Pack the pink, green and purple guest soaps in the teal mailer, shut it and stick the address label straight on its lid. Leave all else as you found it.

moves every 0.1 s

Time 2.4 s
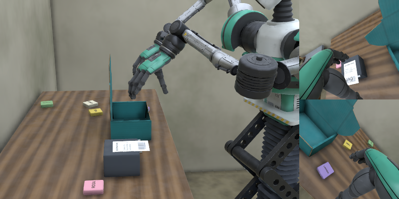C518 R500600659501600500406500467096t515488623i521606624m504606625r487607622l472604602e589502674 L500585540500600501594500533096t515512623i521394624m504394625r487393622l472396602e568556476

hold
R499499500
R494498499499500503500
R486496497498499506500
R476493497497499510500e496513509
R466490497496500514500e494517512
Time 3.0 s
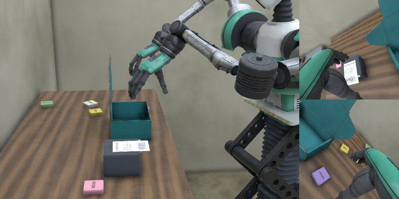C518 R494599658492600497406492466096t515488623i521606624m504606625r487607622l472604602e588505676 L500585540500600501594500533096t515512623i521394624m504394625r487393622l472396602e568556476

R458487497495501518500e492523515
R452483499495503520500
R448481503496505522500
R444480506497508522500
R443482509497511521500e480543513
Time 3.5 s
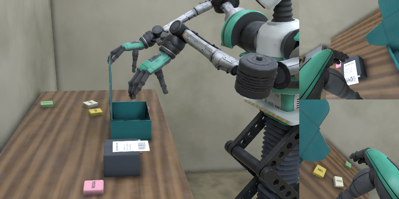C518 R467590658458590492413457474096t515488623i521606624m504606625r487607622l472604602e582520684 L500585540500600501594500533096t515512623i521394624m504394625r487393622l472396602e568556476

R444485511498514518500e478548511
R447492512499516513500e473550506
R451500510500517507500e467548499
R457509503500517500500e465546494
R463516493500514494500
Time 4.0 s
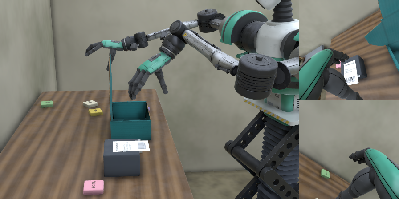C518 R440588664442581505418442498096t515488623i521606624m504606625r487607622l472604602e567545686 L500585540500600500594500533096t515512623i521394624m504394625r487393622l472396602e568556476

R469522481500510488500
R476524474500506483500e462533476
R483520469501501481500
R489513466501495481500
R495510462500491481500
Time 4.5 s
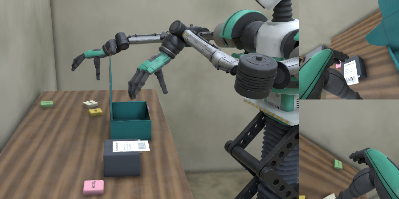C518 R429599651469595509405469503096t515488623i521606624m504606625r487607622l472604602e548560674 L500585540500600500594500533096t515512623i521394624m504394625r487393622l472396602e568556476

R499505458500488482500
R502502455499485484500
R504499457498484487500
R505496461498484490500
R506495468498486492500
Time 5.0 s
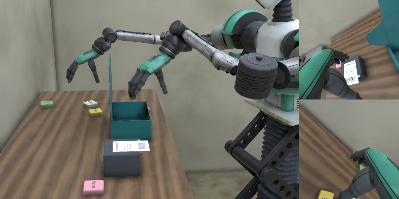C518 R431600628494600502403495478096t515488623i521606624m504606625r487607622l472604602e536562661 L500585540500600501594500533096t515512623i521394624m504394625r487393622l472396602e568556476

R505495475498489494500
R504496484499493496500
R502497492
R501499498500499500500
R500500500
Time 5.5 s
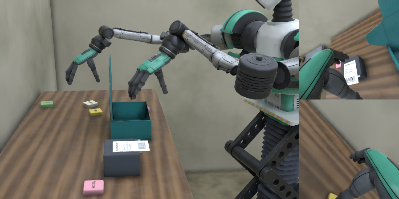C518 R432598620501600500406500467096t515488623i521606624m504606625r487607622l472604602e533562657 L500585540500600501594500533096t515512623i521394624m504394625r487393622l472396602e568556476

hold
hold
R499500521 L488507482501502500500t500495501i500505501m500506500r500506500l500504502
R497500542500501500500 L475514464501505500500t500489501i500511501m500511500r500511500l500508504
R498500553500502500500 L469518454501506500500t500492501i500509501m500512500r500512500
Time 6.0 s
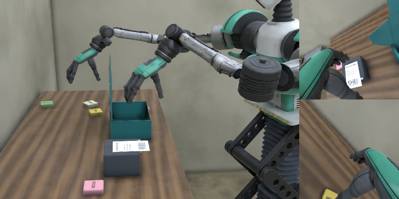C518 R432598629500600500406500467096t515488623i521606624m504606625r487607622l472604602e534562659 L495588533500600501595500530091t515507624i521401625m504400625r488399622l472400604e570557473

R502500551 L470517455501506501500t500494500m500505500r500505500l500505502
R514499547500502500500 L470518454502506501500t500499500m499500500r500504500l501503502
R527499539500502500500e529492535 L470517455502506501500t500491501i500504500m500501500r500502500e508504491
R539498527500502501500 L470517455501506501500t500498500i500501500m500502500
R547499515 L470516455501505501500t500496500m500501500
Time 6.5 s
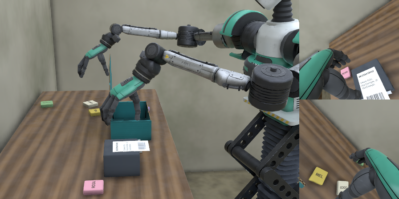C518 R442598651500600500404499470096t515488623i521606624m504606625r487607622l472604602e547558674 L479597510500600504598499519075t515497625i521407626m504406625r488407622l473405607e575561467

R551499507500501500500 L470517455502505501500t500489500i500505500m500504500
R552499504 L469518455502506501500t500499500i500501500m500501500
R552500503499501499500 L469519455501506501500t500504500
R551501503 L471516458501505501500
R546500502499501499500 L482510473500503501500
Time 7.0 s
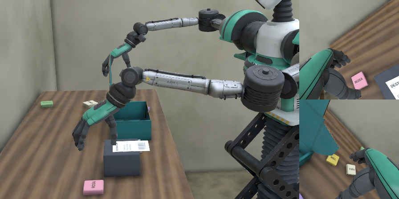C518 R469598654499600500404499472096t515488623i521606624m504606625r487607622l472604602e572540687 L463606487500600507600499509074t515497625i521408626m504408625r488407622l473406607e571562474

R538500500500502499500e533477505
R523500499500501499500
hold
L499500500500500500500
hold
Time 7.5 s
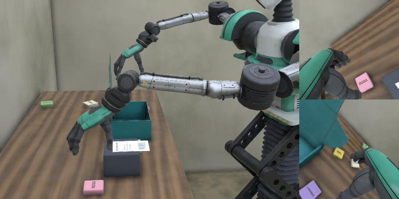C518 R479598654500600500404500474096t515488623i521606624m504606625r487607622l472604602e580534688 L461607484500600507600500508076t515498625i521407626m504408625r488407622l473406607e570562476

R500500500
hold
hold
R501499500 L501499500
L501499500
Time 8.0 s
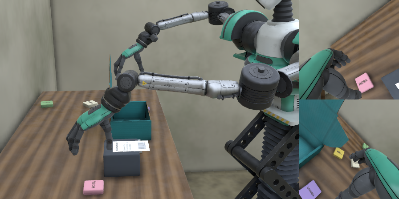C518 R479598654500600500404500474096t515488623i521606624m504606625r487607622l472604602e580534688 L461607485500600507600500508076t515498625i521407626m504408625r488407622l473406607e569562476

R500499500
hold
hold
hold
R500503500 L500503500e499507501
R500510500e498501497 L500511501e498525504
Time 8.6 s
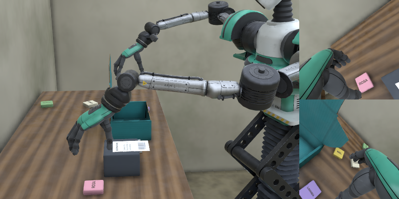C518 R479599654500600500404500474096t515488623i521606624m504606625r487607622l472604602e580534688 L461607484500600507600500508076t515498625i521407626m504408625r488407622l473406607e570563475

R500518500500500499500e497504495 L500520501e497541506
R500521499e498508495 L499523500e497546506
R500516499e500509496 L499517500e497541507
R500506500500500501500e502504497 Le497529508
L501497500
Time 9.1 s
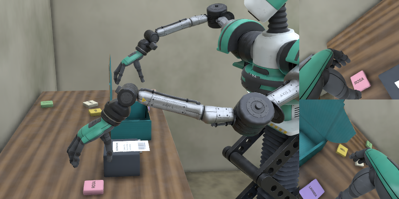C518 R479607653500600500404500474096t515488623i521606624m504606625r487607622l472604602e580537686 L460616484500600507600500508076t515498625i521407626m504408625r488407622l473406607e568583479

hold
hold
hold
L500517501t500501500m500501500r500501500l500501501
L499531500500499500500t500499500
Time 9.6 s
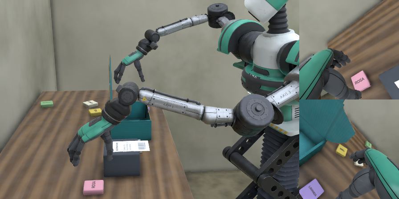C518 R479607654500600500404500474096t515488623i521606624m504606625r487607622l472604602e580537686 L461617485499600507600500508076t515498625i521407626m504408625r488407622l473406607e568584480

L499538500t500494500i500503500m500502500
L499535500501498500500t500501500i500499500m500501500
L500531500t500496500i500503500m500502500
L500524500t500500499i500501500r500502500l499500500
L500515500t500499500i500501500
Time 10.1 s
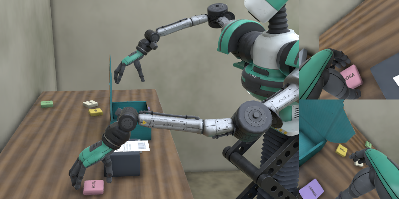C518 R479607654500600500404500474096t515488623i521606624m504606625r487607622l472604602e580537686 L460635485500600508599499510070t515495625i521410626m504410625r488408622l473409608e569589483

L500509500t500494500i500503500m500503500r500507500l500504501
L501505500t500496500i500504500m500505500r500504500l500504500
L501504500t500491500i500509500m500510500r500508500l500508500
L501504500t500497500i500511500m500511501r500505500l499505499
L501504500500500499500t500497500i500504500m500505501r500505500
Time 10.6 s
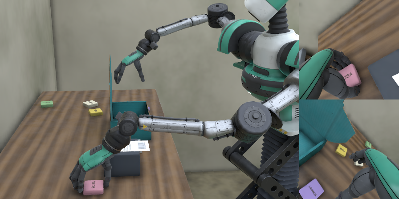C518 R479607654500600500404500474096t515488623i521606624m504606625r487607622l472604602e580537686 L460636485498600507599501510055t515488625i521418626m504417625r488417622l473420610e569590483

Lt500502500i500499500m500505500r500505500
Lt500498500i500501500m500501500r500506500l500502500
R497500499500501500500t500502501i500498501m500497500r500497500l500498501 L502501499t500492499i500505499m500502499
R481503499499504500500t500508501i500492501m500492500r500492500l500494503 L502488499500501499500t500486499i500508499m500504500r500502500
R464506499498507500500t500511501i500489501m500488500r500488500l500492504 L501471500500503499500t500486498i500507499r500502500
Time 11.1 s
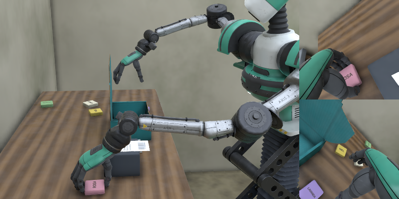C518 R476607654500600499403500476096t515491624i521602625m504603625r488603622l472602604e577538686 L460635485499600507600500510052t516488625i521420625m504420625r487421622l473422610e569590483

R455508499498509500500t500507500i500494500m500490500r500490500 L501455503501505499500t500485498i500509499m500504500r500503499l500502500
R453509500498510500500t500505500i500496500m500495500r500495500l500495502 L504451508501507499500m500504499
R454509500498510500500t500504501m500499500r500498500 L512457520500509500500
R454508499498510500500t500511501i500493501m500498500 L520469531500509500500
R454507499499510501500t500502500i500499500m500499500 L525484540500509500500
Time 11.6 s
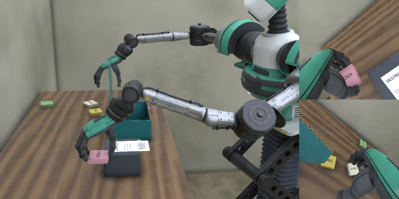C518 R452612653501600495400501492075t515503625i521592626m504593625r488593622l472594607e557561682 L465614492500600507600500497051t516487624i521421625m504421625r487421621l473424610e571588479

R453508499499511501500t500505500i500498500m500498500 L527494544501508499500
R453508499499510501500t500495499i500502499m500499500 L529500546501507499500
R457508498499509500500m499500500 L529501546500507499500
R473505498500506500500m500501500 L529501546500508499500
R490501499 L529500546501508500500
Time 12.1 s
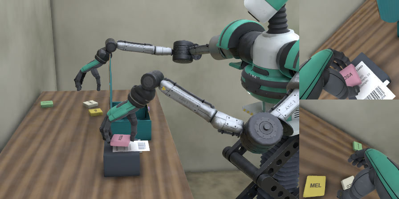C518 R431616652501600492400501508076t515502624i521592625m504592625r488593622l472594607e538576665 L480613516501600506599500483051t516487624i521421625m504421625r487422621l473424610e576596478

L529500546501507500500
L529500546500507499500
R500499500500500501500 L529500546500507499500
L526500543501507500500
L517500527
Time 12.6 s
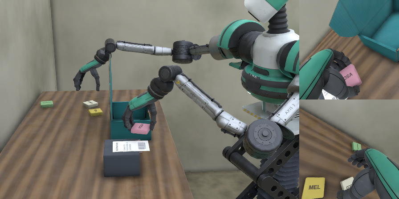C518 R430616652500600493400500509077t515501624i521593625m504593625r488593622l472594607e538576665 L495613539502600507596500470051t516487624i521421625m504421625r487422621l473424610e578602483

L507500510500502499500
hold
hold
hold
hold
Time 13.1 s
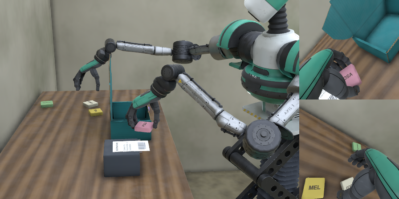C518 R430615652499600493400500509077t515501624i521593625m504593625r488593622l472594607e538576665 L497613542503600506595499469051t516487624i521421625m504421625r487422621l473424610e578603483

L499499500
hold
Lt499485498
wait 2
B500499501
B499495503
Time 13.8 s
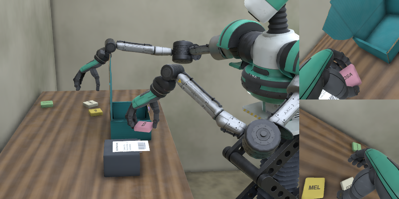C518 R430615652499600493400500509077t515501624i521593625m504593625r488593622l472594607e538576665 L496613542503600507595499469051t516487624i521421625m504421625r487421621l473424610e578603484

L500500500 B498488506
B496482510
B495476514
B494470517
B494465519
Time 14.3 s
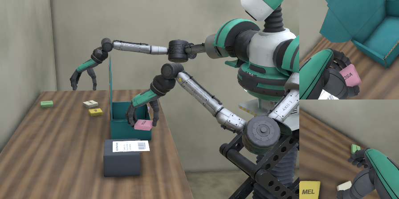C518 R425615655500600493400500505077t515501624i521593625m504593625r488593622l472594607e533576672 L496613547502600507596499473051t516487624i521421625m504421625r487421621l473424610e580603492

B493461522
B492457524
B491453527
B491450528
B491448529
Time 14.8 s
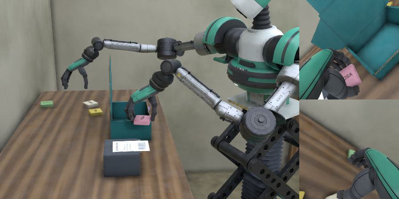C518 R414615660500600493400500495077t515501624i521593625m504593625r488593622l472594607e519576686 L494613559502600507598499482051t516487624i521421625m504421625r487421621l473424610e583603512

B491446530
B490445531
B490446531
B490447530
B491448529
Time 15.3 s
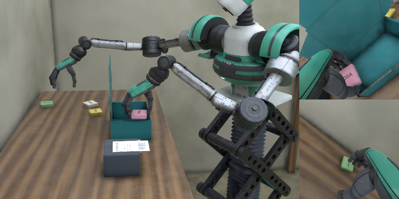C518 R399615665501600493401500484077t515501624i521593625m504593625r488593622l472594607e501576703 L490613574501600507600499493051t516487624i521421625m504421625r487421621l473424610e584603537

B491450528
B492453526
B492457524
B493461522
B493466519
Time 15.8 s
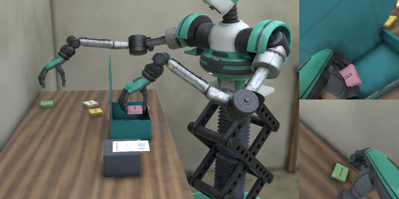C518 R386616668502600493403500475077t515501624i521593625m504593625r488593622l472594607e484576715 L486613586501600507600499502051t516487624i521421625m504421625r487421621l473424610e582603558

B494471516
B495476513
B497482511
B498488507
hold
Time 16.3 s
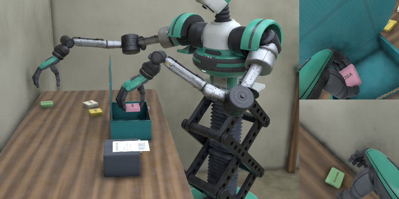C518 R380616669502600493404500471077t515501624i521593625m504593625r488593622l472594607e476576720 L483613591500600507600499507051t516487624i521421625m504421625r487421621l473424610e581603568

hold
hold
hold
hold
hold
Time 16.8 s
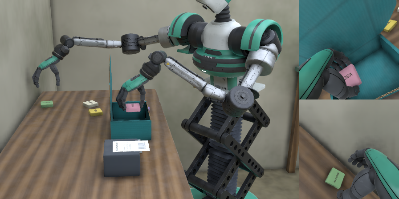C518 R380615668502600493404500471077t515501624i521593625m504593625r488593622l472594607e476576720 L483613591500600507600499507051t516487624i521421625m504421625r487421621l473424610e581603568

R497514494 L498521499500499500500
R495527488t500501500i500499500m500499500r500499500 L497541497
R496537489 L498547497
R498536495 L500538499
R500532500 L501527500499500501500
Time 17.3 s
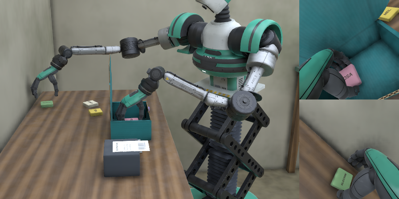C518 R378629665503600493404500471075t515502624i521592625m504592625r488592622l472594607e476581715 L482630590500600507600499508051t516487624i521421625m504421625r487421621l473424610e585608570

R500523501t500503500i500498500m500497500r500498500l501498501 L501518501
R500515501t500506501i500496501m500499500 L501510500
R500509499t500503500i500497500m500498500r500498500l500492502 L500505500t499489499i499507499r501502500
R500505499t500507500i500492500m500494500r500493500l500491501 L500503500t500496500i500502500m500501500r500501500
R501503500t500510500i500489500m500488500r500488500l500493501 L500502501t500501500i500499500m500499500r500499500l500499500
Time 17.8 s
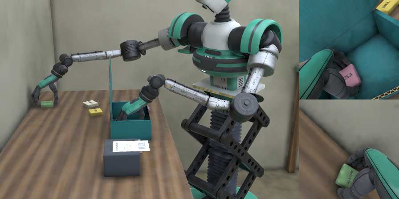C518 R378637665502600493404500471066t515507624i521587625m504588625r488589622l472586609e476583713 L482636590500600507600500508052t515488624i521421625m504421625r488421621l473424610e587610571

Rt500501500i500499500m500499500r500493500l500498500 Lt500501500i500498500m500498500r500499500l500498500
Rt500506500i500498500m500499500r500495500l500497500 Lt500501500i500498500m500497500r500498500l500497500
Rt500511499i500495500m500499500r500497500l500496500 Lt500502500i500497500m500497500r500497500l500497500
Rt501516498i500491499m500496499 Lt500505500i500495500m500493500r500493500l500493500
Rt500513498 Lt500506500i500494500m500491501r500492500l501491500
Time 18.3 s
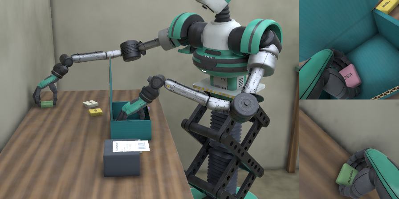C518 R379637665502600493404500471053t516514624i521581625m504582625r488581622l472580609e476583714 L482636590499600507600500508059t516491625i521416625m504418624r487417622l472419610e587610571

Rt500514498i500491499m500496499l500497500 Lt500504500m500491501
Ri500490499m500496500 Lm501492501
R499500499 Ll500497499
hold
hold
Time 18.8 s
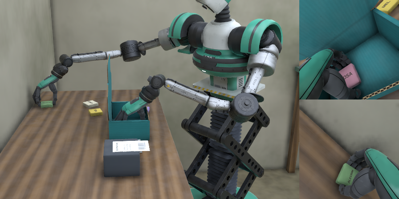C518 R378637665502600493404500471052t516515624i521581625m504581625r488581622l472577609e476583713 L482636590499600506600500508069t515495625i521412625m504409625r487411621l473411609e587610571

hold
R500483500500499500500 L500479500t500503500i500496500m500495500r500496500l499496499
R501466500 L500457499
R502452498500498500500 L499444499m499500500
R506450493500497500500 L502448498500499500500m500503500
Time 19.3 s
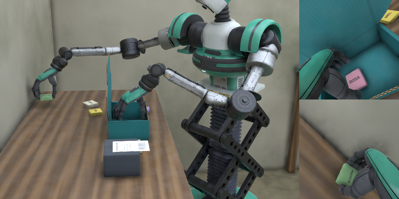C518 R379626665502600493405500469052t516515624i521581625m504581625r488581622l472577609e475580715 L482622590499600507600500508076t515498625i521409625m504404625r487408622l472407608e583606569

R513454482500497500500 L512459487500496500500m500504500
R521465471500497500500 L523472476500493499500
R527477462500497500500e499495500 L532487466499490499500
R529487461 L535495462499489499500
R519494475500499500500 L536500461499489499500
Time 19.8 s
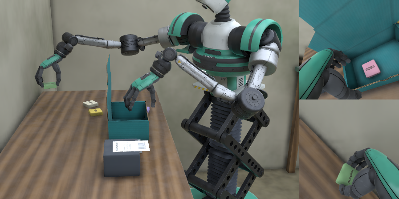C518 R389610649502600494407499464052t516515624i521581625m504581625r488581622l472577609e475576716 L494609577499600505598500521075t515498625i521408625m504408625r487407621l472407608e590603562

R507498491500499499500 L536500462499489499500
L536500462499489499500e536499486
R500500501 L536500461499488499500e537497487
L536500461499488499500
L537499461499489499500
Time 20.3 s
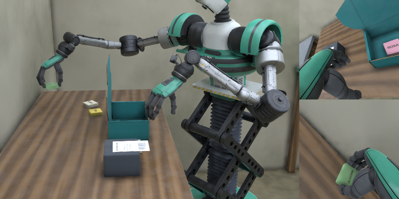C518 R391609647503600494407500464052t516515624i521581625m504581625r488581622l472577609e474577716 L513609556499600504591500542075t515498625i521408625m504408625r487407621l472407608e610603556

R500499500 L537499461499489499500
L536500461499489499500
L536500462499489499500
L536500462499488499500
L536499461499488499500
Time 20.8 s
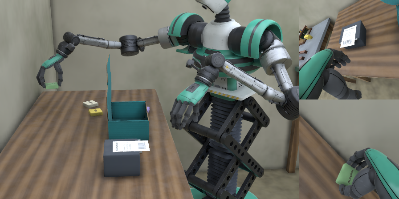C518 R391609647503600494407500464052t516515624i521581625m504581625r488581622l472577609e474577715 L532609535499600502580500559075t515498625i521408625m504408625r487407621l472407608e628599554

L536500461499489499500
L536500461498489499500
L534500464498489499500
L522499478
L508500492
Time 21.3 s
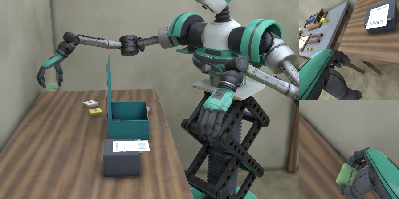C518 R391609647503600494407500464052t516515624i521581625m504581625r488581622l472577609e474577715 L549609517500600500569500573075t515498625i521408625m504408625r487407621l472407608e642594555

hold
hold
hold
B498504494
B494510483
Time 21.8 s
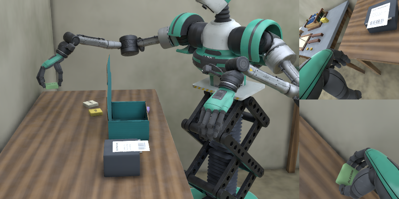C518 R391610648503600494407500464052t516515624i521581625m504581625r488581622l472577609e475577716 L548609517500600500569500572075t515498625i521408625m504408625r487407621l472407608e642594555

B490517470
L503499500 B487523459
B483530448
B481535438
B479539431
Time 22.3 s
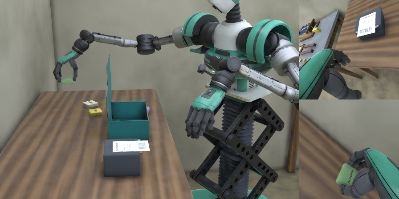C518 R406610675502600493402501480052t516515624i521581625m504581625r488581622l472577609e499577728 L540609520500600500580500560075t515498625i521408625m504408625r487407621l472407608e638594542

B478542426
B476545422
B476546420
B476545421
B477543424
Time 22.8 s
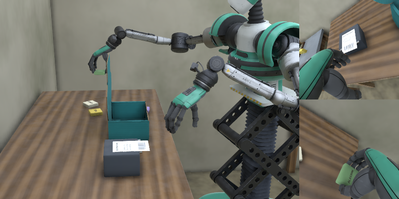C518 R441609715500600493400500508052t516515624i521581625m504581625r488581622l472577609e545577739 L526609529500600500594500535075t515498625i521408625m504408625r487407621l472407608e626594522

B478541429
B480537435
B483532443
L499500500500499500500 B486526453
B489520465
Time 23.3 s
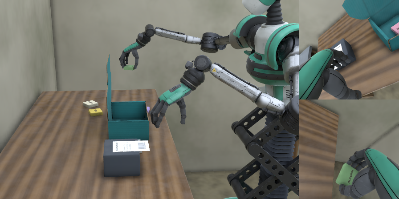C518 R476609738498600493405500530052t516515624i521581625m504581625r488581622l472577609e583577739 L517609538500600500599500514075t515498625i521408625m504408625r487407621l472407608e612594509

L499500501 B492513477
B496506489
hold
hold
Rt499514498i499491499r501497499
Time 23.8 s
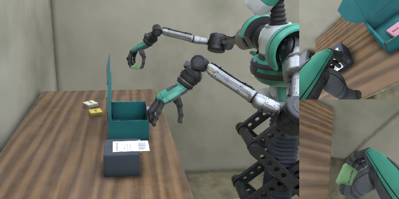C518 R483609742498600493406500534052t516515624i521581625m504581625r488581622l472577609e590577738 L515609540500600500600500510075t515498625i521408625m504408625r487407621l472407608e610594507

hold
hold
R501499477500498500500
R500501455500496500500
R499502444500495500500
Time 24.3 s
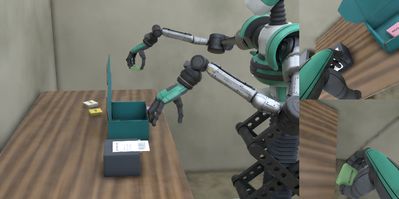C518 R483610733498600493405500532052t515515624i521581625m504581625r488581621l472577609e590578737 L515609540500600500600500510075t515498625i521408625m504408625r487407621l472407608e610594507

R500500444500495500500
R500500443500495500500
R500501444500495500500
R500500445500495500500
R500500445500495500500e485504486
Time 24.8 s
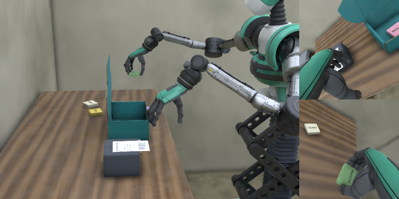C518 R482610703498600494403500523052t515515624i521581625m504581625r488581621l472577609e584582731 L515609540500600500600500510075t515498625i521408625m504408625r487407621l472407608e610594507

R500500445499495500500e484503484
R500501445499495500500
R500501444500495500500
R500501444500495500500
R500501444500495500500
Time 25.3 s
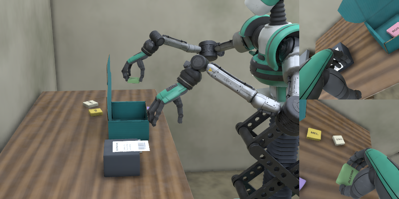C518 R482611674499600493401500514052t515515624i521581625m504581625r488581621l472577609e575585721 L515609540500600500600500510075t515498625i521408625m504408625r487407621l472407608e610594507

R500500445500495500500
R501500445500495500500
R501501445500495500500e484499471
R500501445499495500500
R500500445500495501500
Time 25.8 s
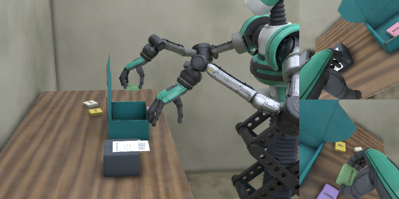C518 R482611645500600493400500505052t515515624i521581625m504581625r488581621l472577609e566586705 L515609540500600500600500510075t515498625i521408625m504408625r487407621l472407608e610594507

R501500444500495501500
R501501444500495500500
R500501445500495500500
R500500445500495500500
R501500445499495501500e493489459
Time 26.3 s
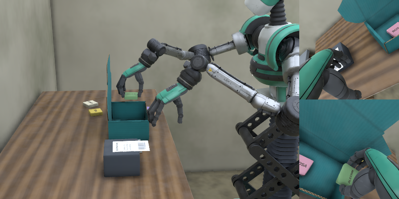C518 R482612615501600494400500496052t515515624i521581625m504581625r488581621l472577609e560584683 L515609540500600500600500510075t515498625i521408625m504408625r487407621l472407608e610594507

R501501449499495501500
R501500468
R501500488500499500500t501514498r499497500
hold
hold
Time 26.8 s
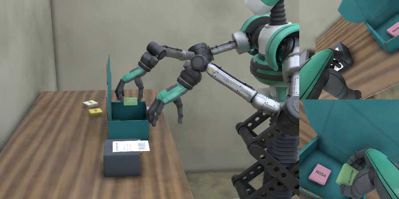C518 R482612601501600493400500491052t515515624i520581625m504581625r487580621l472577609e559580672 L515609540500600500600500510075t515498625i521408625m504408625r487407621l472407608e610594507

hold
hold
R500499501
hold
hold
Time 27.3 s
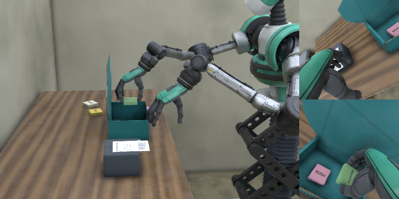C518 R482612601500600493400500491052t516515624i520581625m504581625r487580621l472577609e559581672 L515609540500600500600500510075t515498625i521408625m504408625r487407621l472407608e610594507

hold
R496523502500501500500
R493544503500503500500
R495550502
R498539500
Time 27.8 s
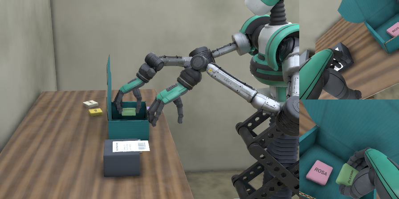C518 R480626602501600493400500494052t516515624i520581625m504581625r487580621l472577609e561586671 L515609540500600500600500510075t515498625i521408625m504408625r487407621l472407608e610594507

R501527500
R501517501
R501510500t499514498r501497500
R500506500t499511499i500493500m500498500r501498500
R500503500t500504500i500498500m500499500r500499500
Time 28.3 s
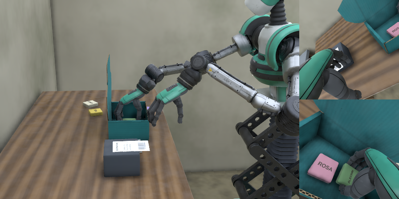C518 R480636602500600493400500494052t515514624i520581625m504581625r487580622l472577609e563589670 L515609540500600500600500510075t515498625i521408625m504408625r487407621l472407608e610594507

R500502500t500499500i500501500m500501500r499500500l500501500
Rt500499500i500501500r499501500l500502500
Rt500499500i500502500m500502500r500502500l500503500
Rt500498500i500503500m500503500r500503500l500503500
Rt500494500i500505500m500506500r500506500l500507500
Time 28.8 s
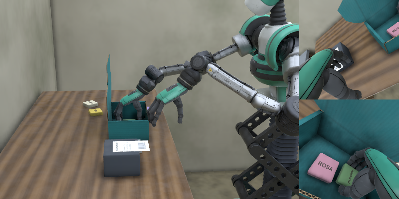C518 R480636602500600493400500494057t515512624i520584625m504583625r487582622l472580609e563589670 L515609540500600500600500510075t515498625i521408625m504408625r487407621l472407608e610594507

Rt500493500i500505500r500506500l500510499
hold
R500496501r501502500l501502500
R500478501t500496500i500504500m500504500r501504500l501502500e495491504
R500458500e492483505
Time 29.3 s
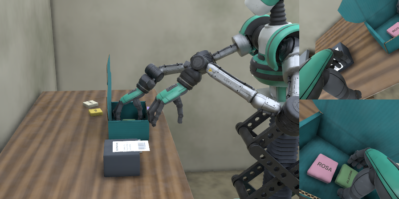C518 R480633602500600493400500494070t515505625i521589625m504589625r487589622l473590609e562588670 L515609540500600500600500510075t515498625i521408625m504408625r487407621l472407608e610594507

R501448500r500503500l500503499
R502450502t500498500r500502500l499503499
R506461515500502500500
R510475530500505500500
R514491543500506500500
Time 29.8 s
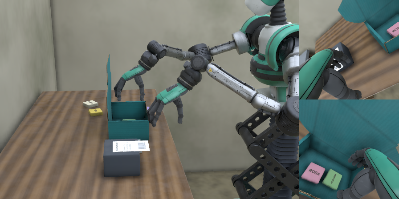C518 R482611608499600493400499497076t515501625i521592625m504592625r488593622l472594608e559582678 L515609540500600500600500510075t515498625i521408625m504408625r487407621l472407608e610594507

R516502548500507499500e507512544
R517508550500507499500e511512545
R517509550500507499500e514512543
R517509550500507499500e517511542
R516509546501507499500
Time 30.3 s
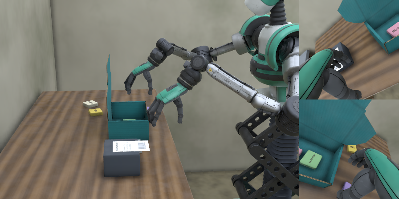C518 R491614633499600493400499510076t515501625i521592625m504592625r488593622l472594607e566589701 L515609540500600500600500510075t515498625i521408625m504408625r487407621l472407608e610594507

R511505529
R504502511500502500500
hold
R500501500
R501503501
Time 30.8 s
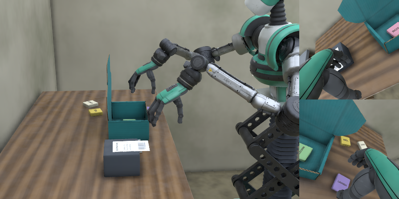C518 R494615641498600493401499514076t515501625i521592625m504592625r488593622l472594607e569590707 L515609540500600500600500510075t515498625i521408625m504408625r487407621l472407608e610594507

R502514508
R502527513r500499500l500499500
R502536510t500505500i500498500m500499500
R501537505t500501500i500499500
R500531501t500504500i500498500m500498500
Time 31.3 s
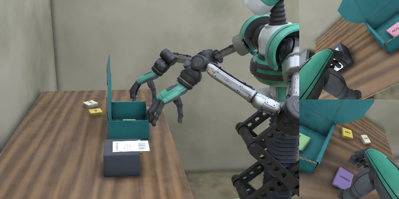C518 R495629645499600493401500514073t515504625i521591625m504591625r488592622l472593608e574595710 L515609540500600500600500510075t515498625i521408625m504408625r487407621l472407608e610594507

R500523500t500501500m500498500r500498500l500499501
R500515499t500504500i500498500m500499500
R500509500t499501500i500498500m500498500l501493502
R501505500t499506500i500493500m500493500r500494500l501490501
R501503500t500510500i500488500m500488500r500488500
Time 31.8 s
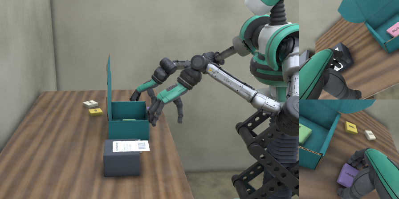C518 R494637645499600493401500514066t515507625i520587625m504587625r488589622l473586610e575598709 L515609540500600500600500510075t515498625i521408625m504408625r487407621l472407608e610594507

R500501500t500503500i500499500m500500499r500494500l500499500e498497501
Rt501508500i500497500m500499500r500494500l499498500
Rt501513499i500495500m500498500
Rt501514498i500493499r500498500l500497500
R500497500t500514498i500492499m500495499r500498500l500497500 L497498500501500500500t500498500i500503500m500503500r500503500l500506501
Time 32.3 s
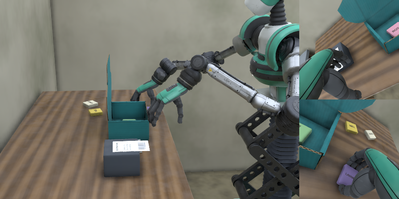C518 R494637645499600493401499514052t516515625i521581625m504582625r487581622l472581609e575597710 L515609540500600500600500510075t515498625i521408625m504408625r487407621l472407608e610594507

R500485500500499500500i500491499m500495499l500496500 L483489499508499501500t500492500i500509500m500508500r500509500l500512501
R500470500500498500500t499514498r500497499 L467480498515498503500t500489500i500512500m500512500r500512500l500515501
R499458498500497500500 L458476498518497504500t500489500i500512500m500512500r500512500l500513500
R498453493500496500500 L457476498519497504500t500490500i500512500m500512500r500512500l500513500
R495457480500495499500 L457475498519497504500t499490500i500512500m500512500r500512500l500505500
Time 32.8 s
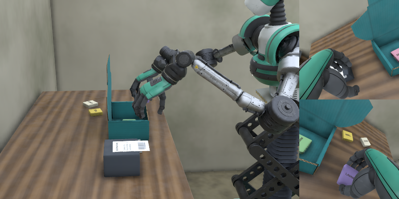C518 R494621643499600493401499510052t516515624i521581625m504581625r487581621l472577609e572593710 L498600540496597524599501513046t516485625i521424625m504423625r487423622l472427609e597595513

R492467468500495499500 L458476498519496503500t499490500i500511500m500511500r500511500l500505500
R489482458500495500500e480487467 L458476498518496504500t500490500i500505500m500505500r500505500
R488493453500496500500 L457477498518497504500t500499500r500503500
R488498451500496500500 L459479500519497504500t501495498i500504499m500503499
R488500450500496501500 L462484503519496504500t500499500i500501500m500501500
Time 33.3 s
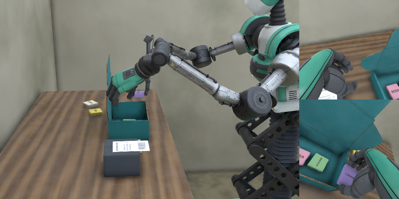C518 R488612622501600493400501502052t516515624i521581625m504581625r487581621l472577609e562586692 L476586540489583555598500519026t515475624i521434625m504433625r487433622l472432609e579589524

R487500450500496501500 L470498511519496504500t500494499i500502500m500501500
R487500451500496501500 L479510518517496504500t500490498i500504499m500502499
R488500451500496501500e495481454 L489511514511497503500t500501500i501500500m499500500
R489500454500497501500e497475457 Lt500503501i500498500
R493499471e499481473 Li500497501m500499501
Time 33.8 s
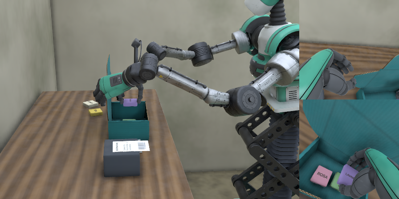C518 R481613596501600494400500494052t516515624i521581625m504581625r487581621l472577609e559577667 L466587547482567572597500523020t515471624i521436625m504435625r487434622l472432609e575590531

L501500500
R499500500499500500500
hold
hold
R501522499e500503504
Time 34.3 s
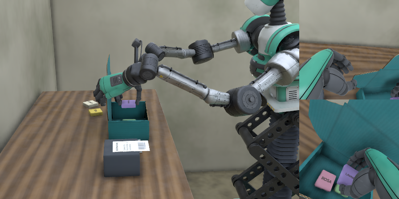C518 R480612594501600493400500494052t516515624i521581625m504581625r487581621l472577609e559575664 L466587547482567572597500524023t515472624i521435626m504434626r487434622l472432609e575590531

R501543499500499501500e500504505
R500542501e500503503
R499526501e500500501
R500516501e499499500
R501511500e499499500
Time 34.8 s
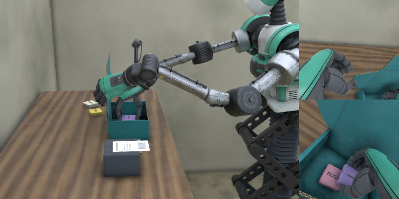C518 R480629594500600493400500493052t516515624i521581625m504581625r487581621l472577609e559576666 L466587547482567572597500524023t515472624i521435626m504434626r487434622l472432609e575590530

R501506500e499498500
R500504500t499511499i500493500m500497500r501498500e500498499
R500502500t500504500i500498500m500499500r500499500e500499499
R500502500t500499500i500501500m500501500r500501500l500501500
Rt500499500i500502500m500501500r500501500l500502500
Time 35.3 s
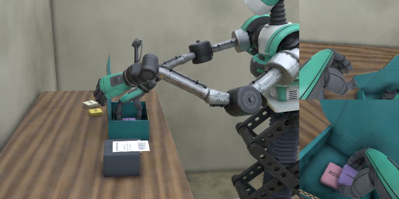C518 R481632594500600493400499493054t516513625i521581625m504582625r487582621l472577609e559576665 L466587547482567572597500524023t515472624i521435626m504434626r487434622l472432609e575590530

Rt500499500i500502500m500502500r500502500l500503500
Rt500498500i500503500m500503500r500503500l500503500
R501500500t500493500i500505500m500506500r500506500l500507500
Rl501508500
Ri500503500m500503500
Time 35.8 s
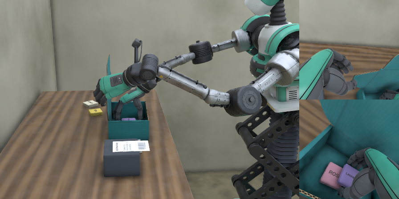C518 R481632593500600493400499493067t515507625i521587625m504588625r487588621l472587609e559576665 L466587547482567572597500524023t515472624i521435626m504434626r487434622l472432609e575590530

R500496500t500497500i500502500m500501500r500502500
R500477500t500496500i500504500m500504500r500504500l500505499e496486503
R500457501l499506498e493473506
R500447503e493470508
R500449509499501499500t500502500i500497500m500497500r500497500l500497501
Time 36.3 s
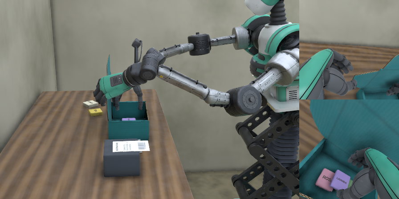C518 R480615594500600493400499494074t515503625i521591625m504592625r487592621l472592608e557567668 L466587546482567572597500524023t515472624i521435626m504434626r487434622l472432609e575590530

R497459524492502500500t500508500i500491500m500490500r500490500l500491501
R494469540486503500500t500511500i500488500m500488500r500488500l500488501 L500499500
R493477551483503500500t499510500i500489500m500488500r500488500l500491499
R493479553483503500500t499509500i500488500m500488500r500488500l500491499e508506560
R493481553483504500500t500509500i500488500m500488500r500488500l500489500e513506556
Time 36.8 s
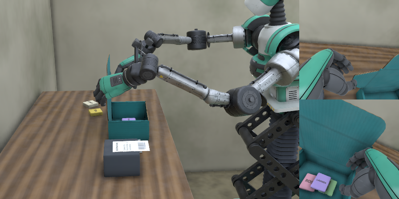C518 R478600616498595468400498500043t515516625i521574626m504574625r487574622l473575609e557566693 L466587547482567572597500524023t515472624i521435626m504434626r487434622l472432609e575591530

R493481552483504500500t500510500i500489500m500489500r500493500l500495500e516507550
R493481552483503500500t500511500i500494500m500495500r500495500l500495500e519507545
R493482551483503500500t500502499r500497500
R487483545482504500500t501507498i500495499m500497499
R480486536482504500500t500502500i500499500m500499500
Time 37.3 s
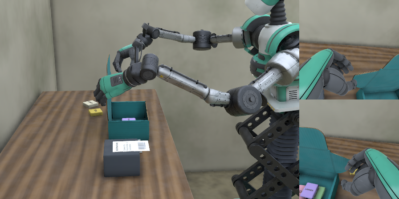C518 R472590640494580440400498507022t515527624i521564625m504565625r487566622l473568609e567570716 L466587547482567572597500524023t515472624i521435626m504434626r487434622l472432609e575590530

R468490519482504500500t500507499i500497499m500498499
R462494504484503500500t500510498i500496499m500498499
R474498497490502500500t500499500i500502500m500501500
R490500498m500501501
hold
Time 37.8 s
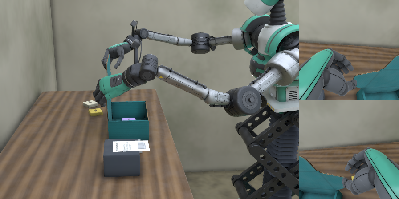C518 R460587642492567426401500511021t515530624i521565625m504565625r487566622l473568609e564573710 L466588546482567572597500524023t515472624i521435626m504434626r487434622l472432609e575590530

hold
hold
hold
R500500499
R500500499
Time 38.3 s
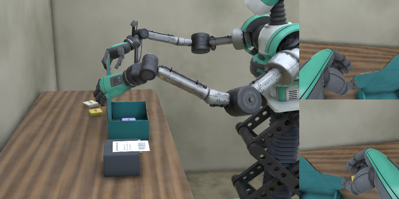C518 R460587642492567426401500511022t515528624i521565625m504565625r487566622l473568609e564573710 L466587546482567572597500524023t515472624i521435626m504434626r487434622l472432609e575590530

hold
hold
R500511487 L499507512
R500521476t500502500i500498500m500497500r500497500l500497500 L497515523t500497500i500503500m500503500r500503500l500503500
R499522475t500504500i500496500m500495500r500495500l500495500 L496518524t500495500i500506500m500506500r500505500l500505500
R498515483m500495500r500495500l500495500 L496513516t500495500i500506500r500505500l500505500
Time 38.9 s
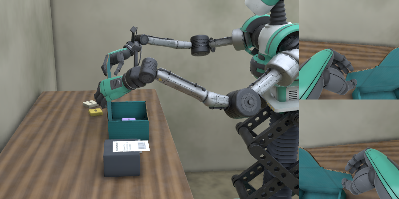C518 R460594635492567427401500511018t515530624i521563625m504563625r487563622l472566609e563576706 L465592553482567572597500524017t515470624i521437626m504437626r487436622l472434609e575594533

R499509489t500503500i500496500m500494500r500495500l500495500e498501495 L498509511t500496500i500506500m500506500r500505500l501505500
R500506494t500503500i500496500m500494499r500495500l500495500e499499498 L499505507t500496500i500506500m500506500r500505500l501505500
R500502497t500503500i500496500m500494499r500495500l500495500 L500503504t500496500i500506500m500506500r500505500l500505500
R500501498t500503500i500496500m500495500r500495500l500495500 L500501502t500496500i500507499m500506499r500506500l500505500
R501501499500501500500t500503500i500496500m500496500r500495500l500495500 L501501501t500496500m500505499r500506500l500505500
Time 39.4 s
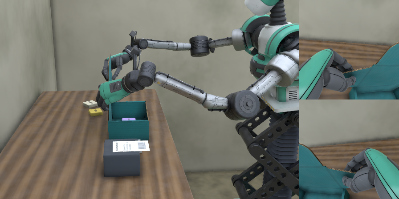C518 R459597631492567426401500511006t515535624i521557625m504554625r487556622l472558609e562576704 L464595557482567572597500524002t515464624i521447626m504446626r487444622l472442609e575595535

Rt500503500i500495500m500497500r500495500l500495500 Lt500499500i500502500m500501500r500506500l500505500
R502500500t500499500i500495500m501500500r500500499 L502500500t501492497i499503499m500501499r500502499l500507500
R504500500500503500500t500501500i500499500m501500500r500498499l500497500 L504500501500498500500t501484494i499507497m500503498r501503499
R507500499500509500500t500509497i500498498m500498499l500497500 L506500501500491500500t502480491i499510495m500505497r501504498
R510500498500514500500t501516495i500495497m500495498r501498499 L509500502500485500500t502481493r501504498
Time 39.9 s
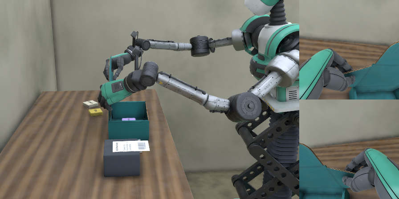C518 R461597631487567427402500518002t515536624i521552625m504552625r487554622l472552609e563576707 L465595557478567571596500529000t515462624i521449625m504447625r487446622l472451609e578598534

R512500497500517500500t502520492i500492496m500494497r501497499 L512500504500482500500i499510496m501506498
R513499496499519500500t502518493r501496498 L513499505500481500500
R513499494499520500500t502517494m501493497 L512499507500480500500
R514499492499520500500e499505494 L512499510500480500500
R514499489499519499500e496503489 L512499513500482500500
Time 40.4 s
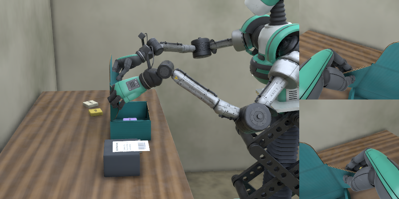C518 R466598630463567436413499550000t515539623i521551624m505552625r487554621l472550609e565579709 L471595559455567559580501560000t515461624i520448625m504447626r487446622l472451609e586607534

R514499487499517499500t502516494r501497499 L512499515501484500500
R512498484499512500500 L510500517501488500500i500512495r500502499
R510498482500507500500i498490496 L508499518500493500500
R508499482 L505500519
R506500484i499490497m500496498r499501500 L502500517t500483493i499513495m500502499
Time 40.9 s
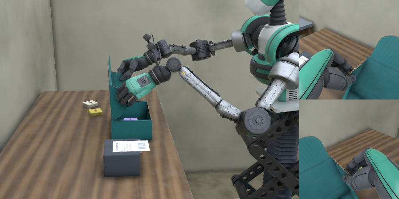C518 R471597625450567445425499567000t517539624i520554625m505551625r488551620l472550609e563581702 L475595565444567549567501575000t518461624i521445626m505449625r488449620l472451609e588612539

R502500492499497500500 L500500507
R498500502499495500500t498514494i500488495m500494497 L497500497501505499500t498487495i499512496m500502499
R494500509499492499500 L493500490501508499500t499496499i500505499m500501500
R491500511499491499500i500486494 L491500488501510499500t500501500i500499500m500499500l500499500e498491487
R493500507499493499500 L495498490500507500500t500502500i500498500r500498500l500498500
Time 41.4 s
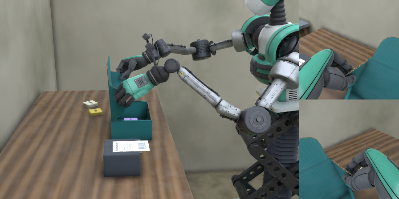C518 R469597627455567441421500561000t517539623i521554625m504551625r487552620l472550609e564581705 L474595562448567554572500569000t517461624i521445627m504448625r488449620l472451609e587610536

L501495492t500502500i500496500m500498500r500497500l500497500
R500499500500499500500 L509486489t500502500m500498500r500497500l500497500
L515480483501501500500t500505500i500493500m500492500r500493500l500493500
Rt499515494i498491496 L513481477503505500500t499511500i500489499m500488499r500492500l500485500
L505487474505509501500t498516500i500486499m500489499r500488501l500481500
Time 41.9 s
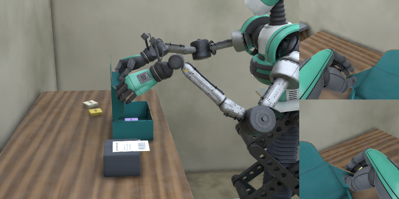C518 R469597628456567440419500558000t516539623i521552624m504551625r487552620l472550609e564580706 L478588555451566557576499565015t517468624i521437626m504439625r488442620l472442609e589607531

R500500500 L487496470507513502500t498518500i500485499m500484500r500485501l499483501
L471503470508515502500t499513500i500488500m500485501r500482501l500485500
L461511478508515502500r500489500l501489500
L460517489508513502500t500502500i500498500r500493500l501494499
L475513497505508501500
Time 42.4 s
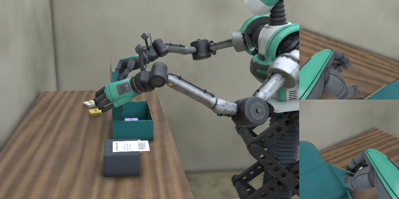C518 R468597628456567440419500559000t516539623i520552624m504552625r487552620l472550609e564580706 L464591543466555576590494544050t515486624i521421626m504421626r487422621l473419610e580598531

L491505500
hold
hold
Rt499514495i500490496
hold
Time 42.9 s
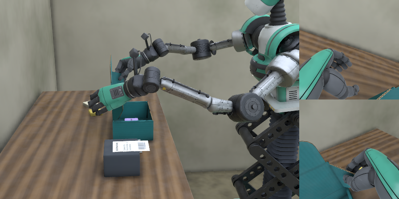C518 R469597628456567440419500559000t515539623i520552624m504552625r487552620l472550609e564580706 L462592543468554578591494542050t515486624i521421626m504421626r487420622l473418609e578596532

L500500501
L500500501
hold
hold
Rt499517493i500488494m501493496 L500506511503504502500
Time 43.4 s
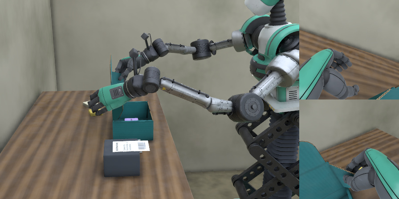C518 R468597628456567440419500559000t515539623i520552624m504552625r487552620l472550609e564580706 L462592544468554578591494542050t515486624i521421626m504421626r487420621l473418609e578596532

Rt501524489i500484492m501491495r501498500 L500512522506508503500
Rt501525488m500490495 L506512526508511502500
Rt501526488i500483492m500490495l500499500 L512505526508513502500
Rr500498499 L514501527508514503500
L512499531508514503500
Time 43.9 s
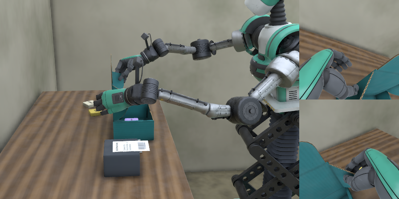C518 R469597628456567440419500559000t515539623i521551624m504551625r488552621l472550609e564580706 L467596558484541590598495520048t514484624i521421626m504421626r487420622l473418609e578600537

Ri499484492r500497499 L506498534507513502500
L500497535505510501500t501497501i500503500m500503500r500503500l500504500
L500496534503506501500t502490501i500509500m500509500r500508500l500509500
Ri501482491 L502496531t502487500i500512500m500513500r500512500l500513500
L502496525t502501500i500513500m500513500r500512500l500512500
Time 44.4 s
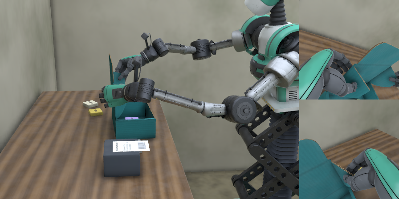C518 R468597628456567440419500559000t516539623i520552625m504550625r488549620l472549609e565580706 L469594574495535594600496507030t513476625i521431626m504431626r487430622l472430609e576602543

Rt500519492i501485493m500493497 L501497519i500513500m500513500r500512500l500512500
Rt499507498i499494498m500498499 L500498512t502496499i500501499m500500499r500505500l500504500
Rt499500500i498501500m500501500r500501500l500501500 L499499506t502486498i500499499r500502500
Rt500499500i499502500m500501500r500502500l500502500 L498499503t502483498i500499499m500499499l500499500
Rt500499500i499502500m500502500r500503500l500503500 L496499501t502488498i500503499r500502499l500501500
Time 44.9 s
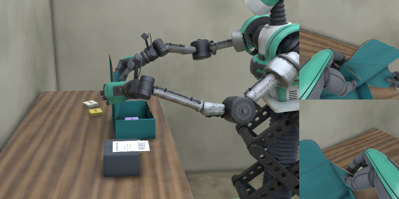C518 R469597628456567440419500559001t516537624i518555625m504552625r488550620l472551609e564580706 L468593579495535594600496507020t514471624i521436625m504435625r487437622l472436609e576603545

Rt500498500i499502500m500502500r500503500l500503500 L496499500t502491498i500505499l500502500
Rt499494500i500506500m500508500r500508501l500507500 L496499499t501492498i500506499m500503499l500503500
Rt499489500i500513500m501511499r500514501l499516500 L495499499t501492498i500505499m500503499
Rt500487500i502517499m501518499r500517501l500519500 L495499499t501491498i499505499l500502500
Ri502512500 Lt501491498i499506499m500503500l500502500
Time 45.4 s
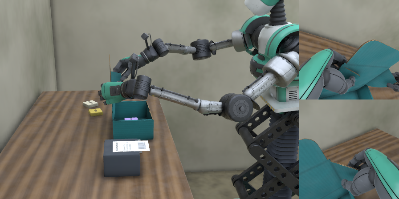C518 R468597628457567440419500558029t515525624i519570624m505569624r488567621l472569609e564580706 L466593579495535594600496507008t515463622i521441624m504439624r487439621l472439609e574601546

Ri501505500m500508500r500507500l501507500 Lt501491497i500506498
Ri502500501m499501501l501503500 Lt500491497i500508497m500504499l500502500
Lt501489497i500509497m500504499l500502500
Lt501489496m500504499r500501500
Rm500499500 Lt501487495i499510497m500504499l501502500
Lt501485494i499511496m500505498
Lt501484494r500501500
Li500511496m500506498
hold
Lt501482493i500512496r500501500
Lt501484494i499511496
R501500501 L501499500
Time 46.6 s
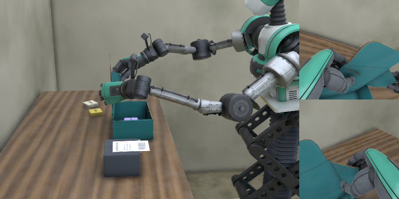C518 R468597628456567440419500559035t515522624i521572625m504572625r488572621l473574609e564580706 L466593578495535594600496507004t515462623i521443625m504442625r487441621l472442609e574600545

Lr500501500l500502499
Lt501482493r500502500
Lm501506497
Lt502479491i500513495m501507497r501502499
R503499499 Lt503475488i500515493m501508496r501503499
R514497494500502500500e500499501 L504500500499500503500
R526497489500504500500e501500501 L509500501499500508500t502474488i499516493m500509496
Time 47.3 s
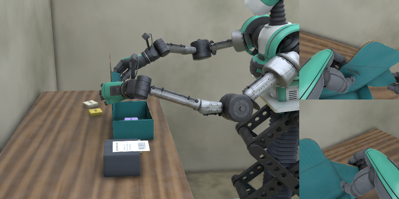C518 R471597627456567440420500559035t515522624i521572625m504572625r488572621l473574609e565580707 L466593579494535593600497507004t515462623i521444624m505443624r488442621l472443609e574601545

R532500485500504500500e502504500 L514500501499500512500l500501500
R531505484i500499500e502507500 L517501502499500515500t501478491i498514495m500508497
R527509484 L518503503498500517500t502476490i498515494m500508496
R522512486i500496500 L518505503498500518500t502475489i499517493m501509496
R519513489 L518507504498501519500l501502500
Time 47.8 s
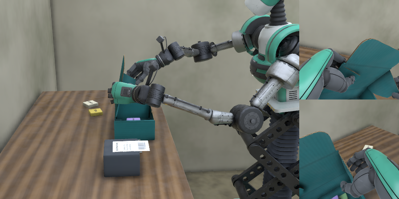C518 R485600620453567442422500563037t515522624i521575626m504572625r488572621l473574609e566584707 L474594579484535592597525508003t515462623i521443625m504443625r488442621l472443609e585612547

R516515493i500494499 L518509504498501520500
R514516496i500493499 L518510505498501520500
R513516499 L517512505498500519500e520515509
R511516500i500494499 L516514505498501519500e519512505
R510514504501499500500t500496500i500499499m500503500r500504500l500504500 L514514505498501518500e516509504
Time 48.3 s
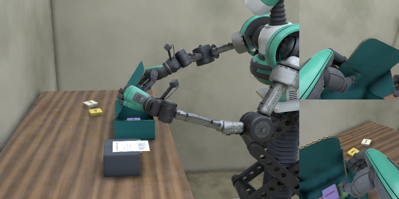C518 R492607619453567442422500563034t515522624i521571625m504572625r488572621l473574609e569588708 L483599579472530591581558506003t516462623i523443625m505443625r488443621l473444609e595621551

R511500518504497501500t500491501i500507500m500509500r500509500l500509500 L509510504499501511500e509505503
R512482533508496502500t500486501i501515500m500514500r500514501l500514500 L503506503500500504500e504502502
R506467535511495503500t500483500i501522499m500517500r500516501l500512499
R497461527512495503500t500485500i500517500m500514500r500514500l501509498e501473519 Lt500476489m499510495l500502499
R485457511512495503500i500509500l500507497e491472503
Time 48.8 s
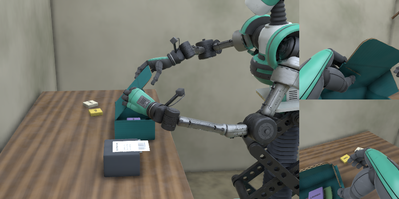C518 R496598633454573449418488556074t515503625i521593625m504591625r488591622l473590609e572581720 L485601580469528591575566506003t516462623i523443625m505443625r488443621l473444609e598622551

R475456497512495503500t500496500l500505498e483474488
R471455489511495503500e480475479
R473457484511495503500e480475474
R481466472512495504500l500501500e480478468
R490477457513495504500e480481460
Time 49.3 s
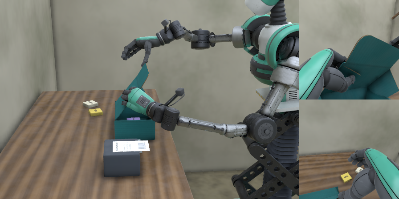C518 R483577627454580462415472544080t507499624i521595625m504594625r488595622l473596607e563567709 L485600580468527591574566506003t516461623i523443625m503443625r488443621l472444609e597622551

R499489446512495504500t510500501e482486454
R505499439510496504500t515498502e485490450 Lt503474488i497516493m501508497
R508506435509496504500t524495503e488493447
R508509433508496504500t535491506e491494444
R508511432507497504500t547491509e495495441
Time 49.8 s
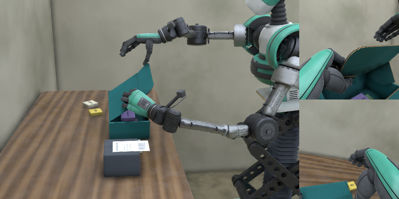C518 R485572602453585477413459526075t473505612i521595625m504594625r488595622l473596607e556560687 L485601576466528590575566507005t506464623i519445624m503441625r488441621l471443609e598622550

R509514436505498504500t556494511e499498443
R515521459502501504500t542499507
R523524489t503501501 Lt510471487m501507496l498504499
R522530501499501502500t491501501
R513532502t490500500
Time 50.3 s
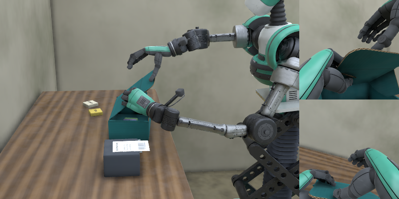C518 R494582586450585481414454522079t522501625i521595625m504594625r488595622l473596607e555563673 L485601581469529591575567505004t507464623i519446624m504443625r488441622l473441610e598622551

R505533500t491498499e501513502
R499532499t493496499 Lt510470487i501512495l497504499
R493528499t494495499 Li501510496m500505498
R489524500500500500500 L500497500l496503500
R488518500
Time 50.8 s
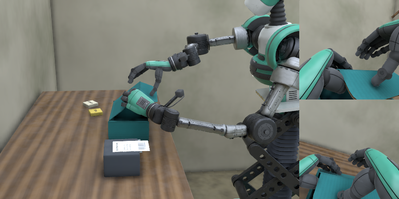C518 R493596586451585481414455522080t512500624i521595625m504594625r488595622l473596607e556569673 L485602580469528591575566505004t507465623i520447624m504444625r488441621l473441609e597622552

R490512500t500497500 Lt510469486i500510495l496504500
Rt501498500 Lt510470487l496505499
R498505500t502499500 Li499511495r500502499
Rt503500500
Rt504501500
Rt505501500 Lt507477492i500508497m501503499r500501500l499502500
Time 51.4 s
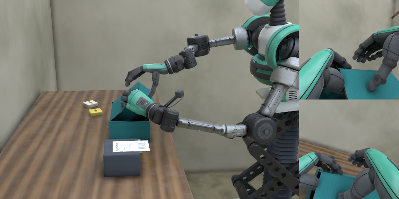C518 R491598586451585481413455522083t511497623i521595625m504594625r488595622l473596607e556570673 L485602580469528591574567505004t506465623i520447624m504444625r488442621l472442610e597622552

R501502500t505502501 Lt503492498i500503499m500501500l499501500
R503499500t506502501 Lt500501500i501500500m500499500r500499500l500499500
R503497500 L501499501t500501500i500499500r500499500l499499500
R503497500 Lt501501500i500498500m500498500r500498500l501498500
Rt504502501 L502502501t501501500i500497500m500497500r500497500l500497500
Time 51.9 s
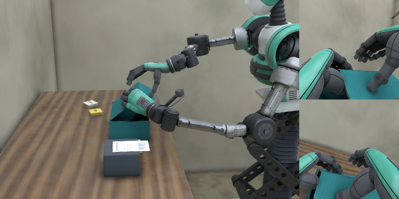C518 R492596586451585481413455522082t516498624i521595625m504594625r488595622l473596607e556569673 L485601580469528591575566505009t505468623i520445624m504442625r488440621l472440610e597622552

Rt503503501 L502503501t503504500i500493500m500494500r500494500l499493499
L502503500t507506500i500491501m500492500r500493500l500493499
L502503499500501500500t510505500i500492501r500496500l500493499
Rt501502500 L501504497500502502500t510503501r500498500
Rt500502500 L501505495500502504500t508501500i501497500
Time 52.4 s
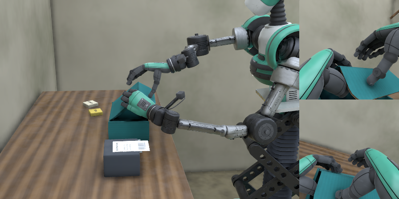C518 R492596586451585481414455522080t517500625i521595625m504594625r488595622l473596607e556569673 L486603579470527591574567504026t516476624i520435625m504434625r488433621l472431609e598622551

L500505493500503504500t506499500
Rt499502500 L499504492499503504500t501499500i500502500m500502500r500499500l500503500
L499503492499503504500t497500500i500508500m500500501l500509500
Rt498502500 L499503494t496494499i500501500m500501500l500505500
L499501497500501501500t499481495i500506498m500504498r500502500l501500500
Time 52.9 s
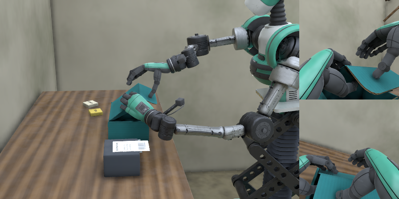C518 R492596586451585481414455522080t516500624i521595625m504594625r488595622l473596607e556569673 L486605576473526592570572500024t516475624i521437625m504434625r488432621l472435609e595621551

Rt498502500 L499500499t503469490i499510496m500507497r500503499l500501500
R500500500 L499498500t503473490i499513495m500507497r500503499l500503500
L498498500t501483494i499516494m501511497r500503499l500501500
Rt498501500 L498497499i500516494m501511497l500501500
L498497499t501485494r500501500l500501500
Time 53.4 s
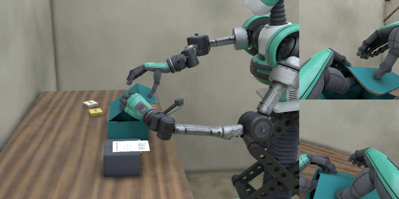C518 R492596586451585481414455522079t516501624i521595625m504594625r488595622l473596607e556569673 L485604576473526593569572500004t516460621i521442624m504440624r488436620l473436609e594620551

L498497500t501482493i499516494m500510496r500501500
Rt497499500 Lt501481492l500501500
Ll500501500
Rt497498500 Lt502479491m501509496r500501500l500501500
Rt498498500
Rt498497499
hold
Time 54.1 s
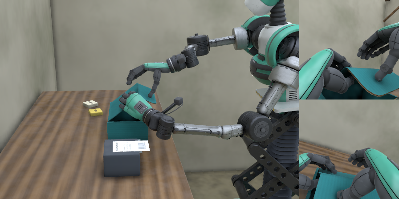C518 R492596586451585481414455522080t515500624i521595625m504594625r488595622l473596607e556569673 L485604576473526593569572500004t516461622i520443624m505441624r488438620l473438609e593620551

hold
hold
hold
R501505500t499498500 L502499501
R501510501 L504499501
R500513501e501503501 L507499502
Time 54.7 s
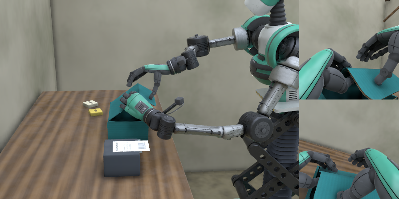C518 R492599586451585481414455522081t514499624i521595625m504594625r488595622l473596607e556570673 L486604576473526593569572500004t515461622i520444624m505441624r488438620l473438609e594620551

R499513501e501502501 L508499502
R498511501t500499500 L508499502i500515494m500510496r500501500l500502500
R497510502 L507499502
R496509501t501502501 L506500502500501501500
R497508501 L505501502
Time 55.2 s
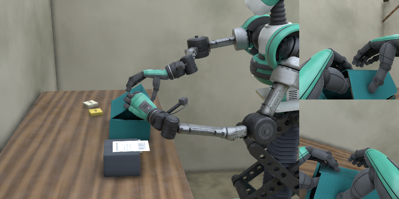C518 R491604586451585481413455522084t513496624i521595625m504594625r488595622l473596607e557572674 L489604577473526592568573499004t514462622i521445624m504441625r488438620l473437609e597622551

R498505500t502504501 L503501501t505477490i499513494r500502500l500503499
Rt502504501 L502500501501501500500
Rt503505501
R499501500t503505501
Rt504505501
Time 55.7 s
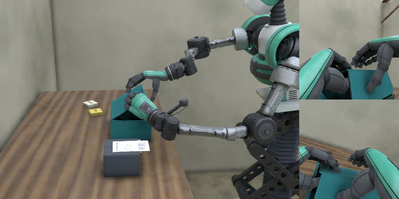C518 R491604586451585481413455521082t513497624i521595625m504594625r488595622l473596607e557572674 L489604577473526593568573499004t514462622i520445624m504442625r488438621l473439609e597622551

Rt504506501
hold
hold
Rt505505500
R498501500t505506500 Lt506477490r500502499l500501500
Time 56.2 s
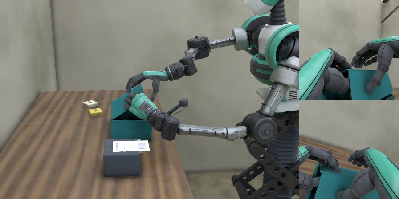C518 R491604586451585481413455521081t514499624i521595625m504594625r488595622l473596607e557572674 L489604577473526593568573500004t514462622i520445624m504442625r488439621l473439609e597622551

R496502500
R494503500
R493503499t505505501
R494503499
hold
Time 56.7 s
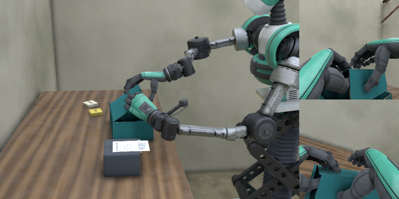C518 R489605586451585481413455521081t514499624i521595625m504594625r488595622l473596607e557573673 L489604577473526593568573499003t514462623i520445624m504443624r488440620l473440609e597622551

hold
R498504500t506506502 L503501502500501501500
R499507500 L504503502500502502500
R500510500 L505504502499503503500
R500510499t507507502 L505505502499503503500t507477490e500499495
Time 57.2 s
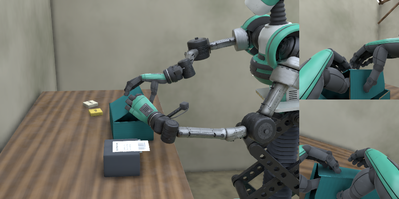C518 R490608586452585481413455521081t514498624i521595625m504594625r488595622l473596607e557574673 L491606577475525593565576497004t514462623i520445624m504442624r488440620l473440609e597622551

R501511500t507507501 L505506503500504503500e501499493
R502510500 L505507503500504503500e500499494
R504509500 L505506503499503503500
R506507501500499501500 L504506502499503502500
R514507505503491499500e499498517
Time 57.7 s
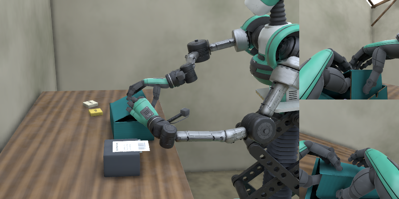C518 R493612587452585480413455519078t518502625i521595625m504594625r488595622l473596607e558576674 L492609577478524594560580493004t515463623i520445624m505442624r488439620l473439609e596621549

R520507508505484497500e498495529 L502503502
R515504506504488497500t501502500
R507501502t496496499
Rt495495499 Lt507475489m500511496l499501500
hold
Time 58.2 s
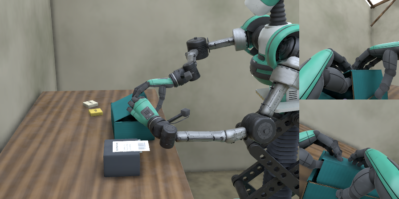C518 R498614589458588478410458505079t517501624i521595625m504595625r488596621l473596607e557575682 L493609578478525594560580493004t515463623i520445624m505442624r488439620l473439609e596621549

R500500500
Rt499499500
Rr499498500
R499500500
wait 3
R503500502t500497500i500502500m500502500r500501501l500502499 L501501499t504487496i500507498m500506498
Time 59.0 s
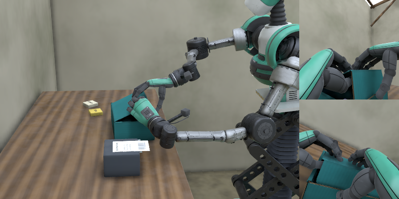C518 R498614589458588478410458505081t515499624i521595625m504595625r487595621l473596607e557575682 L493609578478525594560580493004t515463623i520445624m504442625r488439620l473439609e596621549

R507500503r500502501 L502499495t500499500i500501500m500501500r500501500l501500500
Rm500502500 L505495481t500501500i500499500m500499500r500499500l500499500
R502500502 L508491466t500501500i500498500m500498500r500498500l500498500
L510488456t500501499i500497500m500497500r500497500l499497500
Rr500499500 L511488454500499500500t501501499i500497500m500497500r500496500l500497500
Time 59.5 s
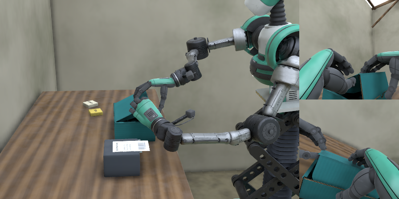C518 R500614590458588478410457505086t515496624i521597625m504597625r487598622l473596606e557575683 L496605563479525594561579493010t515466623i520443624m504440625r488437620l473437609e597620544

R501502500500500499500 L515494456497493501500t501504500i500494500m500495500r500495501l500495500
R503505501500500498500 L518501459493487502500t500505501i500494501r500497501
R507512501500500496500r500498500 L520504461491483503500i501495501r500499501
R508517501500500495500 L521504461491483503500i501497501r500501501e536507491
R507518501499500495500m500498500r500496500 L521505461491483503500
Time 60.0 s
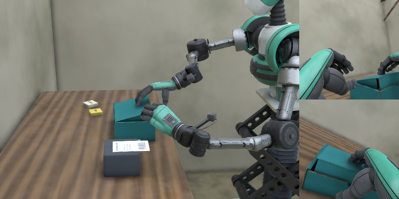C518 R502619590462590478408462504087t515496624i521597625m504599625r488599621l473596606e558577684 L505606541454535582559581498021t515471624i521436625m504435625r488434622l473432609e611622537

R506516501499500495500 L520504461491483504500
R505513501500501496500m500496500r499497500 L519505462491483504500
R503508501500501497500 L518506463491483503500
R502506500500500498500m499496500 L513511469491483503500
R500504500 L506517476491483503500
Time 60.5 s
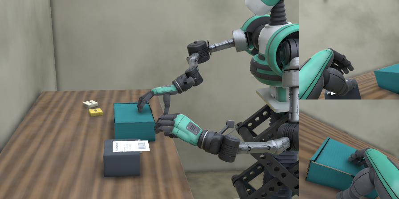C518 R504624590466591478406466505086t515496624i521597625m504598625r487597621l473596606e559579684 L513611521429543556553585502021t515471624i521435625m504435625r488434622l473432609e625625538

L496526486491483503500
Rm499496501 L490531493492484503500
R500503500m499495501 L492521498495490502500
Rr501499501 L496508500
hold
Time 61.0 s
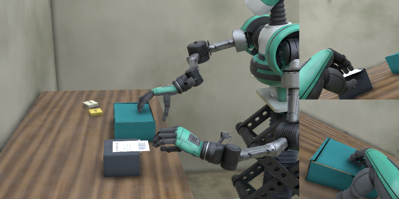C518 R504624590466591478406466505086t515496624i521597625m504598625r487597622l473597606e559579684 L510620517419545538550587504021t515471624i521435625m504435625r488434622l473432609e626628547

hold
Rm499494501
hold
hold
L499499500
Rm499493500
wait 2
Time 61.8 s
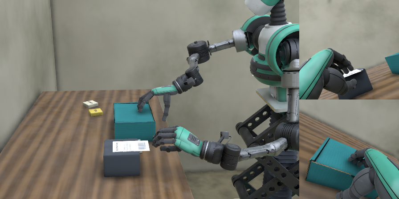C518 R504624590466591478406466505086t515496624i521597625m504598625r488597622l473597606e559579684 L509620517419545538550587504021t515471624i521435625m504435625r488434622l473432609e626628546

R500501500e499496500 L484500498
R500498500t500503500i500496500m500494500r500498500l500497501 L470500496t500498500i500503500m500502500r500503500l500502500
R500492500t500509500i500491500m500491500r500493500l500492503 L470499496i500501500m499500500r500504500l500504500
R500485500t500512500i500488500m500489500r500489500l499495502 L480500498t500494499i500503499m500501500r500506500l500506500
R500474500t500504500i500498500m500499500r500493500l499498501 L490498498t500496500i500505500m500504500l500503500
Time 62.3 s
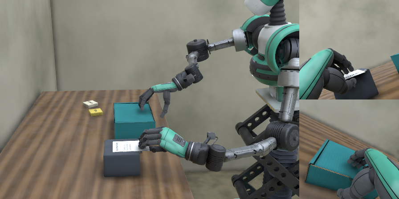C518 R504620590467592478406467505066t515506624i521586625m504587625r488588622l473588610e558577684 L498620516419545539550587504015t515468624i521438625m504436625r488439622l473437609e616626544

R500469500t500507500i499496500m500498500r500495500l499499500 L496497499i500504500r500504500l500504500
R501479500t500503500i500498500m500497500 L499497500t500498500i500504500m500504500
R500492500i500497500m500498500 Lt500497500m500504500
Ri500499500m500498500 Lt500497499m499500500
Rm500499500 Lt500500501i500501500m500501500
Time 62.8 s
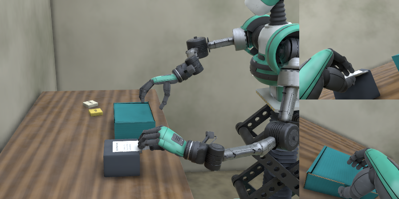C518 R504612590467592478406467505061t515510624i521585625m504586625r488585622l472587610e557574685 L497619516419545538550587504006t515464624i521443625m504441625r488442622l473440609e615626543

Lt500499500
Lt500496499i500502499m500502500
Lt500499500i500499500m500499500
R501499500 L501499500t500496499i500501500m500501500
Lt500501501i500499501
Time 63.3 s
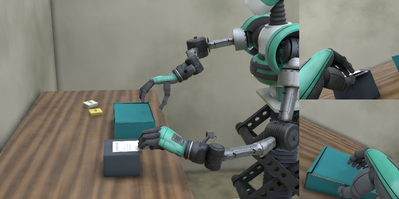C518 R504612590467592478406467505061t515510624i521585625m504585625r488585622l472587610e557574685 L498619516419545538550587504003t515461624i521443625m504442625r488442622l473440609e615626543

L501500500t500499500
Lt500502501
hold
Lt500496500i500505500m500504500r500505500l500504500
hold
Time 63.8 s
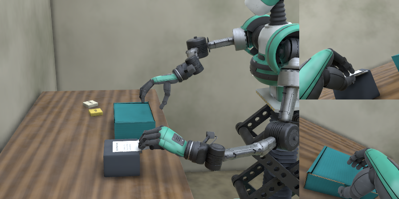C518 R504612590467592478406467505061t515510624i521585625m504585625r488585622l472587610e557574685 L498619516419545538550587504001t515461625i521445626m504445625r488444622l473442609e616626543

Lt500495500i500506500m500505500r500503500l500504500
Lt500497499i500501499m500500499l500505500
Lt501493497i499503498m500501499r500503499
Li499502498
R492500507501498498500t500505500i500494500m500494500r500495500l500495500e499494507 L499495500t501490497i500503498m500504499l500504500
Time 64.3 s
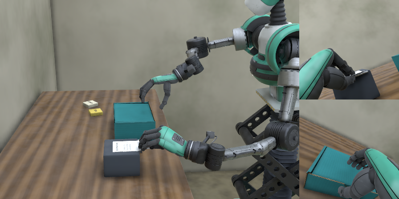C518 R504612590467592478406467504060t515510624i521584625m504585625r488585622l472587610e557574685 L498619516419545538550587504000t515461624i520449626m504445625r487445622l473448609e616626543

R479499520503495495500t500511500i500489500m500489500r500489500l500490500e500489518 L496485500
R468497530505492493500t499511500i500488500m500488500r499488500l500490500 L493476500500500499500i500502499r500503499
R466496533505491492500t499511500i500488500m500488500r500488499l500490499 L492471499500499497500e500493483
R466498533506491492500t500510500i500488500m500488500r500487499l500490500 L491466499500499495500
R466497532506491493500t500510500i500489500m500489500r500489500l500489500 L490460498500500492500
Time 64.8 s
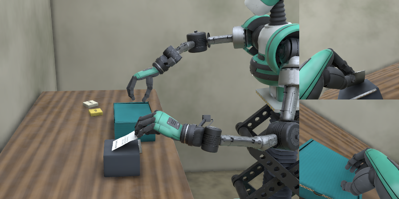C518 R488612606483597483403481488025t515526625i521565626m504566625r488565621l472570609e558569694 L494605516422549538554584504000t515460625i521449626m504447625r487448621l473451609e615623537

R466497531505490493500t500509500i500495500m500495500r500495500l500495500 L490458506501500492500
R466497532505491493500t500504500i500497500m500496500r500497500l500495500 L490462521501499493500
R474498525504493494500t500500499m500499500 L491473537500499495500
R488499513t500504498i500496499m500497499 L493488547
Rt500502500i500499500m500499500 L495499552
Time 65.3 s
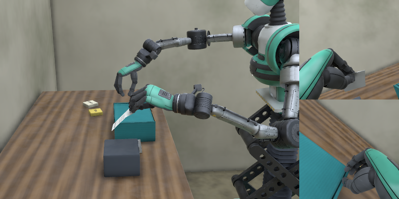C518 R476611618494599487403491476012t515533623i521559625m504560625r488561621l472563609e558566696 L489592532427556538562578505000t515460625i521449626m504447625r487448621l473451609e614618528

Rt500503500i500498500m500499500 L495502554501499501500
Rt501505499i500498499m500499500 L495502555500499502500
Rt500500501i500501500m500501500 L495502555e494515533
Rt500498501m500501500 L495502555500500501500
L494502554500500501500
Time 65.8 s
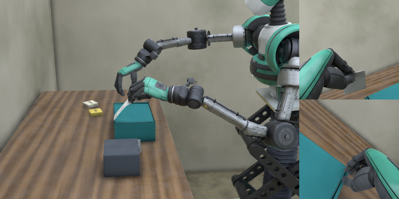C518 R476611618494599487403491476011t515534625i521560625m504560625r488561621l472563609e558566696 L487593561425555537561579506000t515460625i521449626m504447625r487448621l473451609e612625543

R500499500 L494502554500499501500e493509536
L495502554500499501500e494506528
Re500496500 L495502554e495503522
L495502553500499501500e494501520
L496501542e495501516
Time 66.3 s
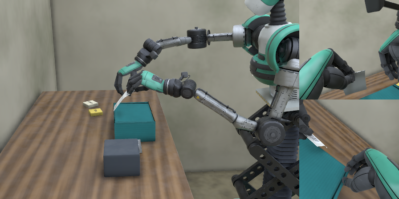C518 R476611618494599487403491476012t515533625i521560625m504560625r488561621l472563609e558565696 L484594589424553536559580507000t515460625i521449626m504447625r487448621l473451609e609628558

L499501521499500501500e497501508
hold
L500500499
hold
L502504500500500501500
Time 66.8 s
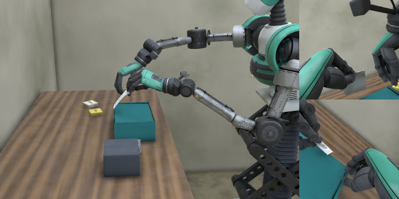C518 R476611618494599487403491476012t515533625i521560625m504560625r488561621l472563609e558565696 L484595592423553536559581506000t515460625i521449626m504447625r487448621l473451609e608628560

L506512500500500502500e511501489
L511518500500500503500e518502487
L516519501500500504500e523504492
R500501490501500499500 L519520502500500504500m501503499
R499502473502500497500 L519522503499500504500
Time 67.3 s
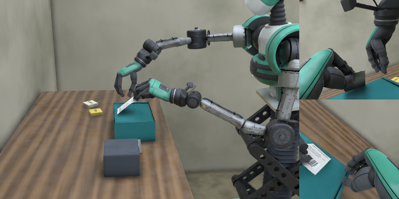C518 R476611615495599488403492476012t515533625i521560625m504560625r488561621l472563609e557565694 L491604593420548535553584506000t515460625i521449626m504447625r487448621l473451609e618630556

R499502459503500496500 L515523502499500504500
R499504455504500496500 L511524500500501504500
R500507456503500497500 L507522500
R503513459502500498500 L504517501500500501500
R504516470501500499500 L502510501
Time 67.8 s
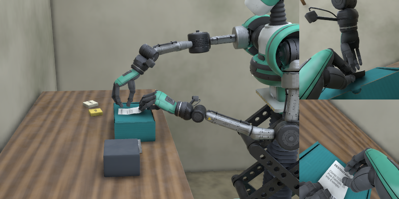C518 R477615593502600493403500475012t515533625i521560625m504560625r488561621l472563609e556565668 L495615593418545535549587506000t515460625i521449626m504448625r487448621l473451609e626630555

R502515486 L501505501
R500512498 L500502500
R500510501
R500510501 Lt501495499i500501500m500501499
R500512501 L500498500t500499500i500499500m500499500
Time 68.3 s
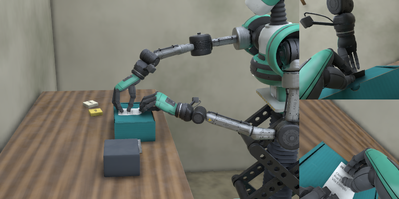C518 R477619591501600493403499475012t515533624i521560625m504560625r488561621l472563609e557567664 L495616593418545535549587506000t515461625i521449626m504448625r487448621l473451609e626630555

Re499501499 L499497500t500501500r500499500l500499500
R499513501m500500501 L499496500t501501499i500498500m500498500r500498500l500498500
L500496500t501501499i500496501m500497500r500497500l500497500
L502496500t501501499i500491502m500496500r500496500l500496500
R500513501 L505495500t502504499i500487501m500493500r500492500l499491500
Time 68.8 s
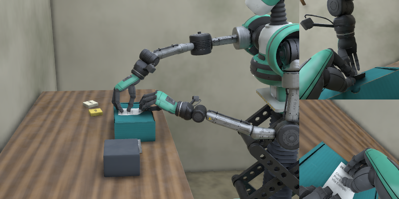C518 R477619591501600493403499475012t515532625i521560625m504559625r488561621l472563609e557566663 L495614593418545535550587505007t513468625i520448626m504444625r487444621l473447609e626630555

Rt499501500 L508496500t503503499i500493500l499489500
Rm500502502 L512496500i501493499l500492500
L514497501t505499498i501497499l500495500
Rt498504499m500504502 L516497502t506497499
R498513502t498507499m500505502 L518497503t506497499
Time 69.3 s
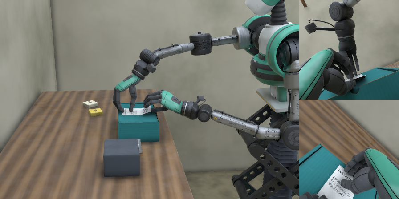C518 R477618590502600493403500475019t516525626i521560625m504557625r488561621l472563609e557566663 L501614594418545535549587505017t512472624i521439625m504439625r487439621l472437609e631630556

Rt498510498m500506502 L516496502t507496499
Rt498515497 Lt508495498
Rt499518496 L505497501
Rt499519496 Lt508495499
Rt499519495m500504502 Lt502497500
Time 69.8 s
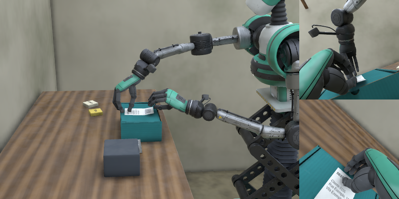C518 R477619590501600493403500475008t514537623i521560625m504560624r488561621l472563609e557566663 L505613594418544535549587506012t519467623i521439625m504439625r487439621l472436609e635630556

Rt500513496 Lt497500501
Rt501500500 Lt496501501
R502508503t501489503i500505501m500510504r500503500l501502500 L500498489t497508501i500492500m500492500r500492500l500492500
R506502504500502498500t501488503i500507501m500511504 L503494470t499513500i500487500m500487500r500487500l500489500
R511500504t500491502i500506501m499510504r500502500l500502500 L505491456t500518500i500483500m500483500r500483500l500485501
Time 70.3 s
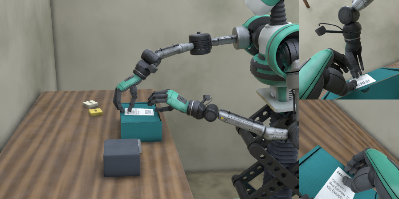C518 R479618591501600493403499476016t515533624i521563625m505564626r488563621l473565609e557566665 L506611586418545535549587505032t515476624i521430625m504429625r487429622l472428609e636629551

R516501503i500502500m499508503 L505489451t500518500i500482500m500484500r501487501l500482500
R521504503500500500500i500499500m499503501 L502488452t500517500i500484500m500484500r501486500l501486500
R526506504i500498500m500498500 L495487453r500489500
R528506504500500500500m500495500 L487488454
R529506504m500493499e499500520 L481489455l499497499
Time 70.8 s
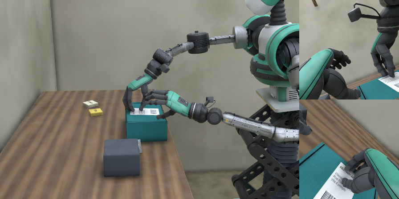C518 R490618592498600493403496477022t515531624i521563626m503571628r488563621l472565609e556567676 L503605561418545536549587505070t515496624i521411625m504411625r487411622l473411609e636618527

R531507503500500499500m500491498e500499519 L478489455
R532507503m501490498 L478488456
R526504503500500499500m501491498 L483490466
R515501503m501492499 L491495483
R506493502t500494500i500506500m500500499r500506500l500506500
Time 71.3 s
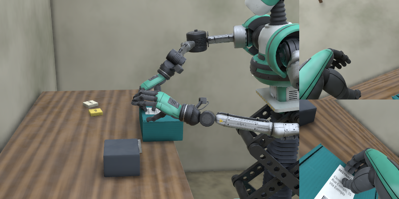C518 R501619593498600493403496477018t515530625i521563626m504562626r488564621l472566609e556566683 L495600545418545536549587505070t515496624i521411625m504411625r487410622l472408608e628605512

R501482501t500486500i500512500m500508499r500510500l501510500
R497472506499500500500t500483500i500516500m500512500r500512500l500513500 L501500501
R495467515499501501500t500483500i500517500m500515501r500516500l500517500
R492470527498501503500t500486500i500515500m500519501r500517500l500516499e503487528
R489480539497501505500m500515500e506492539
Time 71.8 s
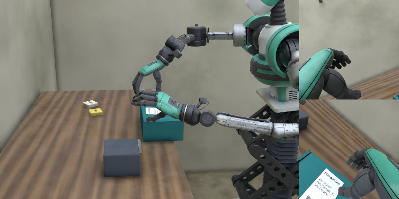C518 R499605601495599490403493478063t515507625i521587626m504584626r488586622l472590609e556561689 L495601545418545536549587505070t515496624i521411625m504411625r487410622l472408608e628606512

R487488546496501506500l500504499e510498544
R487490547496501506500e513501544
R487490546496501506500e515501541
R487492546496501506500e517502539
R489492536497500505500
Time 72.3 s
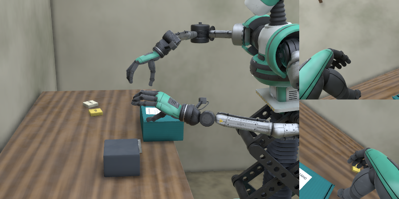C518 R491599625483597483404480481070t515504625i521589626m504589625r488590622l472591608e563561712 L495601545418545536549587505070t515496624i521411625m504411625r487410622l472408608e628606512

R495496518
hold
hold
hold
hold
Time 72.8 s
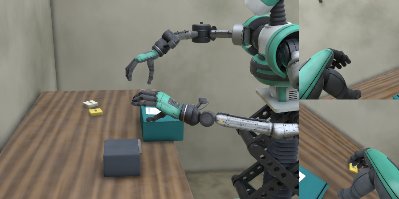C518 R491599627482597483404479480070t515504625i521589626m504589625r488590622l472591608e565561715 L495601545418545536549587505070t515496624i521411625m504411625r487410622l472408608e628606512

hold
L500500501
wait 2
R500500500
hold
R501500499t500502500i500499500m500497500r500497500l500497501
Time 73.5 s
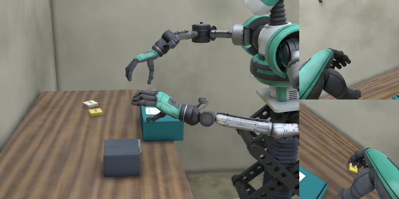C518 R491599627482597483404479480070t515505625i521589626m504589625r488589622l472591609e565561715 L495601546418545536549587505070t515496624i521411625m504411625r487410622l472408608e628606512

R506503490500500499500t500507500i500493500m500492500r500492500l500492501
R512506480501500498500t500511500i500489500m500488500r500488500l500488500
R515508475502500497500t500510500i500489500m500488500r500488500l500490500
R515509474503500497500t500510500i500489500m500489500r500489500l500490499
R515509475502500497500t500509500i500494500m500495500r500495500l500495500
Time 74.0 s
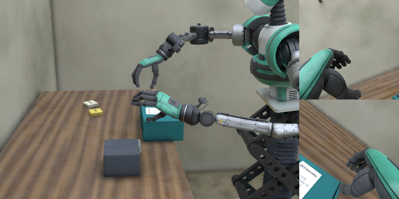C518 R497603617487598486403484480041t515518625i521574626m504573625r488573622l472575609e562562709 L495601546418545536549587505070t515496624i521411625m504411625r487410622l472408608e628606512

R515508476502500497500t500503500i500495500m500496500r500496500l500496500e492498481
R515508476502500497500t500504500
R515508475502499497500t500503499i500496499
R515508475502499497500t500502500i500499500 L500500500
R515508475502500498500
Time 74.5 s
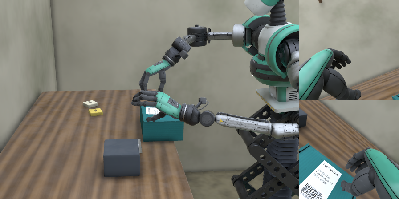C518 R505607604492599489403490479032t515523624i521570625m504570625r488571622l472573609e558562698 L495601546418545536550587505070t515496624i521411625m504411625r487410622l472408608e628606512

R514509476502500498500i500501500
R513512478502499497500
R510518483502500497500e498504483
R506523489501500499500e499506488 L501500502500500499500
R502520495 L503501509500500496500
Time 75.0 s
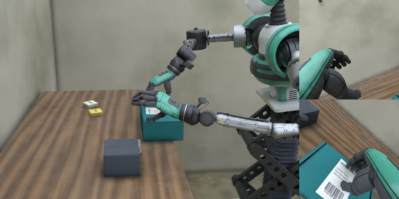C518 R510616595495600492403494478033t515523625i521570625m504570625r488571622l472573609e556565688 L495601546418546536551586505070t515496624i521411625m504411625r487410622l472408608e628606512

R501516499 L505503517501500493500
R500510501 L505503521501499491500
R499507501 L505504522501499490500
R494506501 L505504522501500491500
R486506500 L505505521501500491500
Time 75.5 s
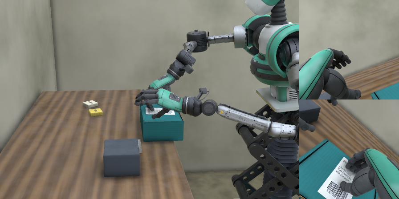C518 R509619594495600492403494478036t515520625i521570625m504570625r488571622l472573609e556567687 L499603557426557536564577507070t515496624i521411625m504411625r487410622l472408608e629612518

R476506499 L504505521501500490500
R467506498t500505499 L503505521502500490500
R459507498t500508499 L503505521501500490500
R456507498t500510498e499500480 L504505521501500490500
R457508498t500512498 L504505521501500491500
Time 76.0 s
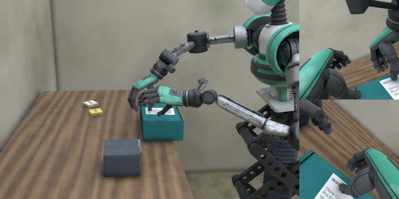C518 R492618593497600492403495478038t515518624i521570625m504570625r488571622l472573609e556567680 L502606569438569537576564509070t515496624i521411625m504411625r487410622l472408608e626617525

R460508499t500513498 L503505521501500491500
R468508499t499512499 L503505521501500490500
R478508499t499506500 L503504520501499491500
R488502499t499499501 L502503513501500495500
Rt500495501 L502500505
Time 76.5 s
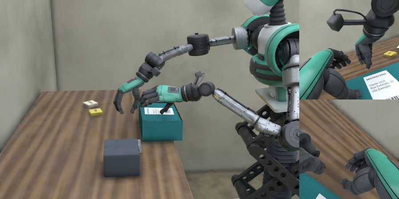C518 R479621592496600492403494478027t515528624i521570625m504570625r488571622l472573609e556568671 L504609578447576538584553510070t515496624i521411625m504410625r487410622l472408608e622621531

R501498500500500501500t500495501
hold
Rt500498500
hold
hold
R500499500 L500500499
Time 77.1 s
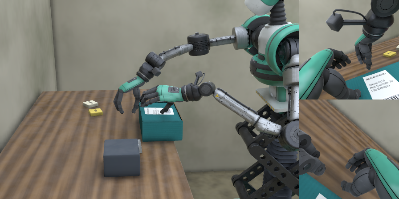C518 R480621592495600492403494478032t514524624i521570625m504570625r488571622l472573609e556568671 L504609578447576538584553510070t515496624i521411625m504410625r487410622l472408608e622621531

hold
hold
hold
R500481509t501497500i500503500m500503500r500503500l500503500 L517499512498499500500
R500464520t501491500i500508500m500509500r500509500l500509500 L534497524496498501500
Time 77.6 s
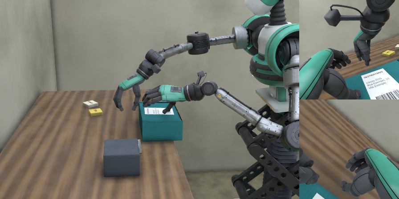C518 R479616594495600492403493478035t515522624i521572625m504572625r488572622l472574609e556567672 L508609580447577536584554510070t515496624i521411625m504410625r487410622l472408608e623621531

R502462533499500502500t500486500i500513500m500514500r500512500l500514500e497483538 L543495531495497503500
R504472541497501504500t500489500r500511500e501488549 L542497531495497503500
R505480547496501504500l501505500e505494554 L537505530495497502500
R506483548496500504500e510497554 L529514527494498502500
R506486549497500504500e513498550 L515529520494498502500
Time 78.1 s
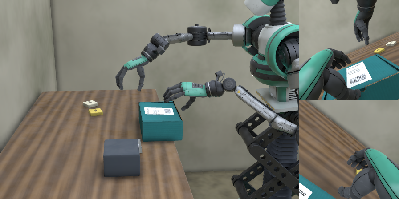C518 R482603617488598487403485479060t515510624i521584625m504585625r488585622l473587610e558561697 L527612594441577526581559508070t515496624i521411625m504410625r487410622l472408608e640627544

R506486549497500504500e517498548 L502538513495498502500
R506486549497501504500e520498546 L494529506
R506486545497501503500 L489511501499500501500
R503491528498500502500 L485500499
R501497510 L481499498
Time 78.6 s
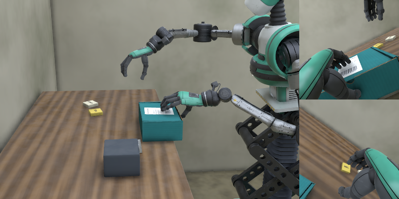C518 R484597637482597482404478481060t515509624i521584625m504585625r488585622l473587610e567561719 L522622597440576522579561507071t515497624i521411625m504410625r487410622l472408608e643628549

L474500496
L466500495t499498500
L462500496
L462500496t499497500
L466500496t499497501
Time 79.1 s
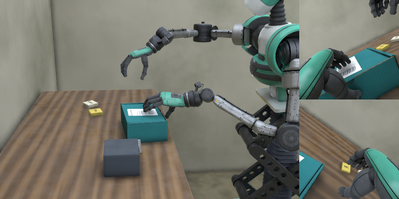C518 R484597637482597482404479481060t515509624i521584625m504585625r488585622l473587610e567561719 L504622595440577522580560507071t515497624i521411625m504410625r487410622l472408608e626629550

L470500497
L478500498t499497501
L487500500
L502500508
L516502515
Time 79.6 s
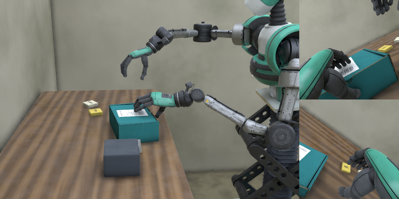C518 R484597637482597482404479481060t515509624i521584625m504585625r488585622l473587610e567561719 L497622596440577522579560507068t514494625i521411625m504410625r487410622l472408608e618629552

L523504513t500500499
L521506507t501501499
L513509503
L505510501t500501500
L496508499t500501500
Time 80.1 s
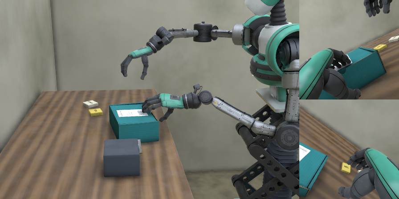C518 R484597637482597482404479481060t515509624i521584625m504585625r488585622l473587610e567561719 L505625599438576522578562507071t515495624i521411625m505407625r487407621l472408608e626630554

L489506499m499504501r500503500e489498497
L481506498
L477505497m499505501r500504500
L484500497
L495492499m499505501
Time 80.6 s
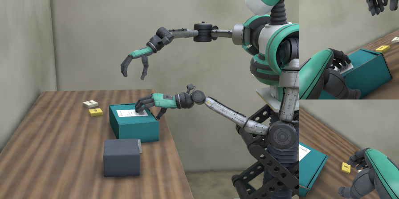C518 R484597637482597482404479481060t515509624i521584625m504585625r488585622l473587610e567561719 L497624598439576522579562507070t515495624i521411625m504410625r488411621l472408608e620629554

L501476500m499504500
L503460499m500502500r500499500
L503456490m500499500
L502461480m501498500
L499472468
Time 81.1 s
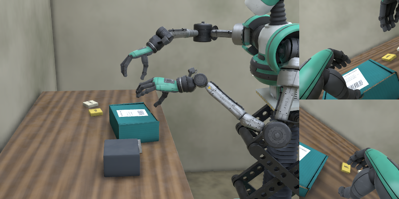C518 R484597637482597482404479481060t515509624i521584625m504585625r488585622l473587610e567561719 L499605593439576522579561507069t515496624i521411625m504412626r488411621l472408608e613627550

L497482458
L496487453m500499500
L497487453
L497488453
L497488454
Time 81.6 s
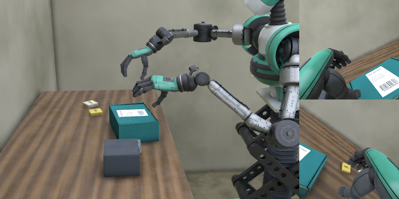C518 R484597637482597482404479481060t515509624i521584625m504585625r488585622l473587610e567561719 L497598568440576522579561507070t515496624i521411625m504411626r488411621l472408608e613621534

L497488454
L497489456
L498493472
hold
hold
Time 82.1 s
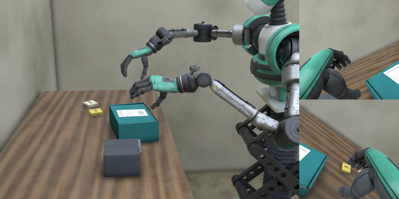C518 R484597637482597482404479481060t515509624i521584625m504585625r488585622l473587610e567561719 L496595554440576522579561507070t515496624i521411625m504411626r488411621l472408608e615615523

hold
hold
hold
L501499500
R501499500
hold
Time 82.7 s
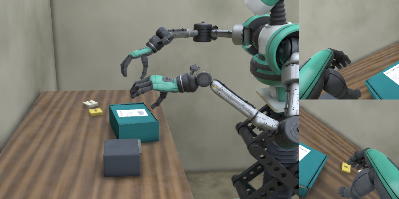C518 R484597637482597482404479481060t515509624i521584625m504585625r488585622l473587610e567561719 L496595554439576522579561507070t515496624i521411625m504411626r488411621l472408608e615615524

hold
hold
hold
hold
R500500500
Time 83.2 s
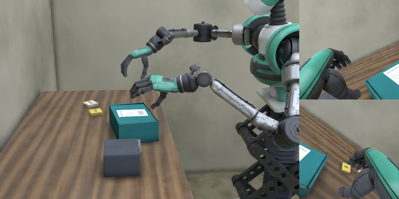C518 R484597637482597482404479481060t515509624i521584625m504585625r488585622l473587610e567561719 L496595554439576522579561507070t515496624i521411625m504411626r488411621l472408608e615615523

hold
hold
hold
hold
hold
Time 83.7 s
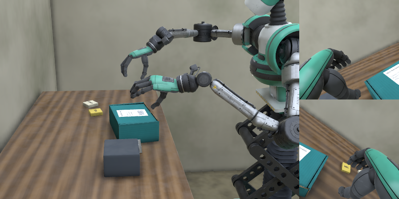C518 R484597637482597482404479481060t515509624i521584625m504585625r488585622l473587610e567561719 L496595554439576522579561507070t515496624i521411625m504411626r488411621l472408608e615615524

done
